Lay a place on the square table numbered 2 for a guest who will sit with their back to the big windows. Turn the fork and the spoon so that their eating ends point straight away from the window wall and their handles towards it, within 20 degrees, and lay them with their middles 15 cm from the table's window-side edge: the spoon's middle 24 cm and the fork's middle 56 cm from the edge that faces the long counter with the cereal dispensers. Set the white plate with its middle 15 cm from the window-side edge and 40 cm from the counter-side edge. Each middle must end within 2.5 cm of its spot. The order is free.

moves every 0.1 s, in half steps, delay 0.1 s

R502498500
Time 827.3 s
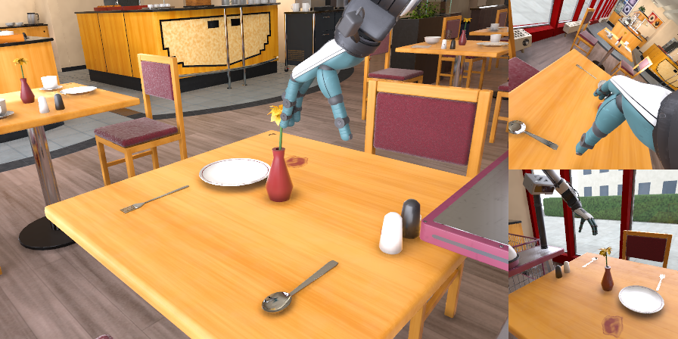C522 R522546413500600500429500570096t515488623i521606624m504606625r487607622e610431423

Rm500498500
Ri498500500m500481499r500489501
Ri496500500m500456485r500458494
Ri495500500m502444462r502436467
Rm502457456r503447447
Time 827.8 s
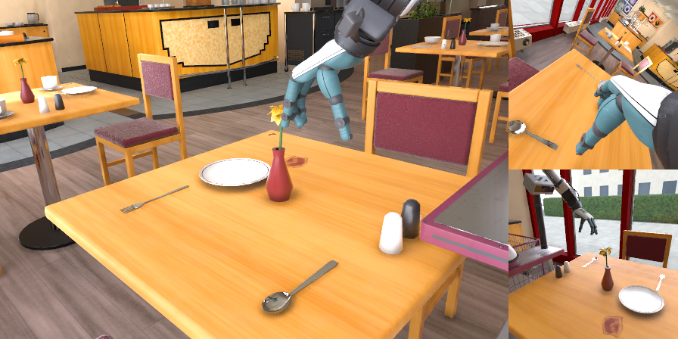C522 R522546413500600500429500570081t515488623i518606624m504563611r488565615e610431423

Ri498500500m502480467r502475456
Rm501495486r501495477
Rm500498493r500499493
Rt500501500i499499500m500500495r500501495
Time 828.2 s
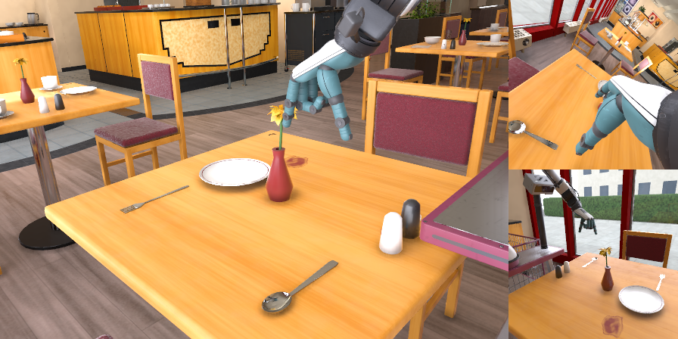C522 R522546413500600500429500570071t515488623i516605624m506543578r490539570e610431423

R495502503t500511501i499489501r500501496
R482508511t500512501
R463518526t500514499i500485496
R446530538500502500500t500512494i500487489
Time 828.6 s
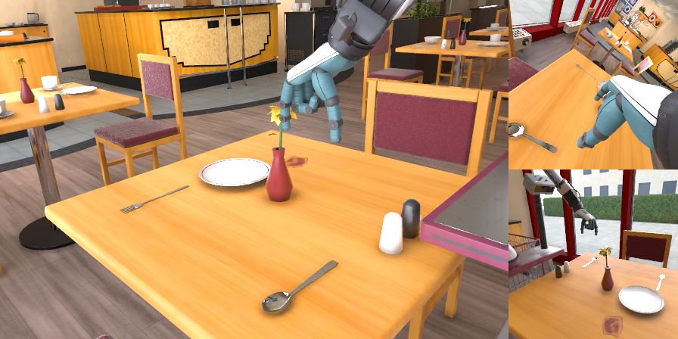C522 R518549416500600500429500570053t515500624i515592625m506543574r490540566e605432423

R435536545t500513486i501486483
R426540551t500511484i501489486
R425540554500502502500t501510488i502490493
R424540552t501513494i501490498
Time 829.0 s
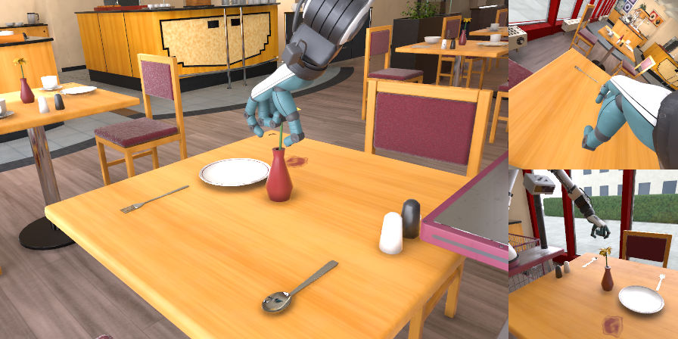C522 R502558428501600500430501571029t516515608i516576608m506543574r490540566e590439422

R427540553i500495500
R425540554500502502500t501504499i501495500
R426540551
R425542554t500499500
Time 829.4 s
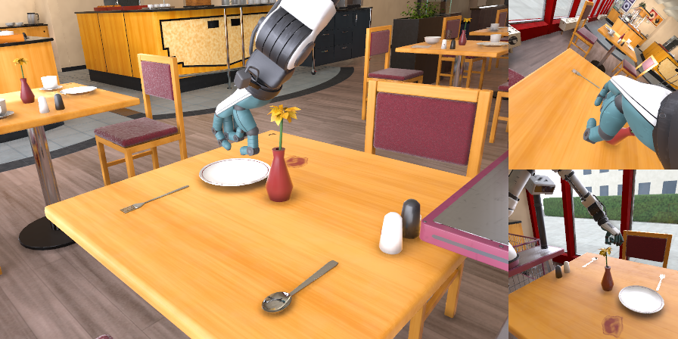C522 R485568439500600500431500572017t517523606i517568608m506543574r490540566e574449425

R425540554i500499500
R425540554500502502500t500503500
R426540551t500501500i500498500
R425540554500502500500t501504498i501495498m500500498r500500498
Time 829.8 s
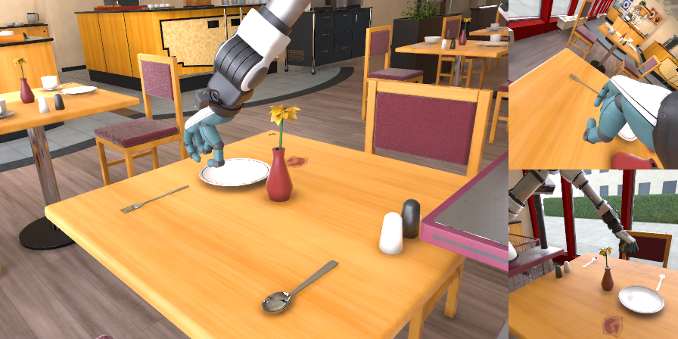C522 R468578452500600500431500573015t517525606i517567608m506543574r490540566e560462431

R427540553t500502499i500498499m501500500r500500499
R427540553500502502500t500501500i499502500m500500501r500500501
R426540551i499503501r500500501
R426540551
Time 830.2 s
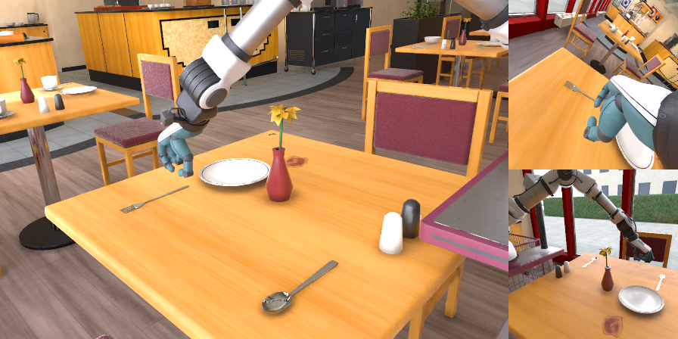C522 R451587464501600500432500574013t517527606i517567607m506543574r490540566e548478440

R428538551500502502500
R431536548
R442530541
R460520529
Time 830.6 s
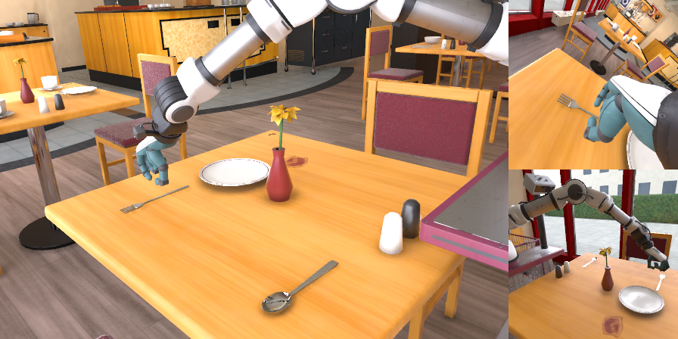C522 R436596474501600500433500574014t517526606i517567607m506543574r490540566e540497449

R479508514
R493502506
hold
hold
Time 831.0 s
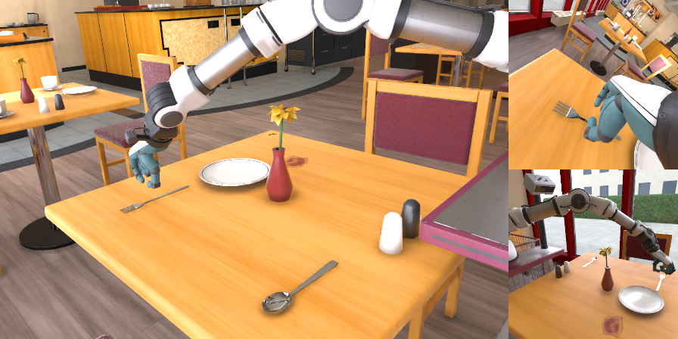C522 R433598476500600500433500574014t517526606i517567607m506543574r490540566e539502450

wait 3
R501494498
R503492497
hold
R502496500
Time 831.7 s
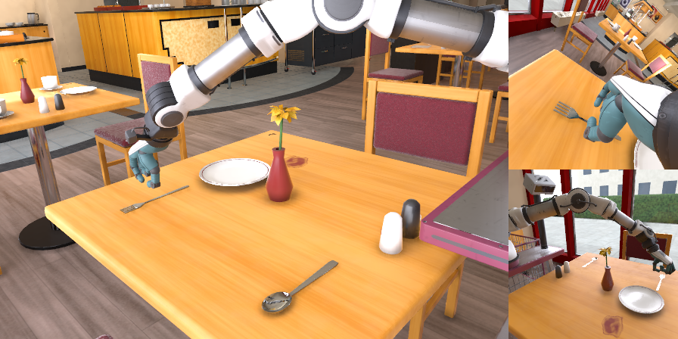C522 R433597476500600500433500574014t517526606i517567607m506543574r490540566e539501450

hold
R502500500t500502500
R502510500i500498499m500500499r500500499e498512509
R500520500t500503500i500497500m500501500r500501500
R500530502t500501500i500498500m500500499r500500499
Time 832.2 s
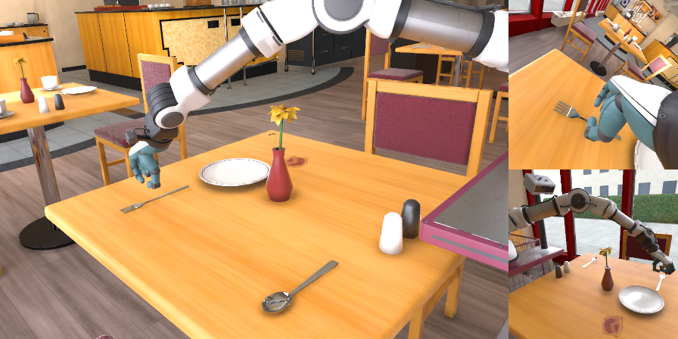C522 R433599476500600500433500574012t517528606i517566607m506543574r490540566e538503451

R502534500t500501500m500500501r500500501
R502530500i500499500m500500499r500499500
R502522500t500499500i500500501m500500501r500500501
R502516500t500501499i500498499m500500499r500500499
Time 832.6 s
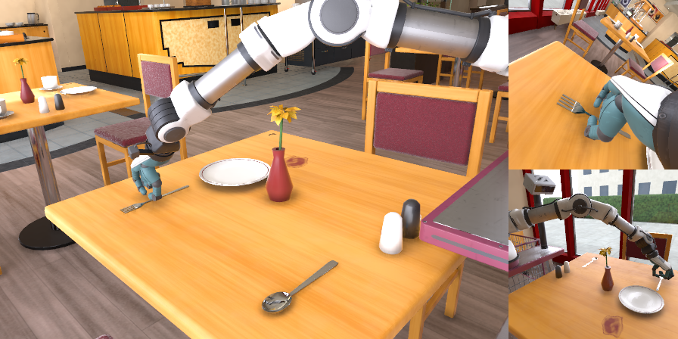C522 R433606476500600500433500574010t517529606i518565607m506543574r490540566e537508450

R502516500t501500500i500499500m500500501r500501500
hold
R501502498i500501501r500500501
hold
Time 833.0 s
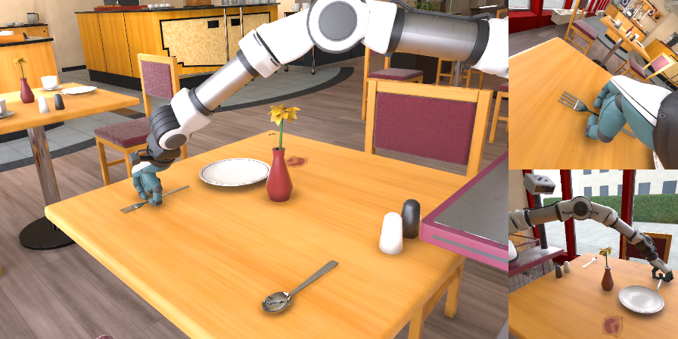C522 R433609476500600500433500574009t517530606i518564607m506543574r490540566e537509450

Rt500504501i500496501
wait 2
Rt500503500i500496501
Ri500496501
Rt500498500i500496500
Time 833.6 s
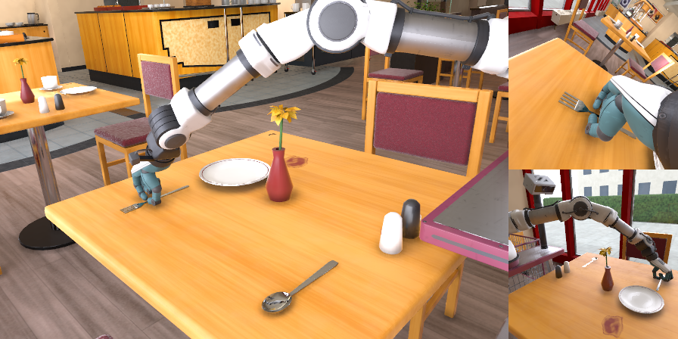C522 R433608476500600500433499574003t517534606i518560607m506543574r490540566e537509450

Rt500496500i500495500
hold
Ri500496501
Ri500496501
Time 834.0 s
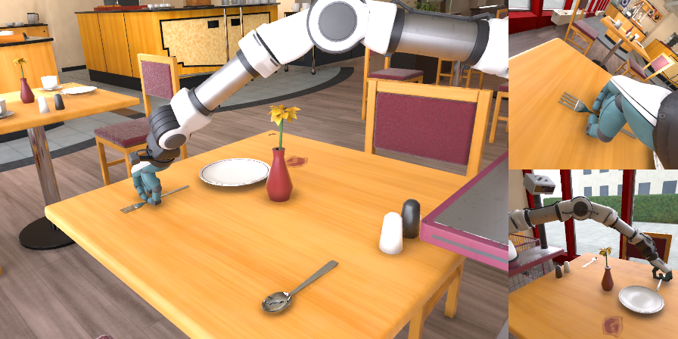C522 R433609476500600501433499574003t517531606i519555607m506543574r490540566e537509450

hold
Rt500501500i500499500
Rt501505499i501498499m500500498r500500498
Rt501506498i501497498m500500497r500500497
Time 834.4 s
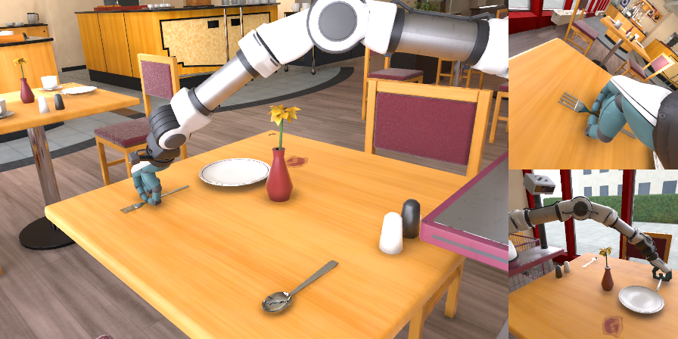C522 R433609476500600501433499574002t517531606i519553607m506543574r490540566e537509450

R503500497m500500497
R504492499t500503499i500497500m500500497r500500497
R504484499t500503499m500500497r500500497
R502476500t500504499i500496499m500500497
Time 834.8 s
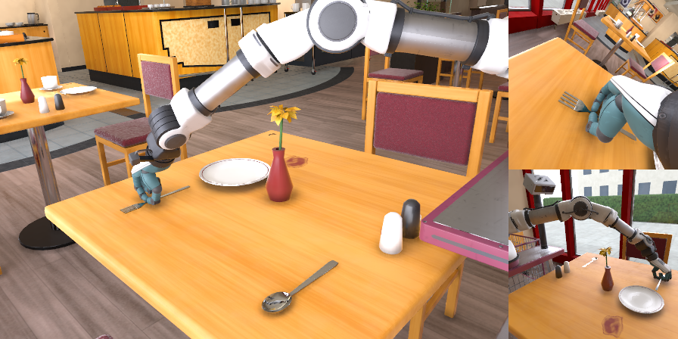C522 R433608476500600500433500574000t518535606i520552607m506543571r490540563e537508450

R502466500i501495498m500500497r500500497
R502452500t500505498m500500497
R502444500i501495497m500500497r500501497
R502452500m500500497r500501497
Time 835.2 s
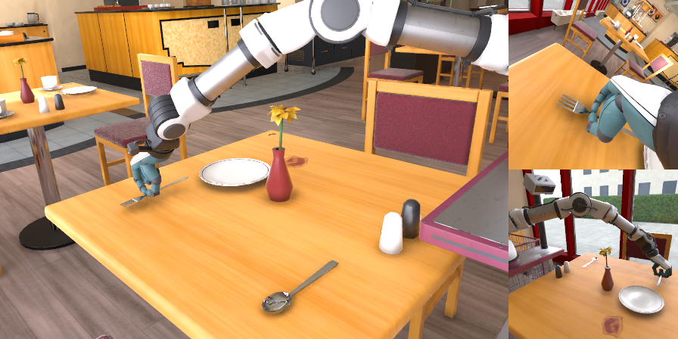C522 R433600476500600500433500574000t518535606i520551608m506544567r490540559e538502450

R502466500
Rm500501498r500501498
hold
hold
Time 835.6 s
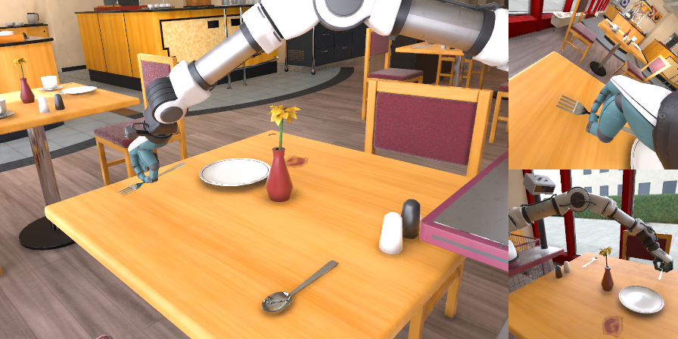C522 R433595476500600500433500574000t517535607i519551607m506544564r490542556e539500451

hold
R508496492500496500500
R516498482500488500500
R527498469500478500500
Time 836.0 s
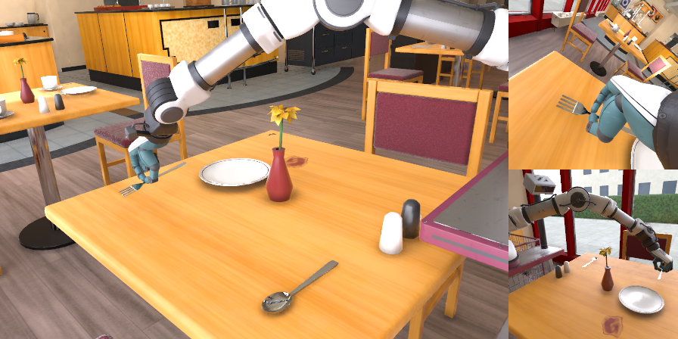C522 R434595475500600500431500573000t517535607i519551607m506545564r490542556e540497450

R537498460500470500500
R542494455498466500500
R544494454498466500500
R544494452500464500500e522454499
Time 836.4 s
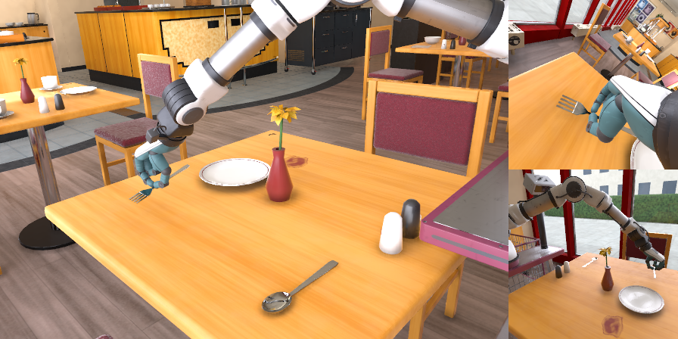C522 R442595466500600500417500555000t517535607i519551607m506545564r490542556e545486448

R544494452500464500500
R546494452500464500500
R546494452500464500500
R545496450500464498500
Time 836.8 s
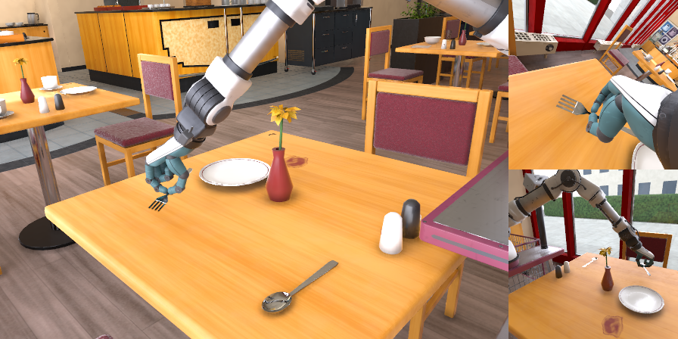C522 R450595457500600500406499534000t517535607i519550607m506545564r490542556e548479446

R545498450500464498500
R544498454498464500500
R546500452498464500500
R546502452500464500500e510486467
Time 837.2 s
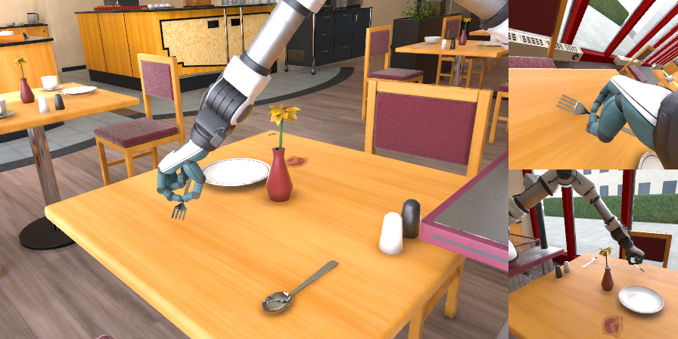C522 R461595445500600500400500503000t517535607i519550607m506545563r490542556e552472437

R546504452500464500500e508488475
R546508452500464498500e507492486
R540510455500466498500e502496493
R534512463500472500500t501506497i500499501m500501499r500501500e499502496
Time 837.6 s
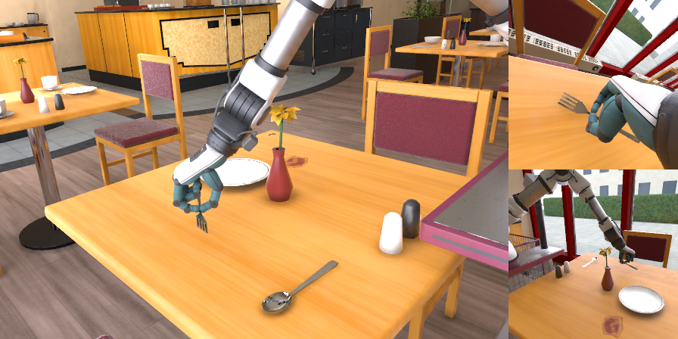C522 R470597434500600500403500475000t518535607i520548605m506544563r490542556e554470432

R530516470500476500500
R521520476500482500500
R517526484500486500500
R512528489
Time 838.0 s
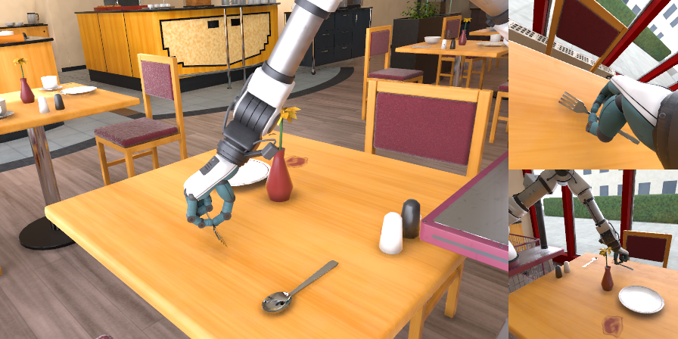C522 R475601428500600500409500460000t518535608i520548606m506545562r490543556e552472431

R507528496498498500500t501507496
R501522498
R500520500500500500500t500505497
R502512500t500502499i500499500
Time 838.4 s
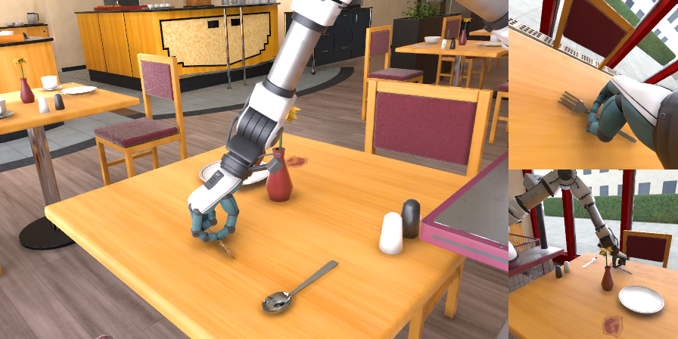C522 R476607427500600500410500457000t518535607i520550607m506545562r490543556e550476431

Rt500499500i500498498
Rt500496501i500500498
Rt500494500i500503498
Rt500488501i498515499m500499505r500498504
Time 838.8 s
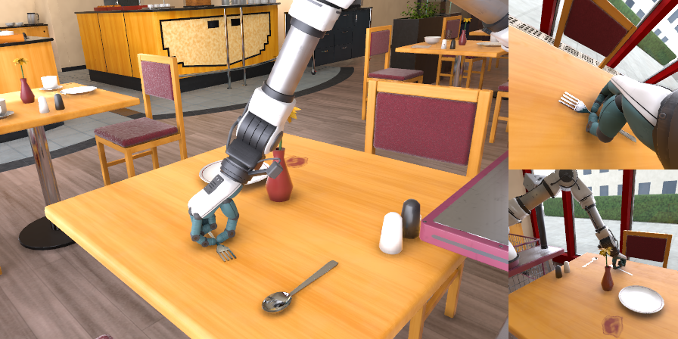C522 R476608427500600500410500457000t517534607i519551607m506545562r490543556e549476431

Rt500488501i498514501m500498507r500497506
Rt500490501i499510501m500497506r500497507
Rt500494499m500499507r500499506
Rt500498500i500500501
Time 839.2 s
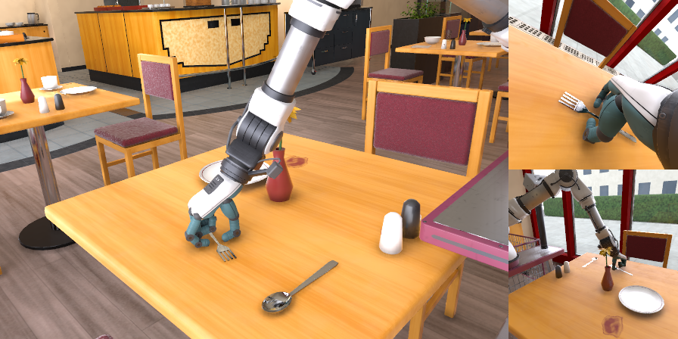C522 R476608427500600500410500457017t517522607i518565607m506543569r490540562e549476431

Rt500500499m500501504
Rt500503499r500500501
Rt500504500r500500501
Rt500504500m500500501
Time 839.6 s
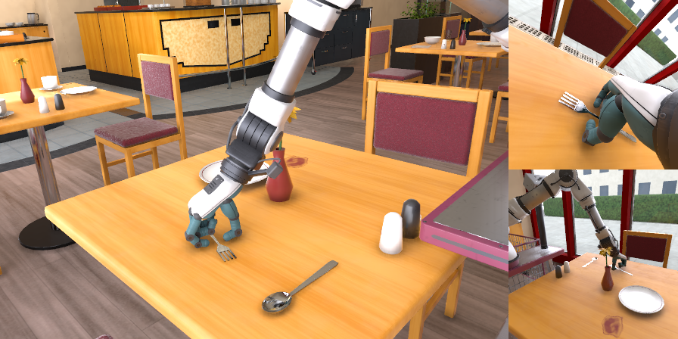C522 R476608427500600500410500457017t517521606i518565608m506543574r490540565e549476431

Rt500504500
R502498501t500505500
Rt500501500i500498500
Rt500503499i500496498m500500497r500501498
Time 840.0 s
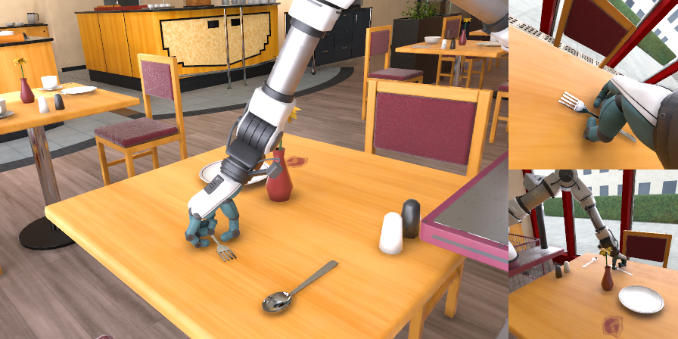C522 R476608428500600500410500457011t517528606i518564608m506543574r490540566e549476431

Rt500503499i500495498r500500497
R502498500m500500497r500500497
Rt500500501i499503502m500500502r500500502
Rr500500503e500500516
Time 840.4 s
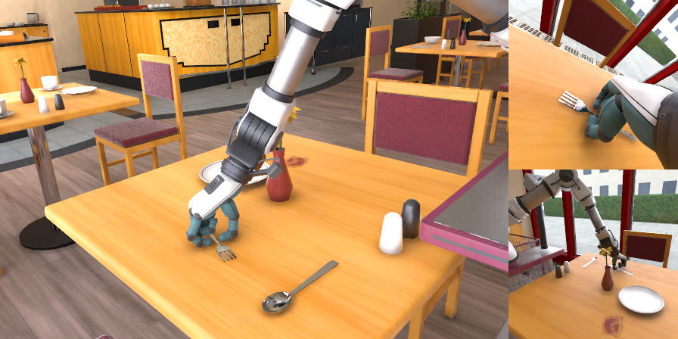C522 R476609428500600500410500457007t517530605i518560606m507543571r490540563e549476431

Re500498551
R502498500i499503501e502498576
Re503502578
Re503506571
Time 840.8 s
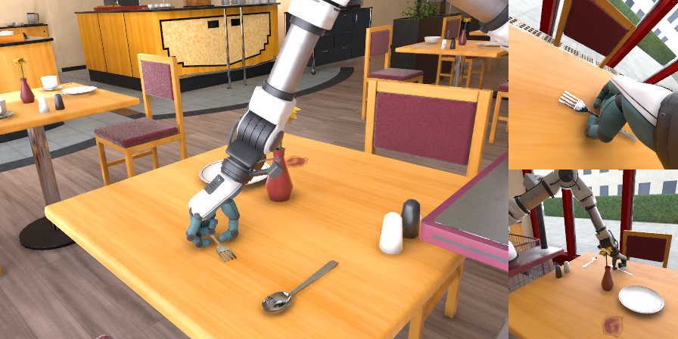C522 R476609428500600500409500457009t517530606i518563607m507543574r490540566e550476444

Ri499503501e504510565
Re503510555
Re501512547
Ri500502501e502512541
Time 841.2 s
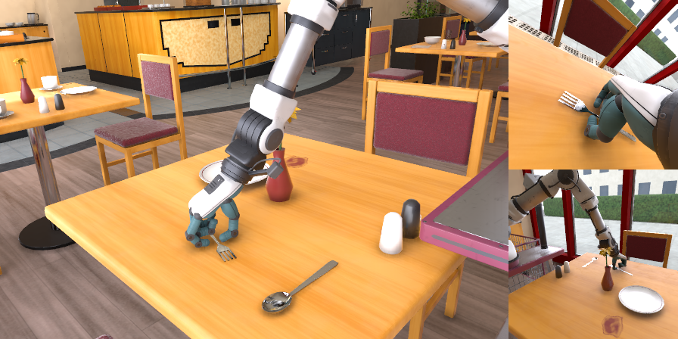C522 R476608428500600500410500457010t517529606i518565607m507543574r490540566e551477456

Ri500501501e502512534
Re501510529
Re500510525
Re501510522
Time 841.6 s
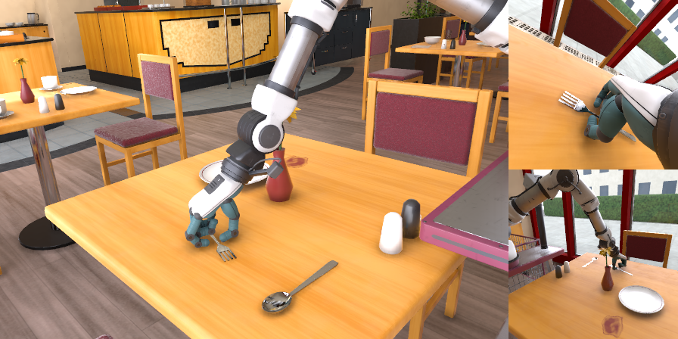C522 R476608428500600500410500457010t517529606i518565608m507543574r490540566e551479462

hold
Re500510518
Ri499500501
Re501510520
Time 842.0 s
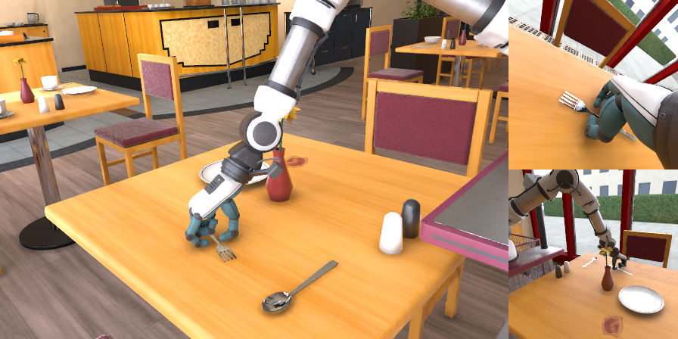C522 R477608428500600500409500457010t517529606i518565607m507543574r490540566e552480465

hold
Re500510518
hold
Re500510516
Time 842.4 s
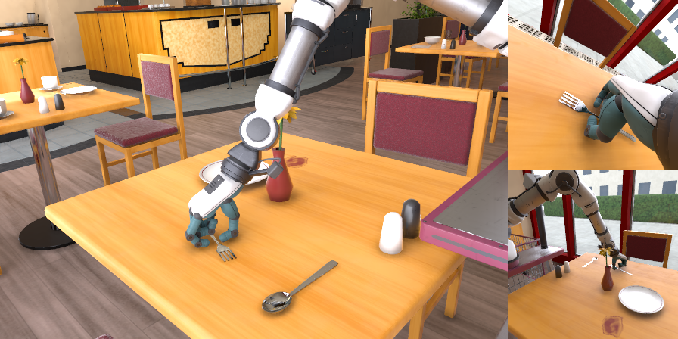C522 R476608428500600500410500457010t517529606i517565608m507543574r490540566e552481469

Re501512520
Re500512518
Re500512518
R500488500
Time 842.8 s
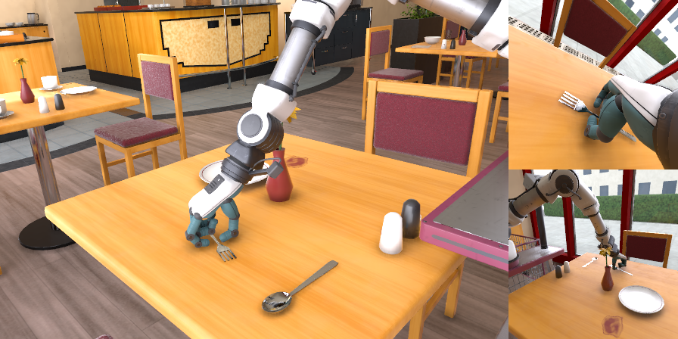C522 R476608428500600500410500457010t517529606i517565608m507543574r490540566e553483473

R502474500
R501472498500504500500i500499500
R500484500500510500500i500499499
R500490500502518500500e501490487
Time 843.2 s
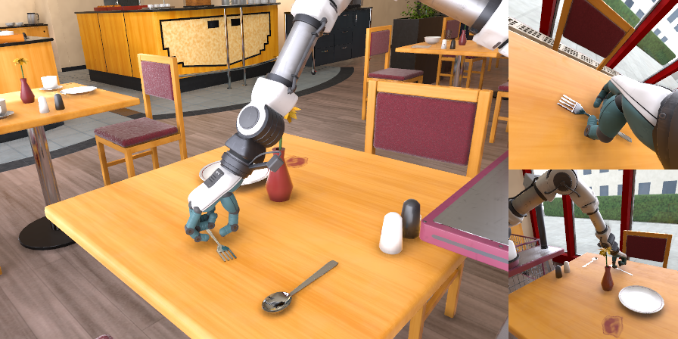C522 R477605428500600499409500459010t517529606i517565609m507543574r490540566e554479471

R502490500502528500500e499488480
R502492500500534500500e499486471
R501494498500536500500e496486466
R500492498500536500500
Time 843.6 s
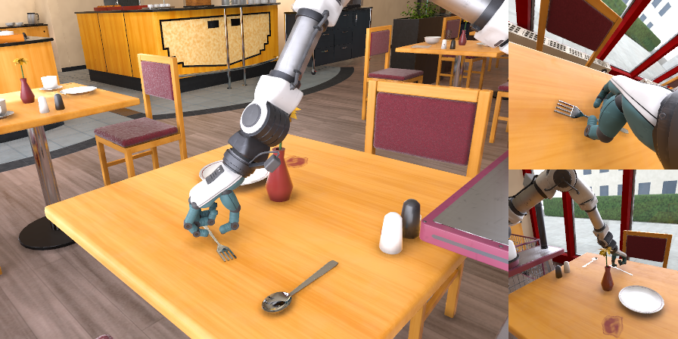C522 R477603428500600500402500480010t517529606i518564608m507543574r490540566e554476466

R500492500500538500500
R502494500502538500500
R502494500502538501500
R501492498500536502500
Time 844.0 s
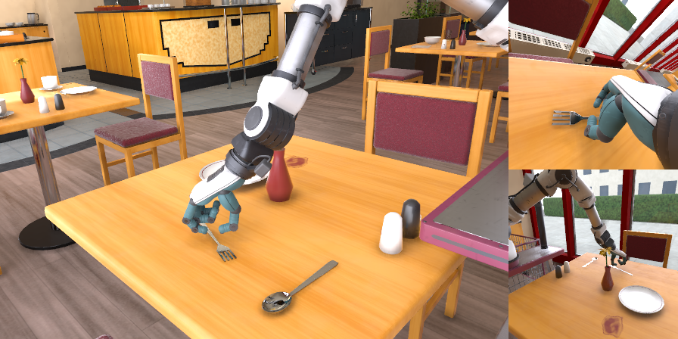C522 R476602428500600500400500509010t517529606i518564608m507543574r490540566e553474457

R502492500500538500500
R501494498502536500500e494500468
R501494498502536500500e493504473
R502494500500538500500e492504475
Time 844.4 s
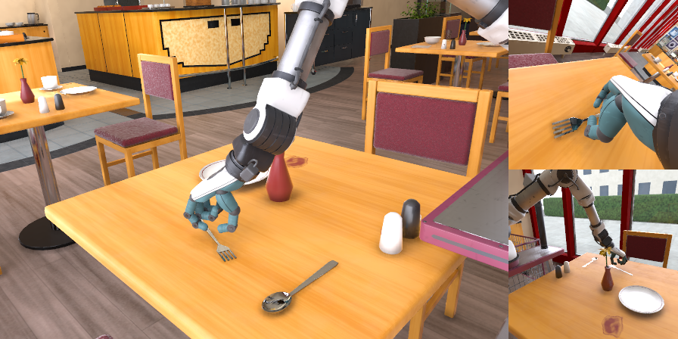C522 R477602428500600500407500536010t517529606i518564608m507543574r490540566e552474451

R501492498500538500500e492506475
R502492500502538500500
R502494500502536500500
R500494500500536500500
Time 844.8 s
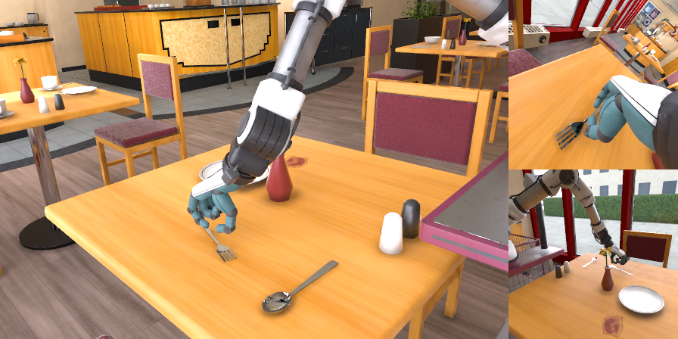C522 R477601428500600500421500562010t517529606i518564608m507543574r490540566e550475446

R500494498500538500500
R501492498500538500500
R502492500500536500500
R500494500502536500500
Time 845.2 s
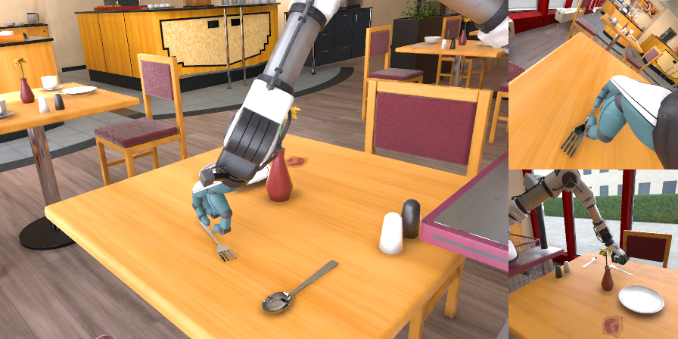C522 R476600428500600499439500579010t517529606i518564608m507543574r490540566e549477443

R500494500502538500500
R502494500500538500500
R502492500500536500500
R500492500500536500500
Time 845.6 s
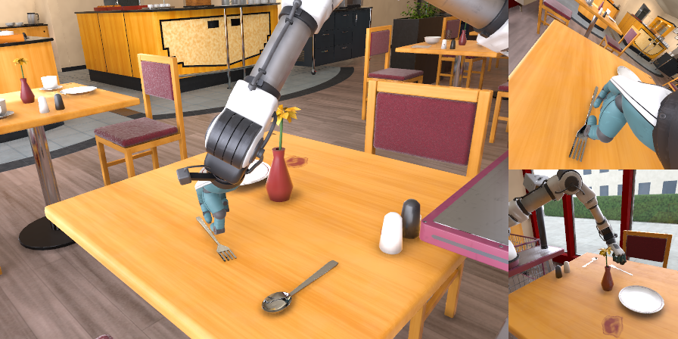C522 R476599428500600499467500595010t517529606i518564608m507543574r490540566e546481439

R500494500500536500500
R502494500502538500500
R502492500502538500500
R502494500500536500500
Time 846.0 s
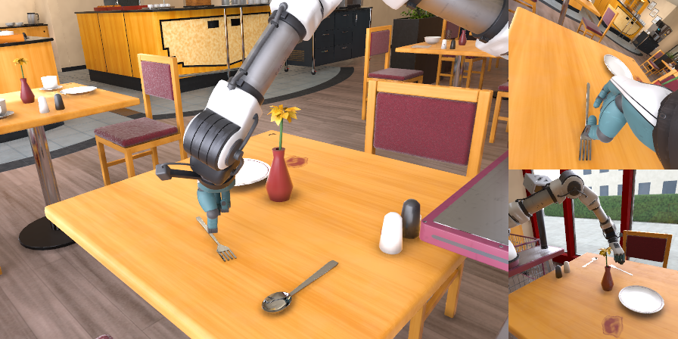C522 R476598428500600500495500600010t517529606i518564608m507543574r490540566e544486437

R500494502500538500500
R500494502500538500500
R500494502500536500500
R500494500500536500500
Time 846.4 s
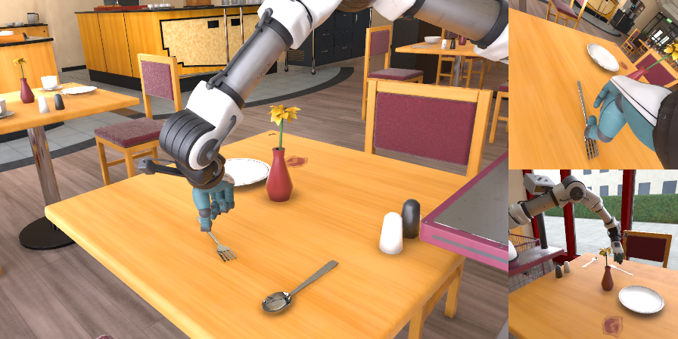C522 R476597428500600500523500597010t517529606i518564608m507543574r490540566e541491436

R500494502500538500500
R500494502500538500500
R500498502500536500500
R500500502500536500500
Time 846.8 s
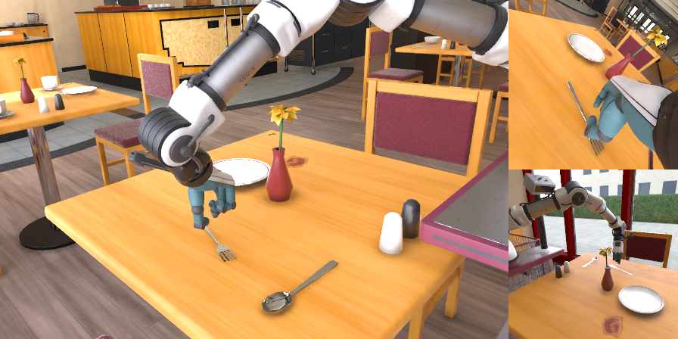C522 R476597428500600500550500587010t517529606i518564608m507543574r490540566e539497436

R501500504500538500500
R500500502500538500500
R500500502500536500500
R500498502500536500500
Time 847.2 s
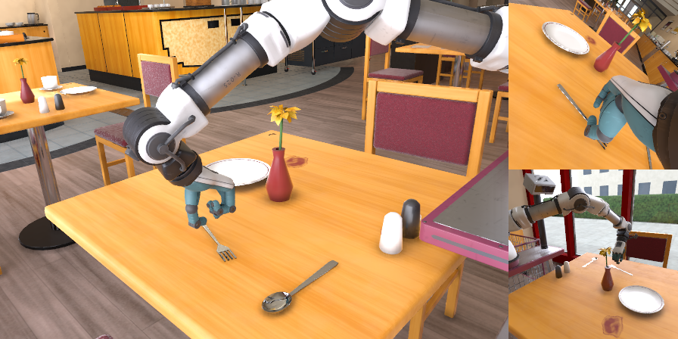C522 R476598429500600500572500569010t517529606i518564608m507543574r490540566e537504436

R500498502500534500500
R500496502500526500500
R502496501500520500500
R502496500500512500500
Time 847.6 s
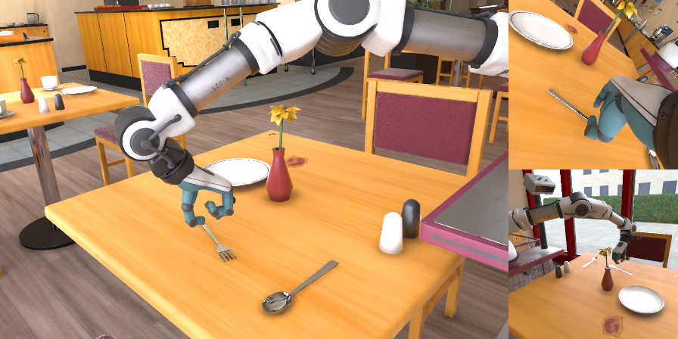C522 R475598429500600500586500551010t517529606i518564608m507543574r490540566e536508438

hold
hold
R508500500500504500500
R513504501500508500500
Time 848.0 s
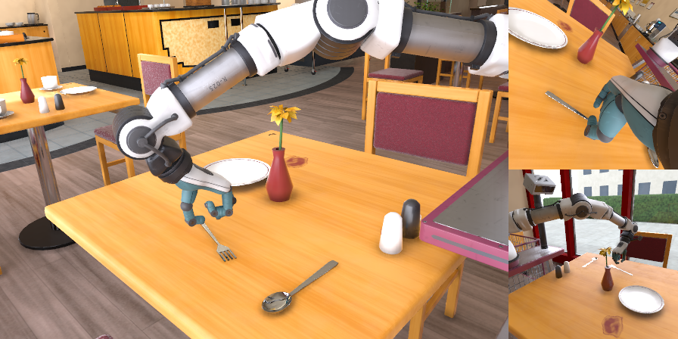C522 R475598429500600500588500547010t517529606i518564608m507543574r490540566e536508438

R510510500500512500500
R508516500500512500500
R504524501500508500500
R502528500
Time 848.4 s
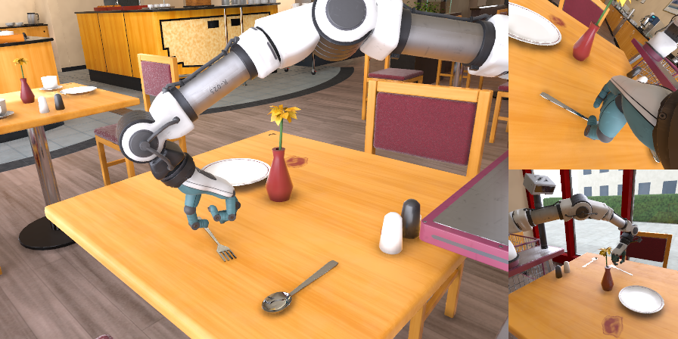C522 R477601430500600500592500540010t517529606i518564608m507543574r490540566e535511439

R502526500
R502522500
R502520500
R502516500
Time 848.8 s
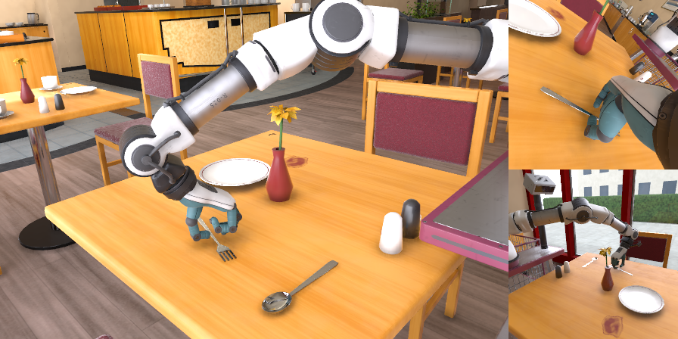C522 R477607429501600500592500539010t517529606i518564608m507543574r490540566e535514439

hold
R502502500
Rt500505500i500496501
hold
hold
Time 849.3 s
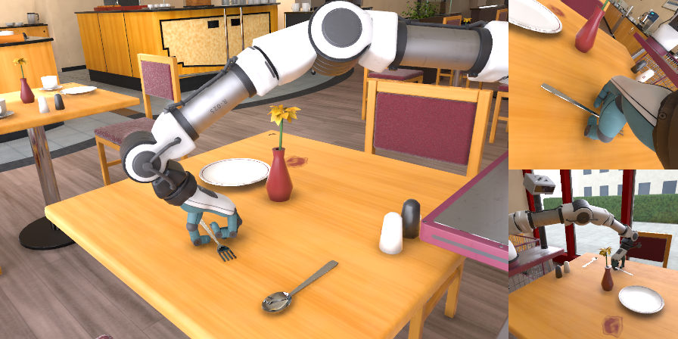C522 R477609429500600500592500539007t517531606i518563607m507543574r490540566e534516439

Ri500496500
Rt500501500i500496500
R502502500t500501500
Rt500502500i500496501
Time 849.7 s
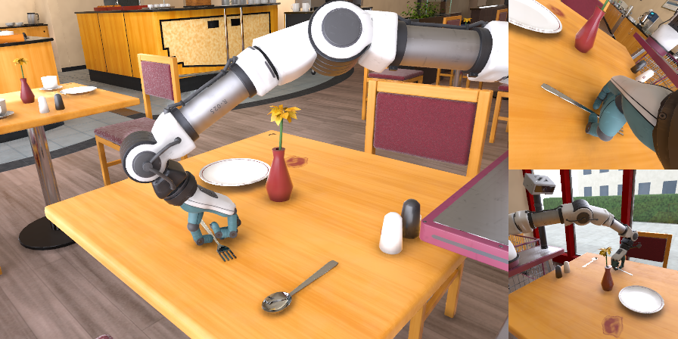C522 R477609430501600500592499539001t517535606i518559607m507543574r490540566e534516439

Rt500503500i500496501
hold
Rt500503501i500496501
Ri500496501
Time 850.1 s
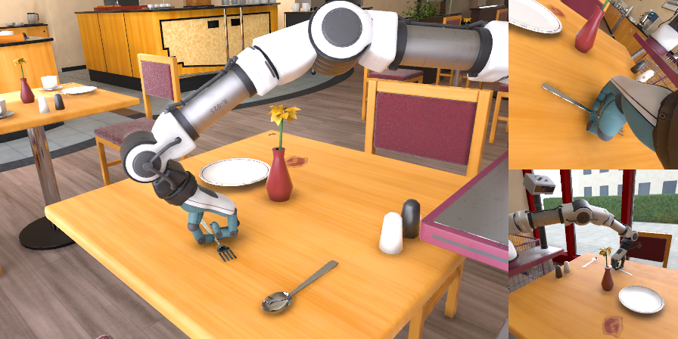C522 R477609430501600500592499539000t517537606i519556607m507543574r490540566e534516439

Rt500502500
Rt500499499i500499499
Rt501501498i501497498m500500498r500500498
Rt501502498m500500497r500500497
R502496500t501503498m500500497
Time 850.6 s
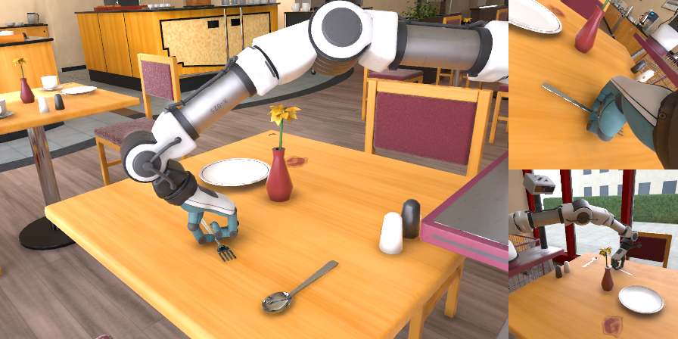C522 R477609430501600500592499539000t518537606i519554607m507543573r490540565e534516439

R502488500i500496499m500500497r500500497
R502480500t500504498m500500497r500500497
R502472500m500500497
R502458500i501496498m500500497r500500497
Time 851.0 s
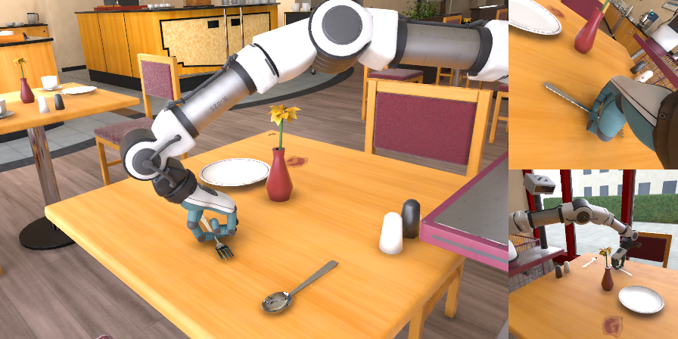C522 R477606429500600500592500539000t518537606i519554608m507543569r490540561e535513439

R502446500m500500497
R502450500t501505498m500500497r500501497
R502460500
R502476500m500501497r500501498
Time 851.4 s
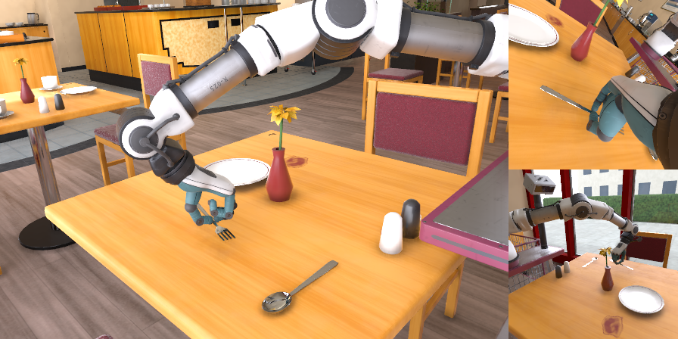C522 R477597429500600500592500539000t517537606i519554608m507543565r490541558e536507440

hold
Rr500501498
hold
hold
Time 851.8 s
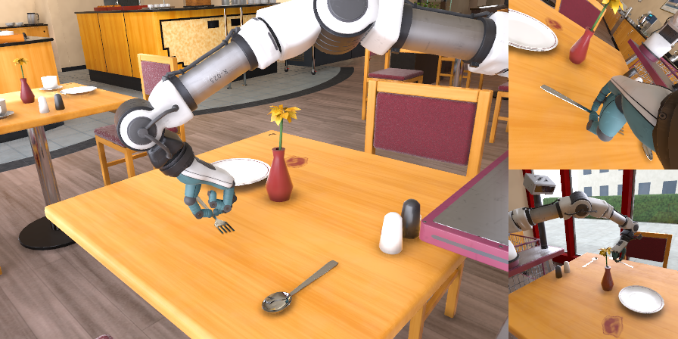C522 R477595429500600500592500539000t518537606i519554608m507544563r490542556e536507440

R497496503500494500500
R492498508500488500500
R487500514500478502500
R482498519500470502500
R479496522500466500500
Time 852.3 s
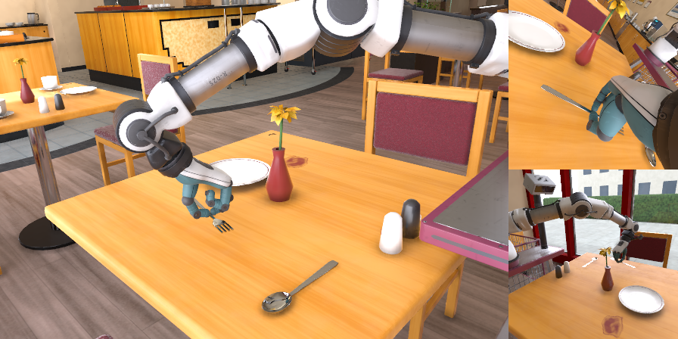C522 R475595432500600500586500551000t518537606i519554608m507544563r490542556e536507439

R477496522500464500500
R475496523500462502500
R477494522500464502500
R477494522500464500500
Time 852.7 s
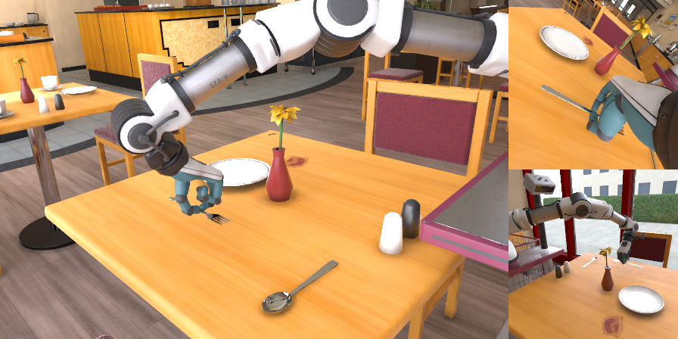C522 R469595437500600500569500572000t518537606i519554608m507544563r490542556e536507439

R477496522500464500500
R477496524500464502500
R477494524500464502500
R477494522500464500500
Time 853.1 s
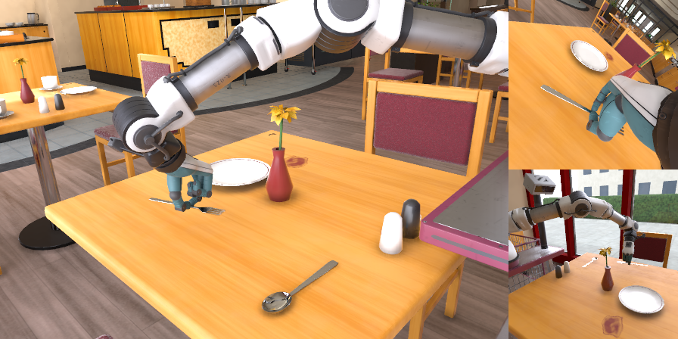C522 R464595441500600500550500587000t518537606i519554608m507544563r490542556e537505440

R476496520500462500500
R477496522500464502500
R477496522500464502500
R477496522500464502500
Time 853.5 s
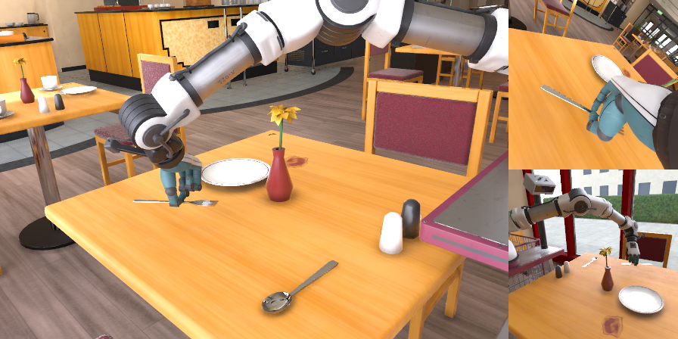C522 R458595447501600500520500598000t518537606i519554608m507544563r490542556e538502444

R477496522500464502500
R477498522500464500500
R477500522500464500500
R477500522500464502500
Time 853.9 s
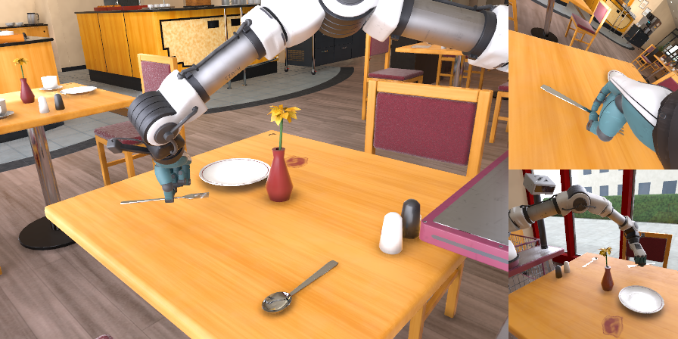C522 R453595452501600500496500600000t518537606i519554608m507544563r490542556e539500447

R477500522500464502500e507488519
R479502522498464500500
R477504522498462500500t501504499i501495497m500501500r500501500
R479506522500464502500
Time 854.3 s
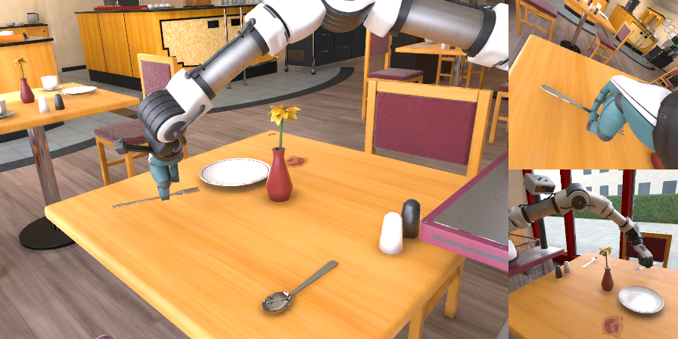C522 R447596457501600500468500595000t518537606i519554608m507544563r490542556e540498451

R480510519500464502500
R483514516500468500500
R487514514500472500500
R490516509500478502500t500506496i500498499
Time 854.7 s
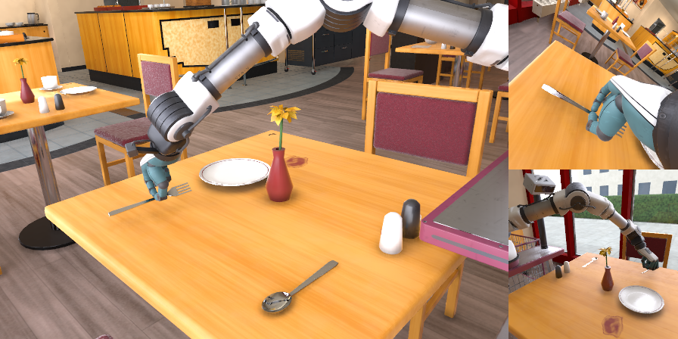C522 R442600461501600500442500582000t518537608i520552606m507545563r490543556e541499458

R494518508499484502500
R497522503498490500500
R500524502500494500500
R500524502
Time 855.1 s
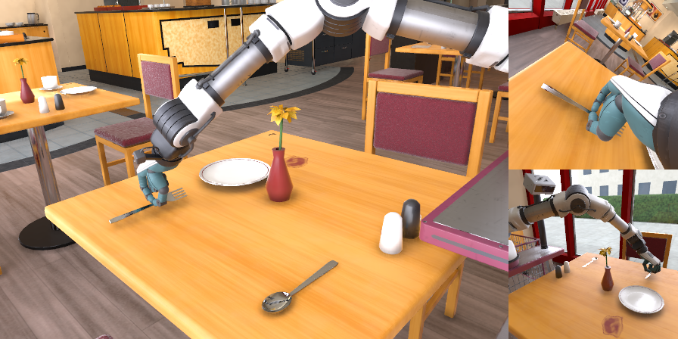C522 R440605463500600500433501575000t518537608i520552606m507545563r490543556e540503461

R502520500t500504497i500499500
R501510498t500501499i500499500
Rt500498501i500499499
Rt500496501i500501498
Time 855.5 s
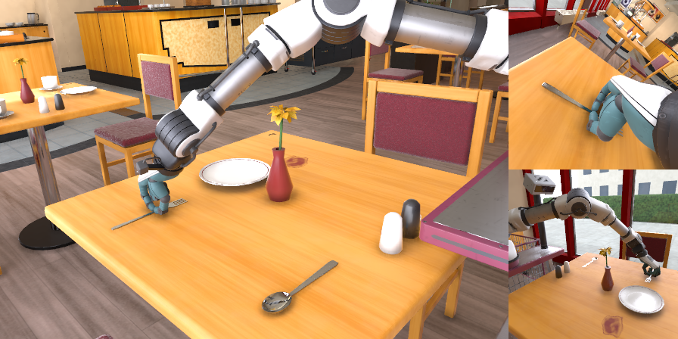C522 R440608463500600500433500574000t517537606i519554607m507545563r490543556e540504460

Rt501494502i500504499
Rt500489501i499511500m500499505r500498504
R502498500t500489501m500498507r500497506
Rt500490500i499506501m500498507r500498507
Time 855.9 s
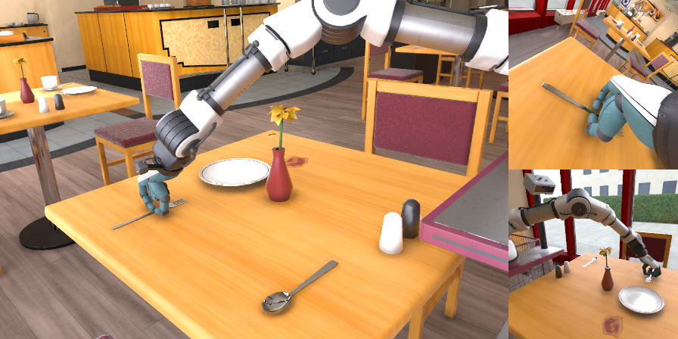C522 R440608463500600500433500574009t518529607i518562607m507544567r490541559e540505460

Ri499502501m499500506r500499506
Rm499500504r500500504
Rt500501501m500500504r500500503
Rt499501500i500499500m500500502
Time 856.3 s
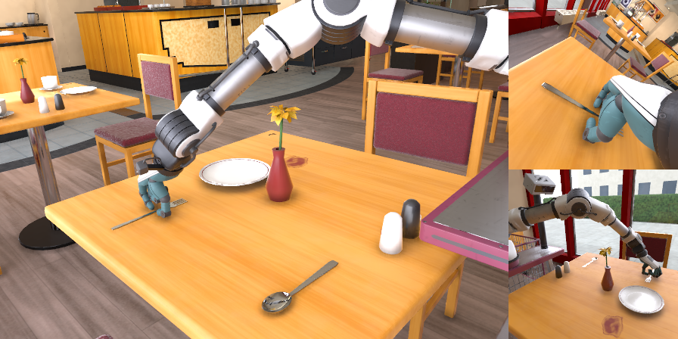C522 R440608463500600500433500574014t518525607i518564607m506543574r490540565e540505460

Rt500504499i501496499m500500498r500500498
R502496500t500506498i501494498r500500497
R502482500t500510497i501492497m500500497
R501466498t500502501i499503502m500500502r500500502
R507462494i499506502
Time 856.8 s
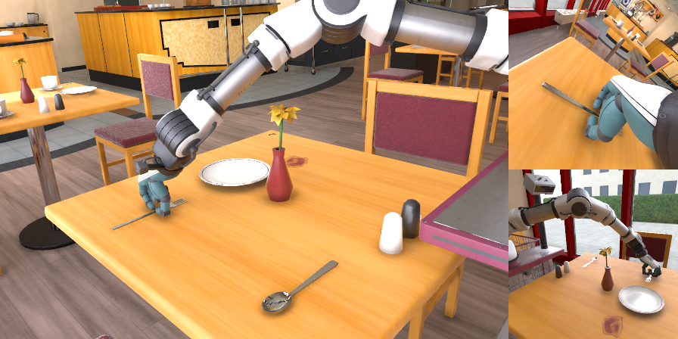C522 R440606463500600500433500574003t517532604i519558605m506543571r490541563e540502461

R514466488
R517476485
Rt500499500
hold
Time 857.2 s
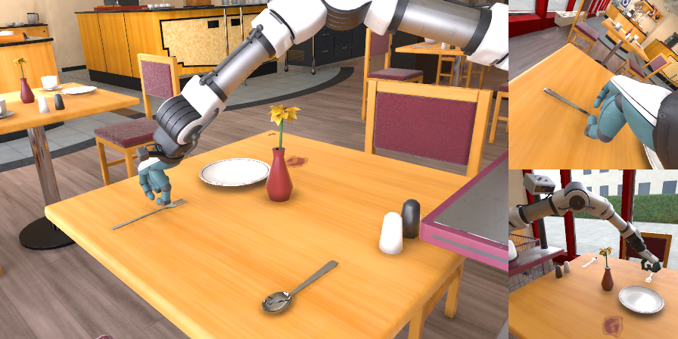C522 R443601460500600500433500574009t517530607i518565608m506543574r490541566e542497460

hold
R513496486
R528494472
R546494454
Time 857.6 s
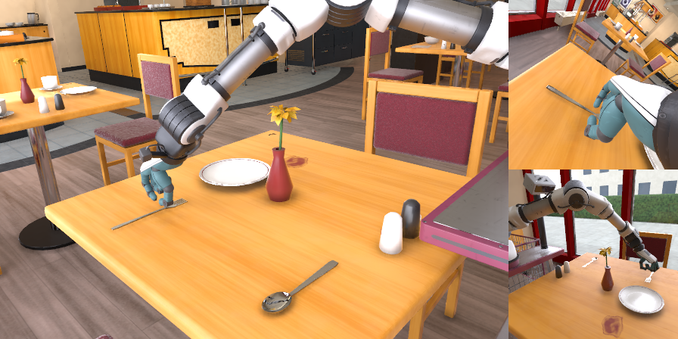C522 R446601458500600500433500574010t517529606i518565608m506543574r490541566e543495459

R561494440
R573492428
R575492428
R576494424
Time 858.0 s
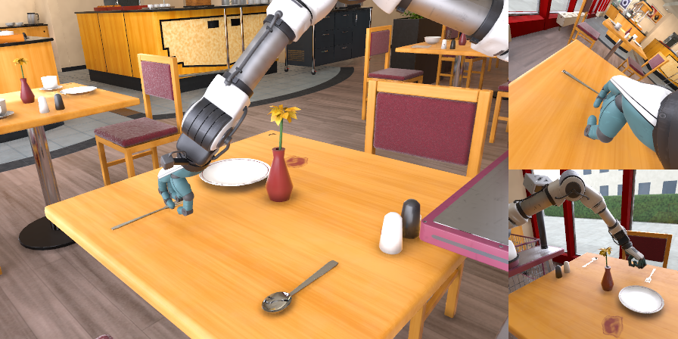C522 R460600443500600500433500574010t517529606i518565608m506543574r490541566e546484453

R576494426
R576492426
R576494426
R576494424
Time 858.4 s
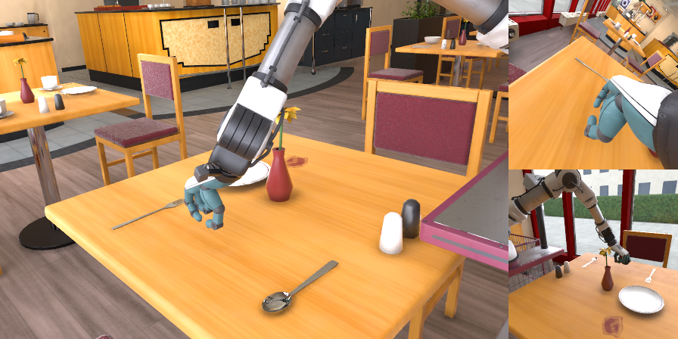C522 R477599427500600500433500574010t517529606i518565608m506543574r490541566e550476444

R576494424500502498500
R576494424
R574494426
R578494423
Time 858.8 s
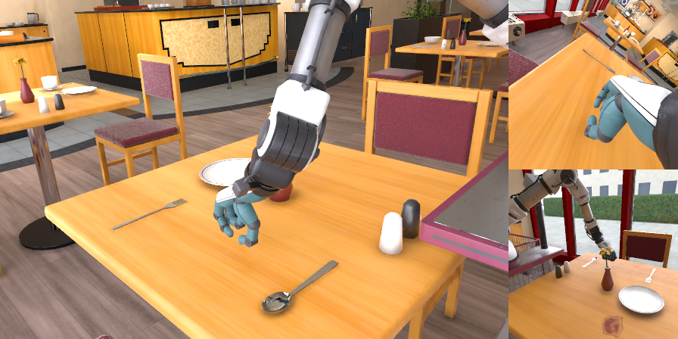C522 R493598410500600500434500575010t517529606i518565608m506543574r490541566e552471434

R576492426
R573494428
R566494434
R553494448
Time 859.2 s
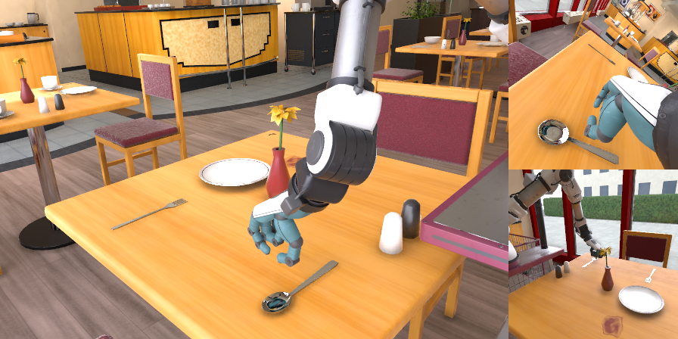C522 R508598394500600500434500575010t517529606i518565608m506543574r490541566e555468424

R535496467
R517498485
hold
hold
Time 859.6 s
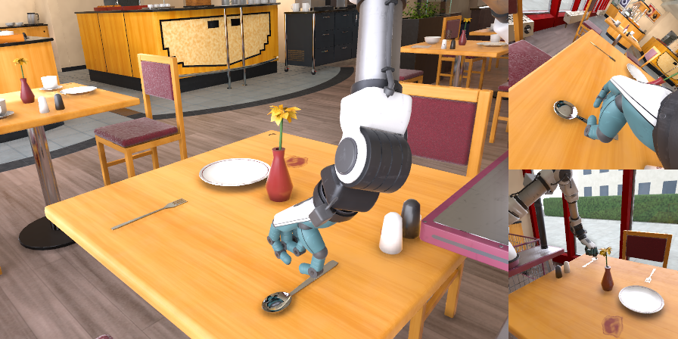C522 R513597390500600500434500575010t517529606i518565608m506543574r490541566e556468421

hold
R502508500
R502522500e484522500
R502532500
R500536500
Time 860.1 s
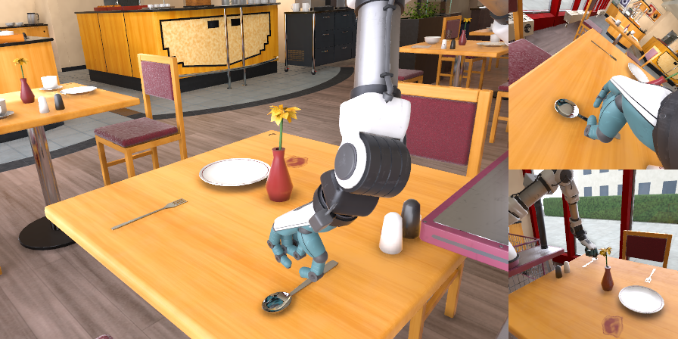C522 R513601390501600500434500575010t517529606i518565608m506543574r490541566e553472421

R502528500
R502522500
R502516500
R502514500
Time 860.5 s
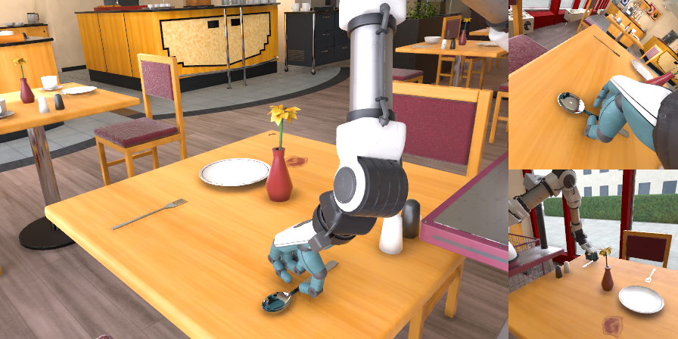C522 R513608390501600500434500575010t517529606i518565608m506543574r490541566e551476420

R502508500
hold
Rt500505500i500496501
hold
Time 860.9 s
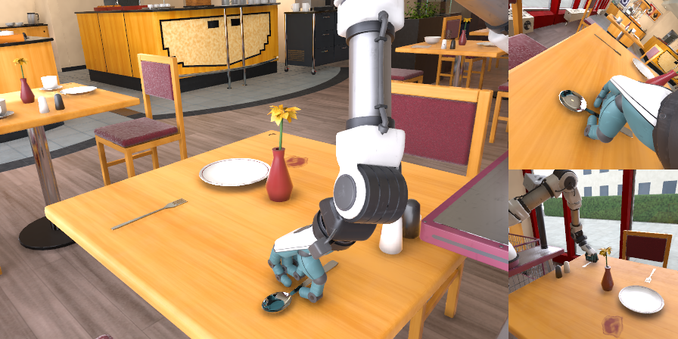C522 R513609390500600500434500575010t517529606i518565607m506543574r490541566e550477419

hold
R503502497500500500500i500496501
Ri500496501
Rt500497501i500496501
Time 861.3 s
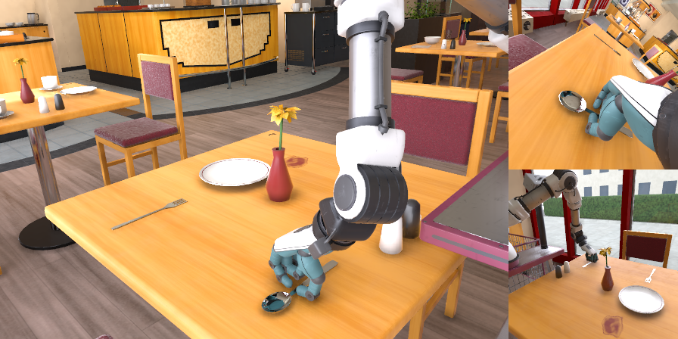C522 R513609390500600500434500575003t517534606i518561607m506543574r490541566e550477419

Rt500496500i500496500
Ri500496500
Ri500496501
Ri500496501
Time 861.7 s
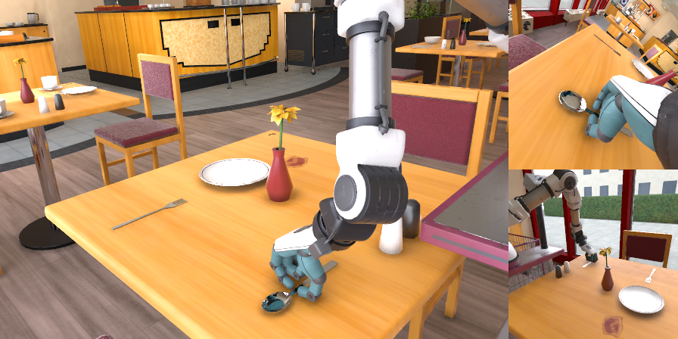C522 R513609390500600500434500575004t517531606i519557607m506543574r490541566e550477419

Ri500496501
R503504497i500496501
Ri500496500
Rt500501500i500500501
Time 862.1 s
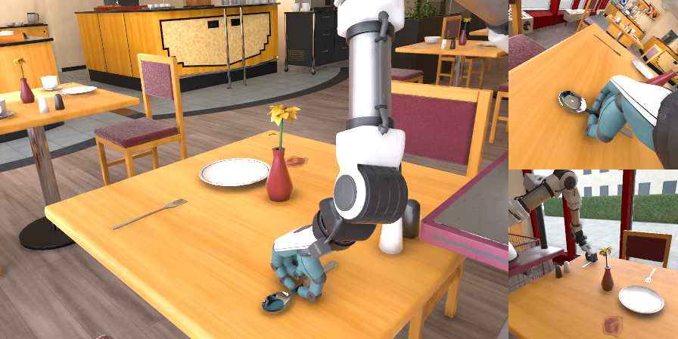C522 R513609390500600500434500575003t517531606i519554607m506543574r490541566e550477419

Rt500504499i500498499m500500499r500500499
Rt501505499i501497499m500500497r500500497
R501498498
R502492500t501503499m500500497r500500497
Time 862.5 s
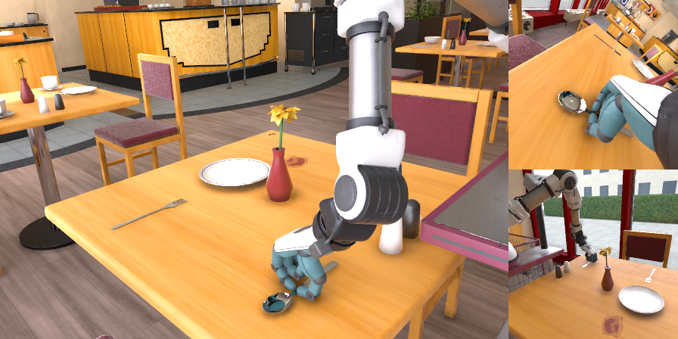C522 R513609390500600500434500575000t518534606i520553607m506543571r490541563e550477419

R502484500t500504498i500495498m500500497r500500497
R502478500i500494498m500500497
R502468500t500504498i501494497m500500497r500500497
R502452500
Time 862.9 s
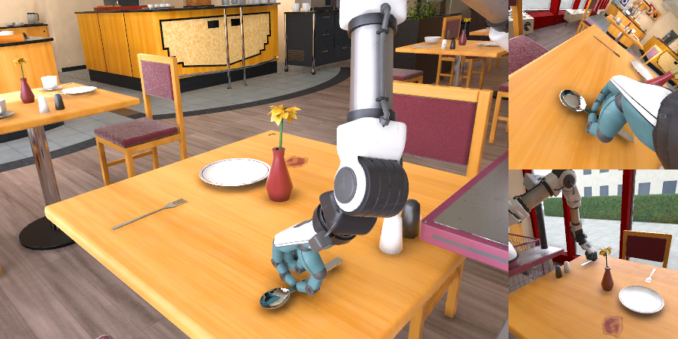C522 R513604390500600500434500575000t518534607i519553608m506543568r490541560e552473420

R502448500m500500497r500501497
R502454500
R502468500
R502484500m500501498r500501498
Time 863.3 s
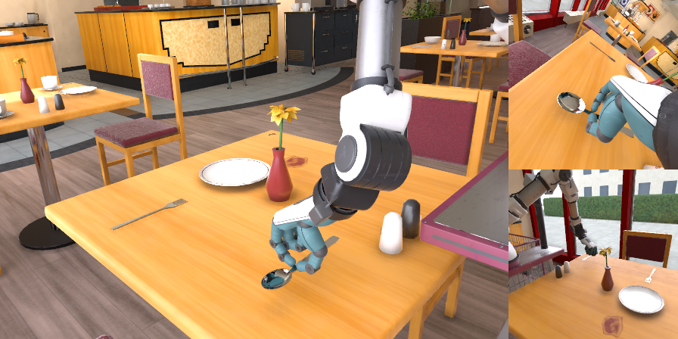C522 R513596390500600500434500575000t518534607i520553608m506543565r490542557e556468422

hold
hold
R500498500500494500500
R499498502500486500500
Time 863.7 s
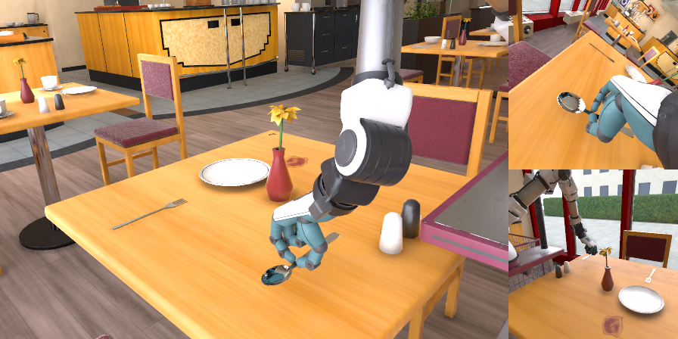C522 R513595390500600500432500574000t518534607i520553608m506544563r490542556e557466422

R497498505500478500500
R497498505500470500500
R496498507500466500500
R494498508500464500500
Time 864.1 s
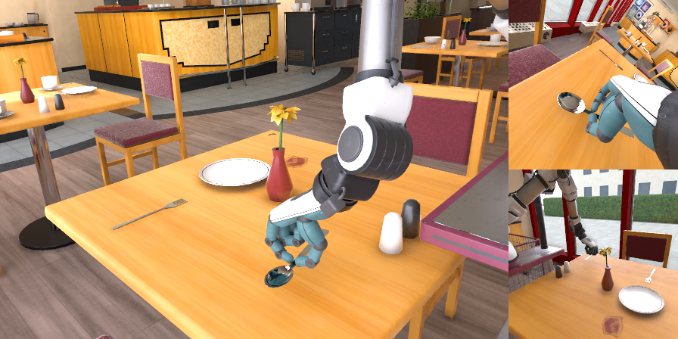C522 R512595391501600500419500558000t518534607i520553608m506544563r490542556e558465426

R494498508500462500500
R494496508499462502500
R494496508499462502500
R496496507500464500500e503496536
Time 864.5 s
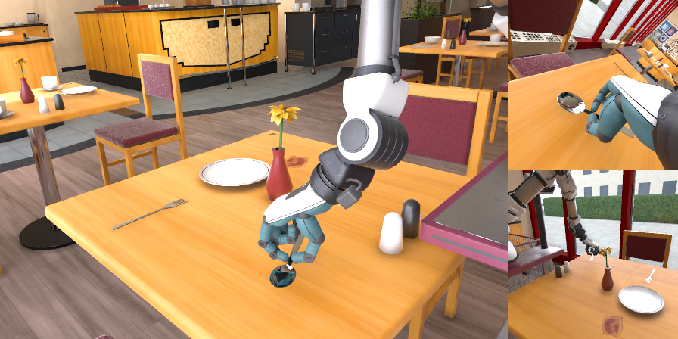C522 R510595393500600500407500536000t518534607i520553608m506544563r490542556e559463429

R496496507500464500500
R494496508500464500500
R494496508500462500500
R494496508498462500500
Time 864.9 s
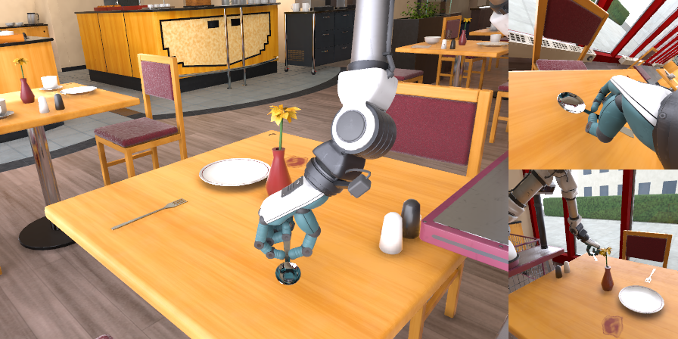C522 R508595395500600501400500504000t518534607i520553608m506544563r490542556e560461438

R494496508498462500500
R494496508500464500500
R494496508500464500500
R494496508498462500500
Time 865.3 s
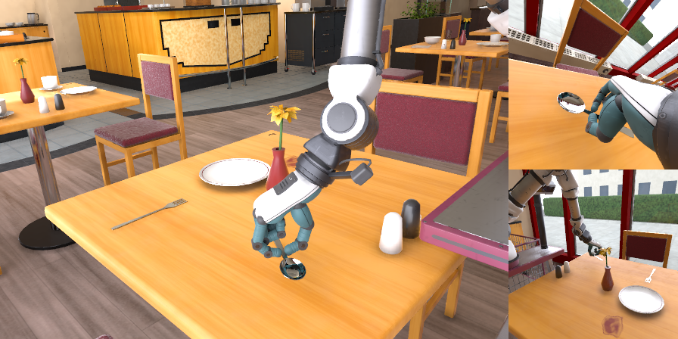C522 R507595397500600501403500476000t518534607i520553608m506544563r490542556e561462447

R493496506498462500500
R494496508500464500500
R494498508500464500500
R494498508500462500500
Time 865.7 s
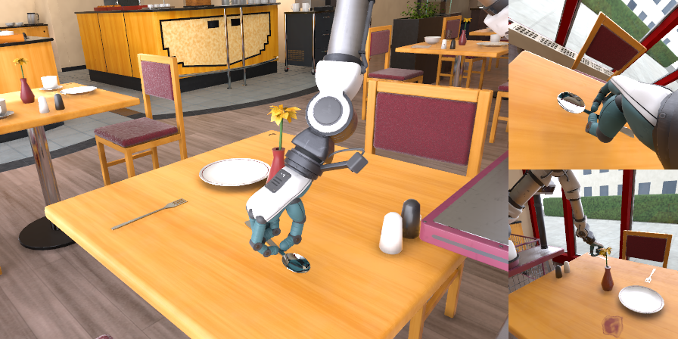C522 R505595398500600500414500450000t518534607i520553608m506544563r490542556e561464456

R494498508500462500500
R493498506498464500500
R493498506498464500500
R494498508500464500500
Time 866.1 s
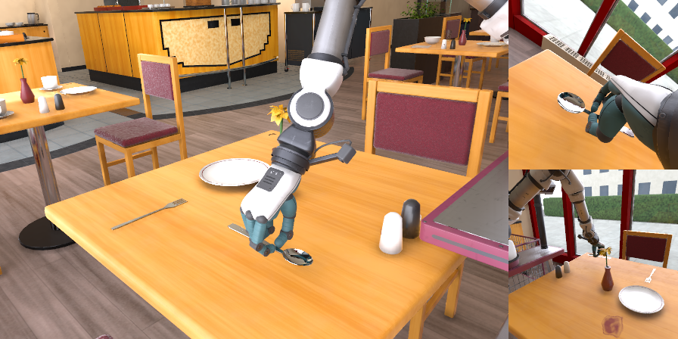C522 R503595400500600500432500427000t518534607i520553608m506544563r490542556e560469466

R494498508500464500500
R493500506500462498500
R493500506500462498500
R494502508500462500500
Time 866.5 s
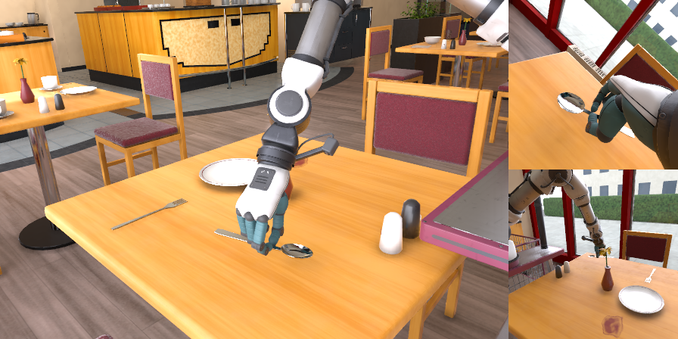C522 R502595402500600500455500410000t518534607i520553608m506544563r490542556e558475473

R494502508500464500500e489530521
R493502506498464500500e487530515
R495504503498464500500e487532514
R495504505500464500500e484534512
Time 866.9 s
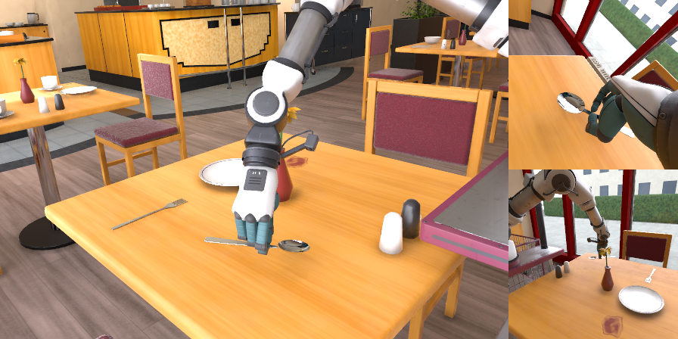C522 R500597403500600500482500402000t518534607i520553608m506544563r490542556e556482477

R497504505500464500500
R497504503500464500500
R497506503502464500500
R497506503502462500500
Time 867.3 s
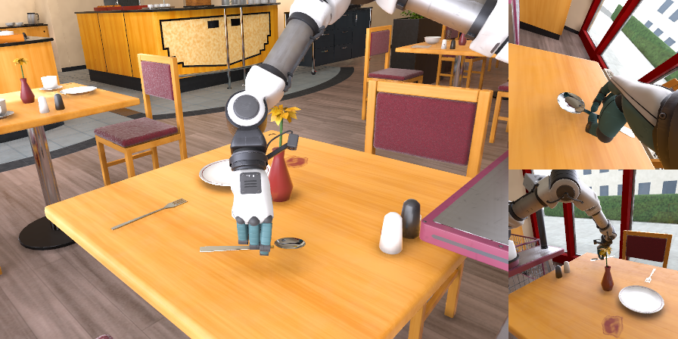C522 R499598405500600500510500401000t518534607i520553608m506544563r490542556e552489478

R497506503500462500500
R499508502500464500500
R500510500500464500500
R498508500500462500500
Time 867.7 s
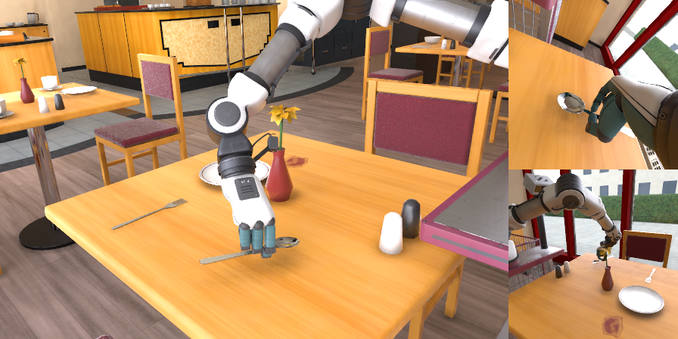C522 R498601405500600500538500407000t518534607i520553608m506544563r490542556e548496476

R498508500500464500500
R500508500500466500500
R502508500502470500500
R500508500502478500500
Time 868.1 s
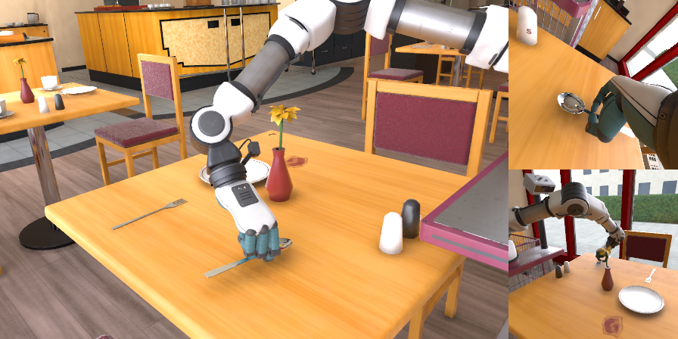C522 R498603405500600499558500419000t518534607i520553608m506544563r490542556e545501473

R500512500500486500500
R502516500500492500500
R502518500
R501520498
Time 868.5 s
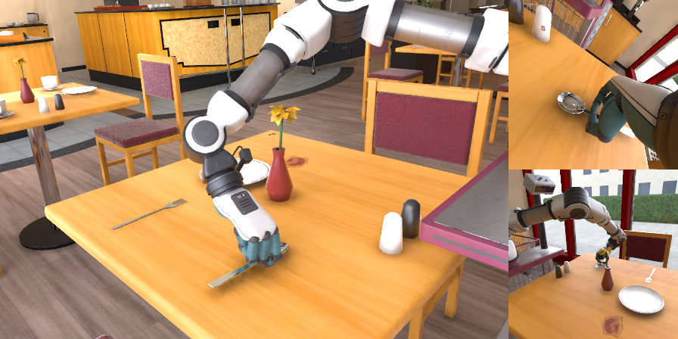C522 R498607406500600500566500425000t518534607i520553608m506544563r490542556e543505470

hold
R502500500
hold
R502500500
Rt500503499i500495497m500501499r500501500
Rt500501500i500498499m500500499r500501500
Rt500499500i500501500m500499500r500499500
Rt500496500i500503500m500499501r500499500
Rt500494500i500506500
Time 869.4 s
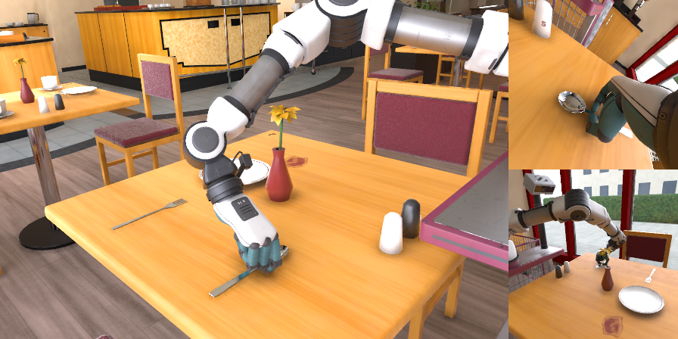C522 R498608406500600500566500425000t518534607i520553608m506544563r490542556e542506470

Rt500492500i499513500m500500505r500499504
Rt500493500i498514500m500500506r500499505
Ri498512500m500499507r500499505
R502496500i498507500m500500506r500499506
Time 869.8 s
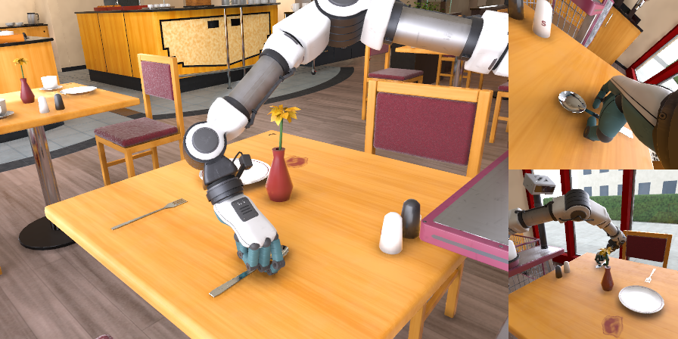C522 R498609406500600500566500425014t518525606i518566607m506544568r490541560e542506470

R502488500t499500500i499500500m500500505r500499506
R502476500500498500500t500504499i500495499m500501501r500500503
R501462504t500506499i501492499m500500497r500501497
R498454507t500504500i500497501m500500501r500500501
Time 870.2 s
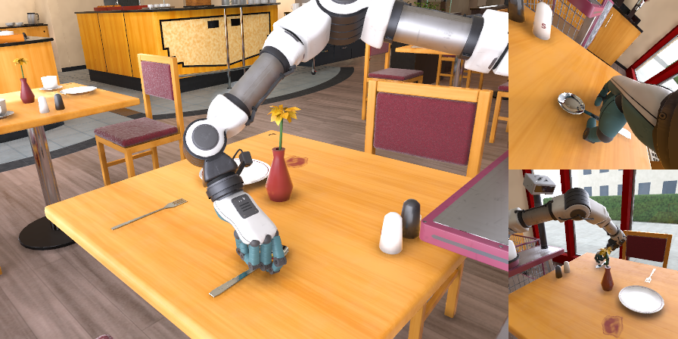C522 R498605406500600500567500425014t517526606i517567607m506544573r490540565e543503471

R498460507t500501500i500500501m500500502r500500501
R499472506t500500501i500501501r500499503
R501484504t500499500i500498499r500500501
Rt500500501i500499500
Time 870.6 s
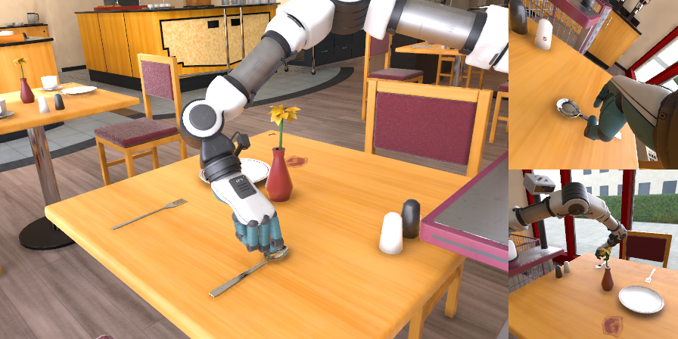C522 R497598407500600500566500425010t517529606i518565608m506544574r490540566e545500472

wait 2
Rt500500501i500501502m500500501
Rt501494509i498510511m499500509r500499505
Rt501481516i498524517m498512533r499502526
Rt499469516i501535514m497541548r498528551
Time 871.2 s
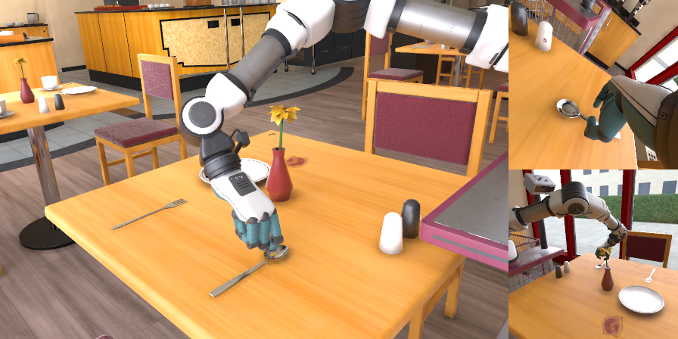C522 R497598407500600500566500425016t518526612i516570615m506543579r490539569e545500471

Rt499467508i502530505m498555541r498556550
Rt498478501m499545519r499557530
Rt498489498i504505499m501523503r500538507
Ri503502500m501514499r500516499
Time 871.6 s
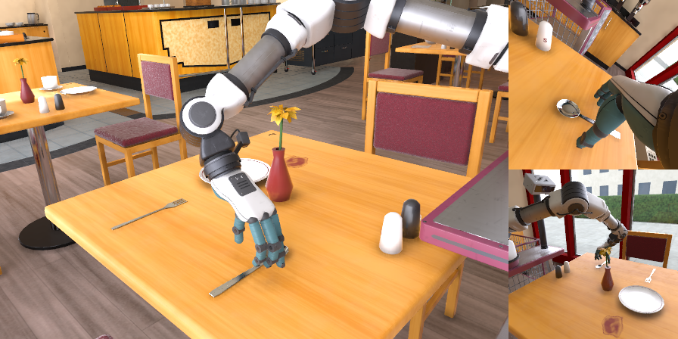C522 R497598407500600500566500425093t516491624i518604624m503596626r488592623e545500471

Rt499498500r499510498
Rt500505501i501496501m500496500r499500499
R498492509503504503500t500517501i500485501m500488500r500490499
R495486522505510505500t500516501
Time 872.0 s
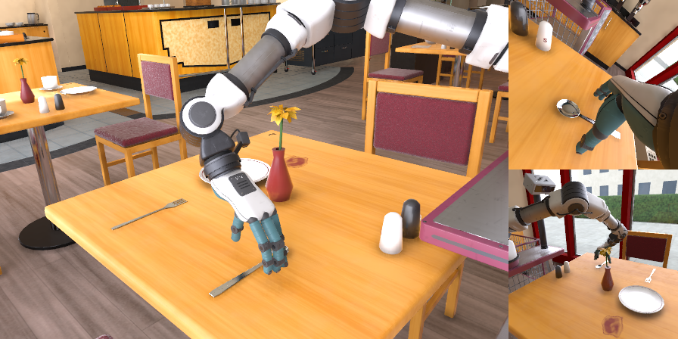C522 R497598408500600500566500425095t515492624i521603625m504601625r487602622e545499472

R487480538508516508500t500512500i500489500m500488500r500489500
R478476555513522509500t500512500i500489500m500488500r500488500
R473474564517528510500t500513500i500488500m500488500r500488500
R470478569517530512500t500513500i500489500m500488500r500488500
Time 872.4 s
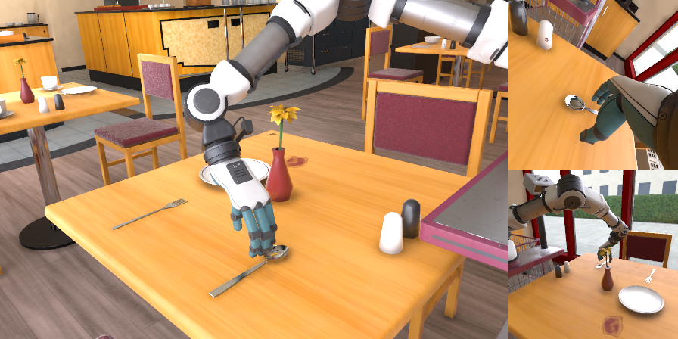C522 R493594418495599508555510417061t515510624i521585626m504585625r488586622e550491475

R469482574519530512500t500510500i500488500m500488500r500488500
R469484574521530509500t500506499i500496499m500497499r500494500
R472486571520530507500t500499500i500498500m500498500r500498500
R475488572520530507500t500503499i500496499m500498499r500498500
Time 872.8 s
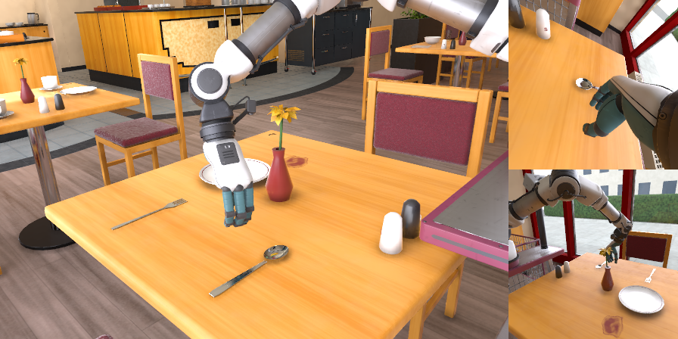C522 R486591435491596525533526409038t515522624i521574625m504575625r488574622e554483476

R476488576520530507500t501518496i500487498m500492499
R479490575522528505500t500502500i500499500m500499500
R482492577521528503500t501513497i500494499m500496499
R484492578521530501500t499491502i500505501m500501501
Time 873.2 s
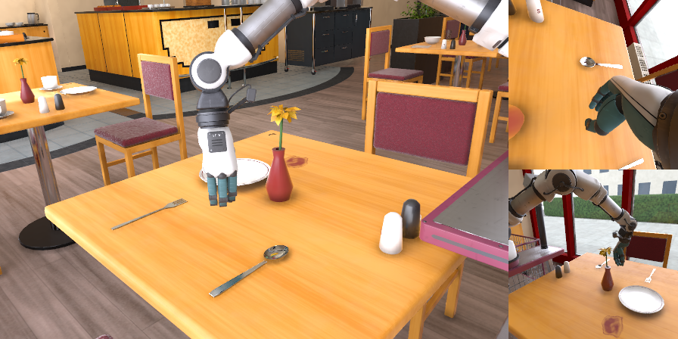C522 R481589452495591541511542410025t516529623i521568624m504571625r488572622e555479474

R487494580523530501500
R488498577523530501500
R488502575520528499500
R489506573520526497500
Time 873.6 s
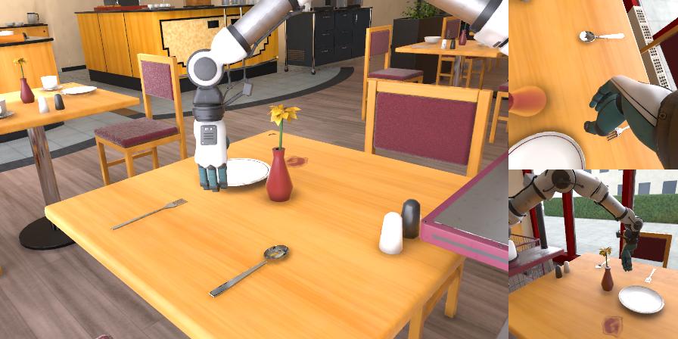C522 R478588471506583555491556417033t515523624i521571625m504571625r488572622e554480471

R489508556516522498500
R492506535512514499500
R497504519
R499500506502502500500
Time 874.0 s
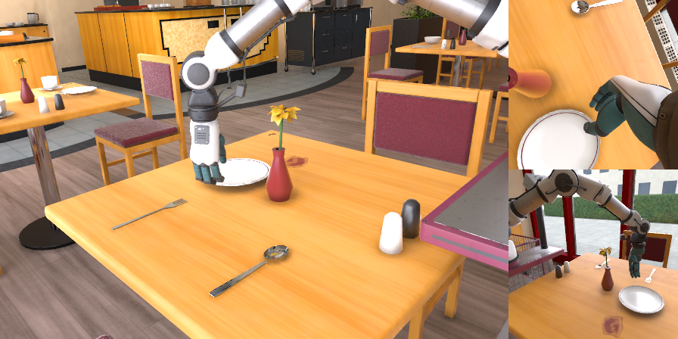C522 R476590482516577562481564426033t515523624i521571625m504571625r488572622e551483470

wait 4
R501496498
hold
R501496498
hold
R500496498
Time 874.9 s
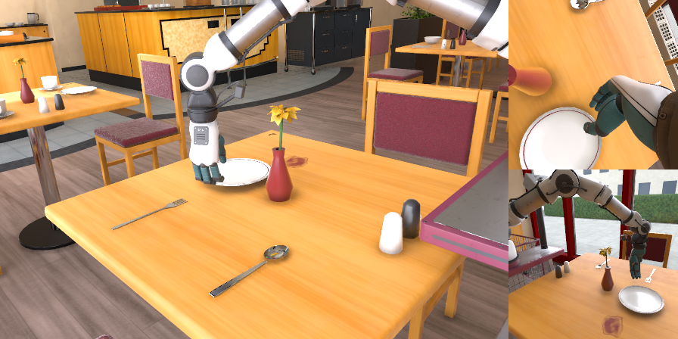C522 R476590482516577562480564426033t515523624i521571625m504571625r488572622e551483470

hold
R502504500t500502500r500497500
R502520501t501511498i500495499m500497499
R503534505t501503500i501500500m500499500r500497500
R505546511t501513497i500494499m500496499
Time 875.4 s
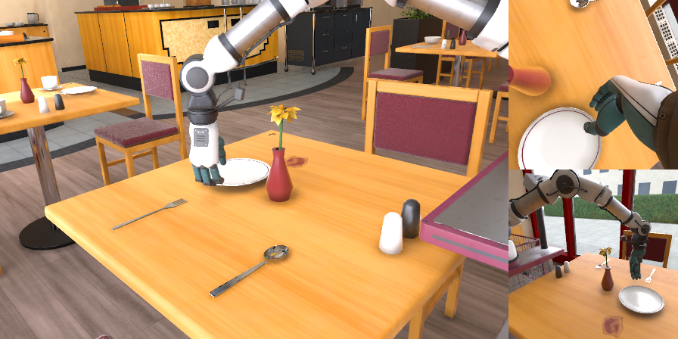C522 R476593483516577562480564426026t515528624i521569625m504570625r488569622e550486470

R506542517t500498501i500502501m500500501
R509526527t500508498i500495499m500497499
R510508533t499493502i500501501m500500501
R513502536
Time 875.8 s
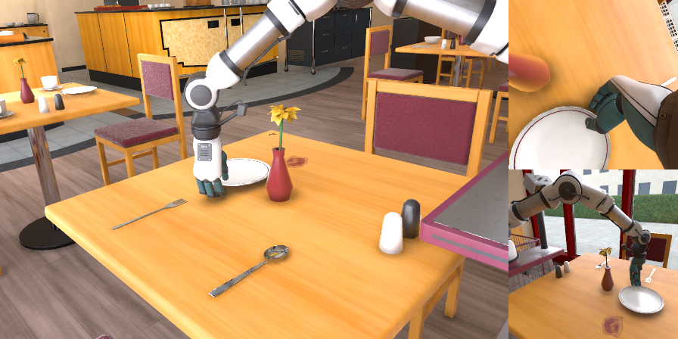C522 R477601486516577562480564426021t515531623i521568625m504567625r488568622e549490473

R511500528
R506500515m499504501
hold
Rm499504501
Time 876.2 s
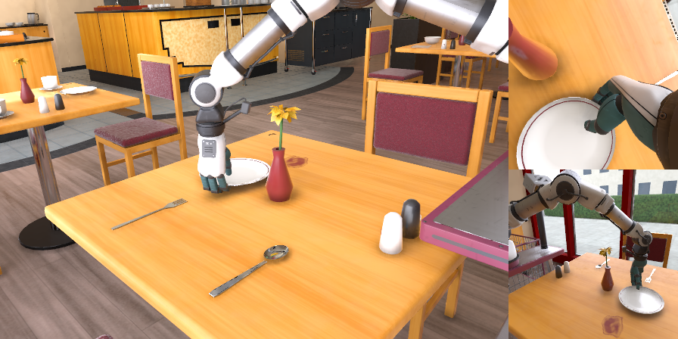C522 R478601491516577562480564425026t515526625i521568625m504566625r488568622e551490476

Rt500506500i500495500m500502501r500495500
Rm500501501
Ri500495500r500495500
Rt500505500i500499500r500501500
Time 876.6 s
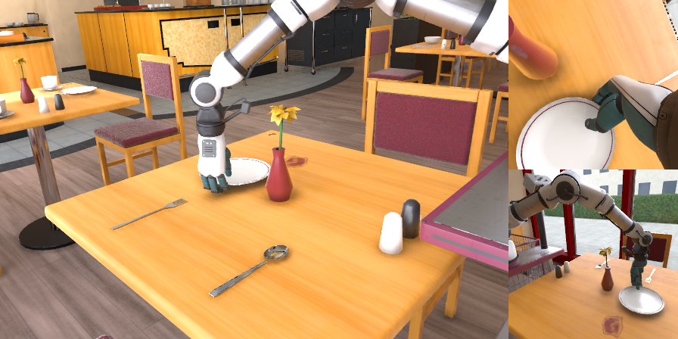C522 R478601491516577561480563425018t515531625i521564626m504565625r488565622e551490476

Rt500505500
Rt500505500
Rt501506498i500494499m500499500r500498499
Rt502518492i499486495m500495498r500497499
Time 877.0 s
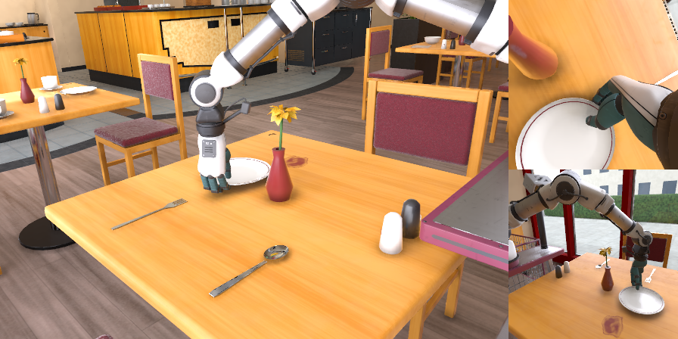C522 R478601491516577562480564425012t515537624i521564626m504565625r488566622e551490476

Rt504531483i499478491m500491496r500495498
Rt505532481i499478490m500491496r500495499
Rt504526484
Rt504525485i499478490m500492497r500497500
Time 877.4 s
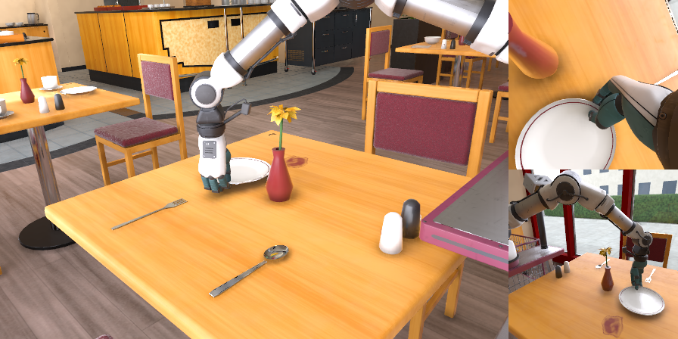C522 R479602492516577562480564426000t516547620i521559624m504560623r488561621e551490476

Rt504525485i499477490r500496499
Rm501491497
R502496500502500500500t504527484i497477489m501491497
R501496498508500498500
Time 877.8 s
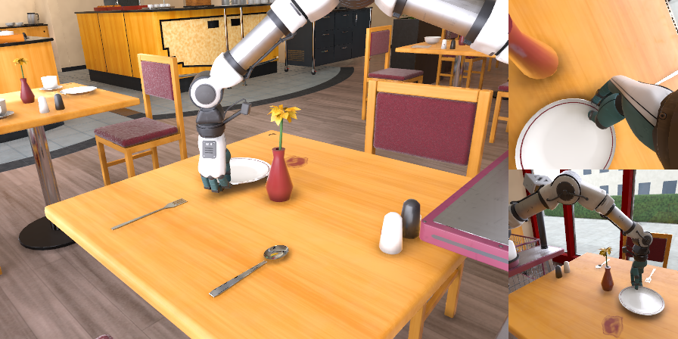C522 R479601492516577562480564426000t516546620i522558625m504559623r487560621e550490476

R501496498514500497500i497476489r501496499
R501496496523500494500
R499494496529500493500
R498492492533500492500
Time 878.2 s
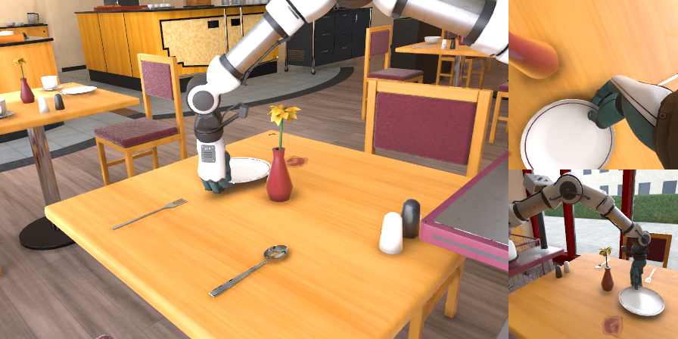C522 R479601492519565574483576437000t517545621i523557625m504558623r488559621e547490466

R501490494535500491500t503530483m500492497
R501486494535500491500
R501484496535500491500t504531482i497477489m500492497
R501484496537500491500t504532481
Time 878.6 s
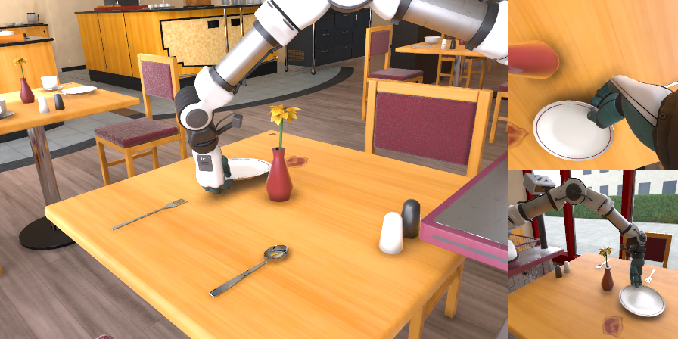C522 R479598492523543587489590459000t516544622i522556625m504557623r488558620e542493452

R501482496535500491500
R499480496533500492500
R501476498529500493500t505534479r500498500
R501468498525498494500
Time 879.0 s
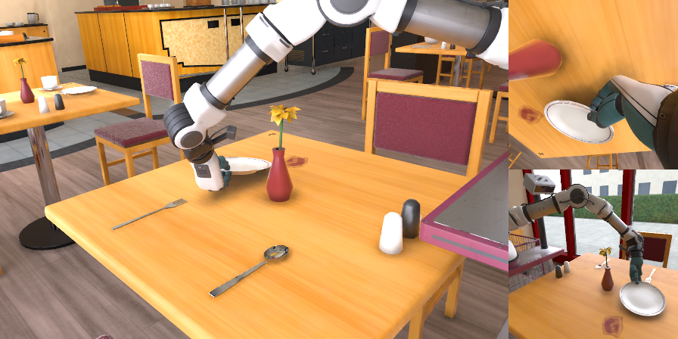C522 R479593492525519595495598481000t516543623i520556624m504557623r488556620e539498441

R501464498521498495500
R501466498517500496500
R502474500514500497500
R502484500508500498500i500478490m501494497r500498500
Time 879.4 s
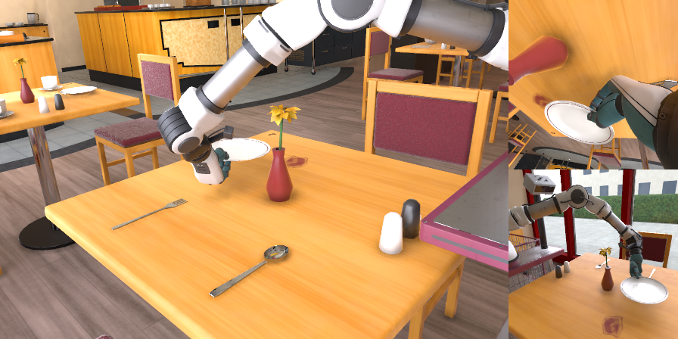C522 R478587491525506597498600494000t516543623i520556624m504557623r488556620e539498436

hold
hold
R502498500502500500500
hold
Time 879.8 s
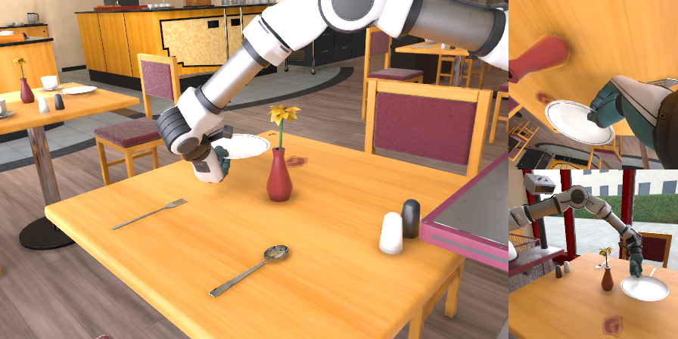C522 R478586491525505597498600495000t516543623i519556625m505557623r488555620e538499436

R501496494r500498499
R499494480502496500500
R496494458502492500500
R491494430502486500500
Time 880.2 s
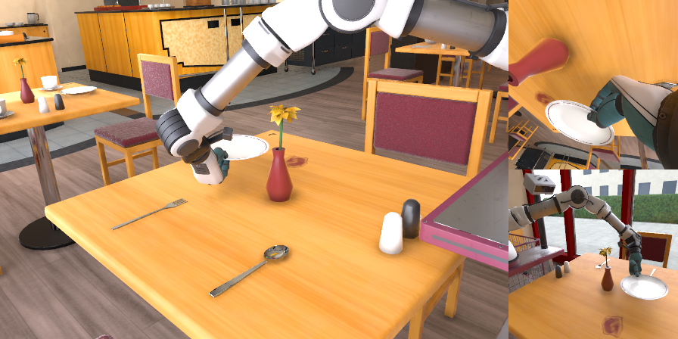C522 R478586487522505597499600495000t516543623i519556625m505557623r488555620e539498433

R486494411502482500500
R484490403502480500500
R488490400500480500500
R489490398500480502500
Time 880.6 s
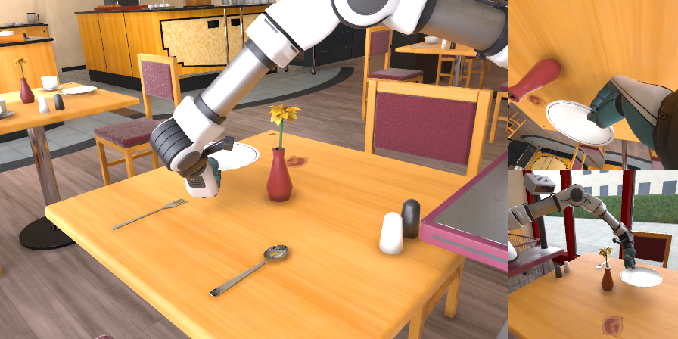C522 R474585466508505600500600495000t516543623i519556625m505557623r488555620e541496421

R491490395502480501500
R495492398502480500500
R498492393502480500500
R501494397502480500500
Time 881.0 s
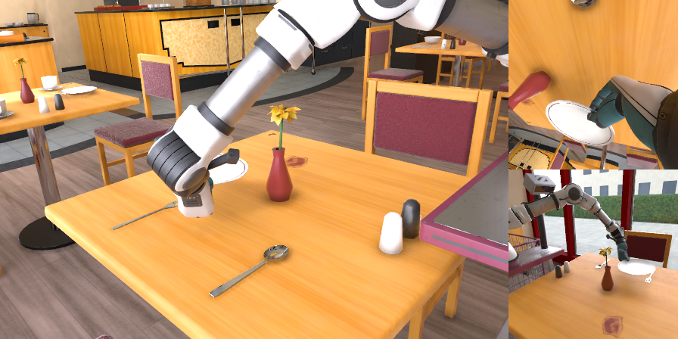C522 R471584443492505600500600495000t516543623i519556625m505557623r488554620e544494409

R503496396500480500500
R506498400500480500500
R509502409502482501500
R509508428502486501500
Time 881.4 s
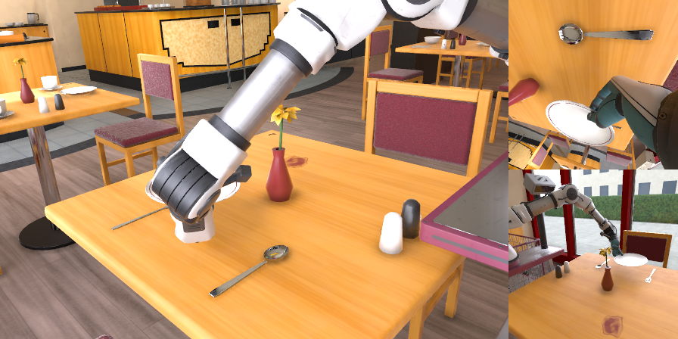C522 R471585421478505597501600495000t516543623i519556625m505557623r488554620e548494398

R508512451500492500500
R505514472500496500500
R504518484496498499500
R503520495489500499500t504535478m500495498
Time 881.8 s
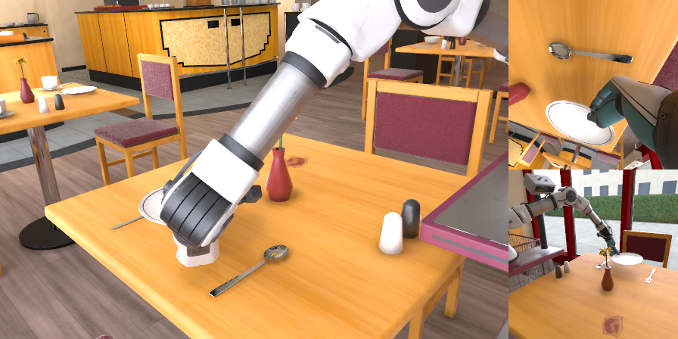C522 R472589413474507596502600493000t516543623i519556625m505557623r488554620e548496395

R502520501480500495500
R502518501473500492500
R501516504467500492500
R500514502465500492500
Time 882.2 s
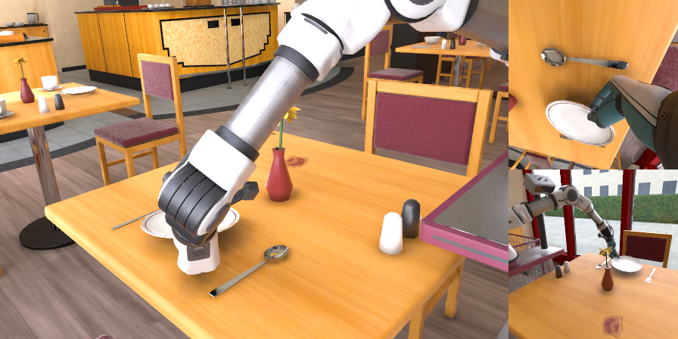C522 R472595413475527593507596474000t515543623i519556625m504557623r488555620e546493403

R503510503465500492500
R502510501467500490500
R501508504467500490500
R501506504465502490500
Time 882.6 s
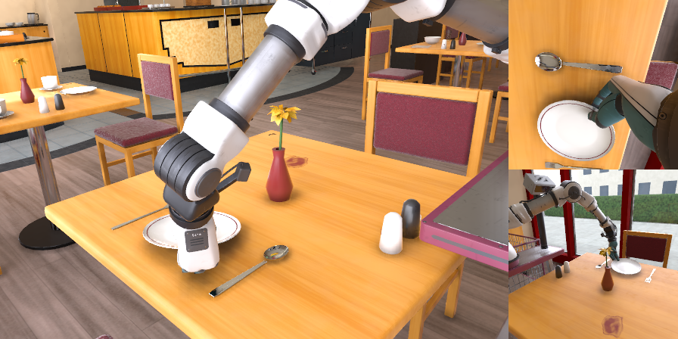C522 R472599413477552582514585450000t515545622i519557625m504557623r488556620e544490416

R501502506465502492500t504532480i500476488r500496499
R501502506467500492500
R501500504471500493500t505531481m500493497r501494497
R501498504478500495500t504531481i498477489r501492497
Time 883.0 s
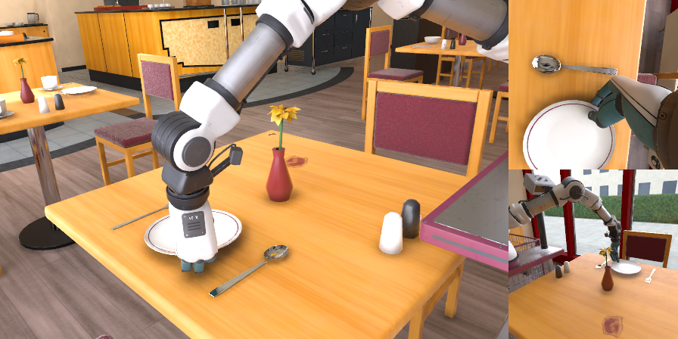C522 R472601414482572567519570431000t515546621i522557625m504558624r487558622e542489431

R502496501487500497500
R502498500493500498500
hold
R502496500
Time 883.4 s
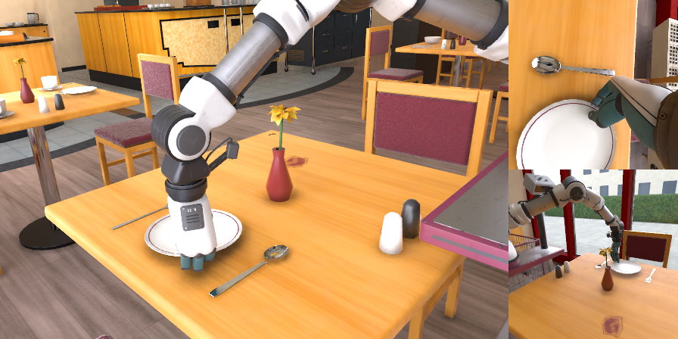C522 R472601414483576563520565427000t515546621i520558625m504558624r487558622e542490435

Rt504529482i499476488r501491496
hold
R502498500498502500500t503525486i499479491r501492497
Rt501511495i499491497m500497499r501497499
Rt500499500i498501500m500501500r500501500
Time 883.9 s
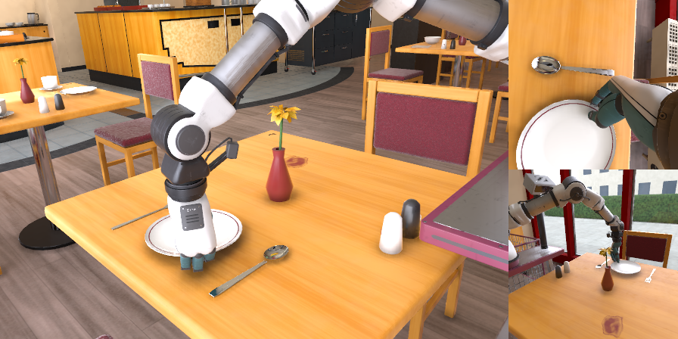C522 R472601414483576562520564426000t516546621i523557626m504558624r487558622e542490435

Rt499497500i497503500m500503500r500503500
Rt499496500i499505500m500505500r500504500
Rt500485501i500510499m500511500r500509499
Rt500483502i500510499m500513500r500509499
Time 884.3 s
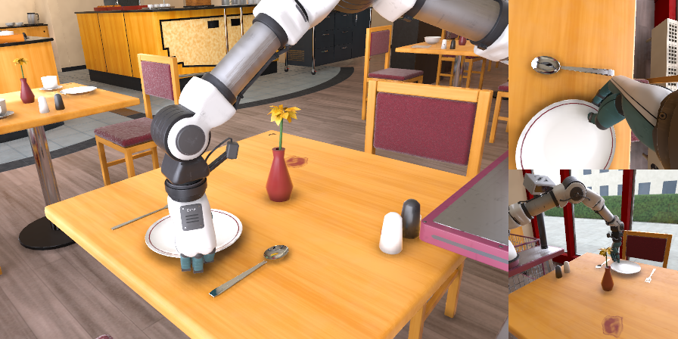C522 R472601414483577562520564426008t515540622i521563626m504562624r487564622e542490436

Rt500486502i500505499m500513500r500506500
Ri500501500m500513501r500501500
R507498486m500512502
R512496472t500499501i500499501m500512503
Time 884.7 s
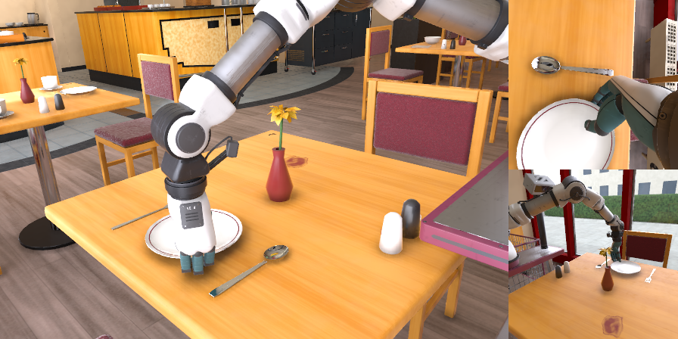C522 R472601413483577562519564426027t515526624i521569625m504569623r487569622e542489435

R511480470m500511503
R509460477m500510503
R516434488m500499501
R526416498m500490500
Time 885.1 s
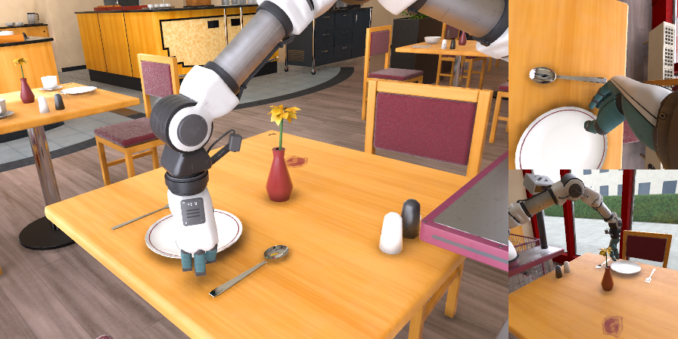C522 R474595408483577562520564426033t515526625i520568626m504580626r487569621e543487433

R532406504m500489499
R534408506m500492499
R530422505
R521448503
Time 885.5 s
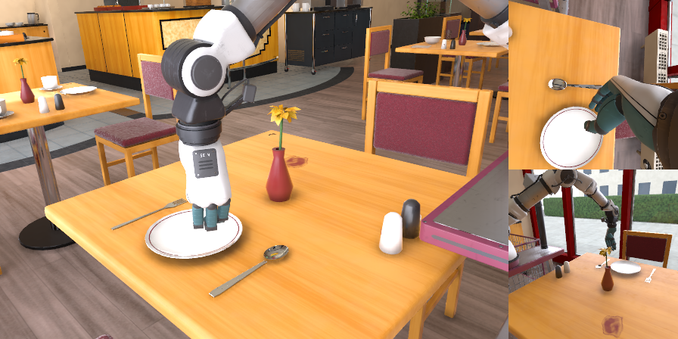C522 R480576409483577562520564426028t515526625i520568626m504569625r487569621e552472436

R511470501
R504488499
R502496500
hold
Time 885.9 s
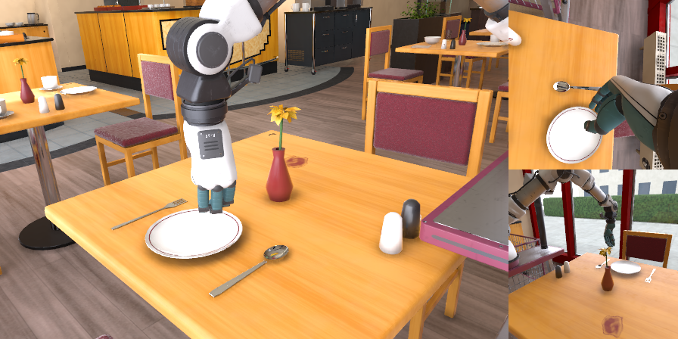C522 R482571409483577562520564426027t515526625i520568626m504568625r487569621e555467437

hold
hold
hold
hold
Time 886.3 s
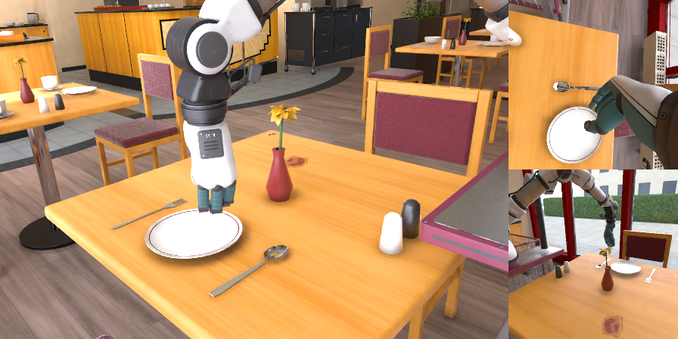C522 R482570409483577562520564426027t515526625i520568626m504568625r487569621e555467437

hold
hold
hold
hold
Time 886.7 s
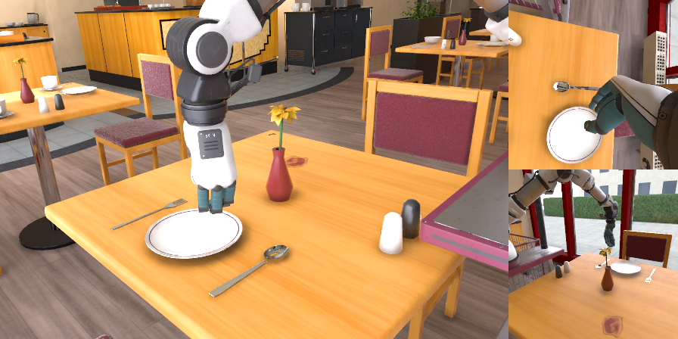C522 R482570409483577562520564426027t515526625i520568626m504568625r487569621e555467437

done
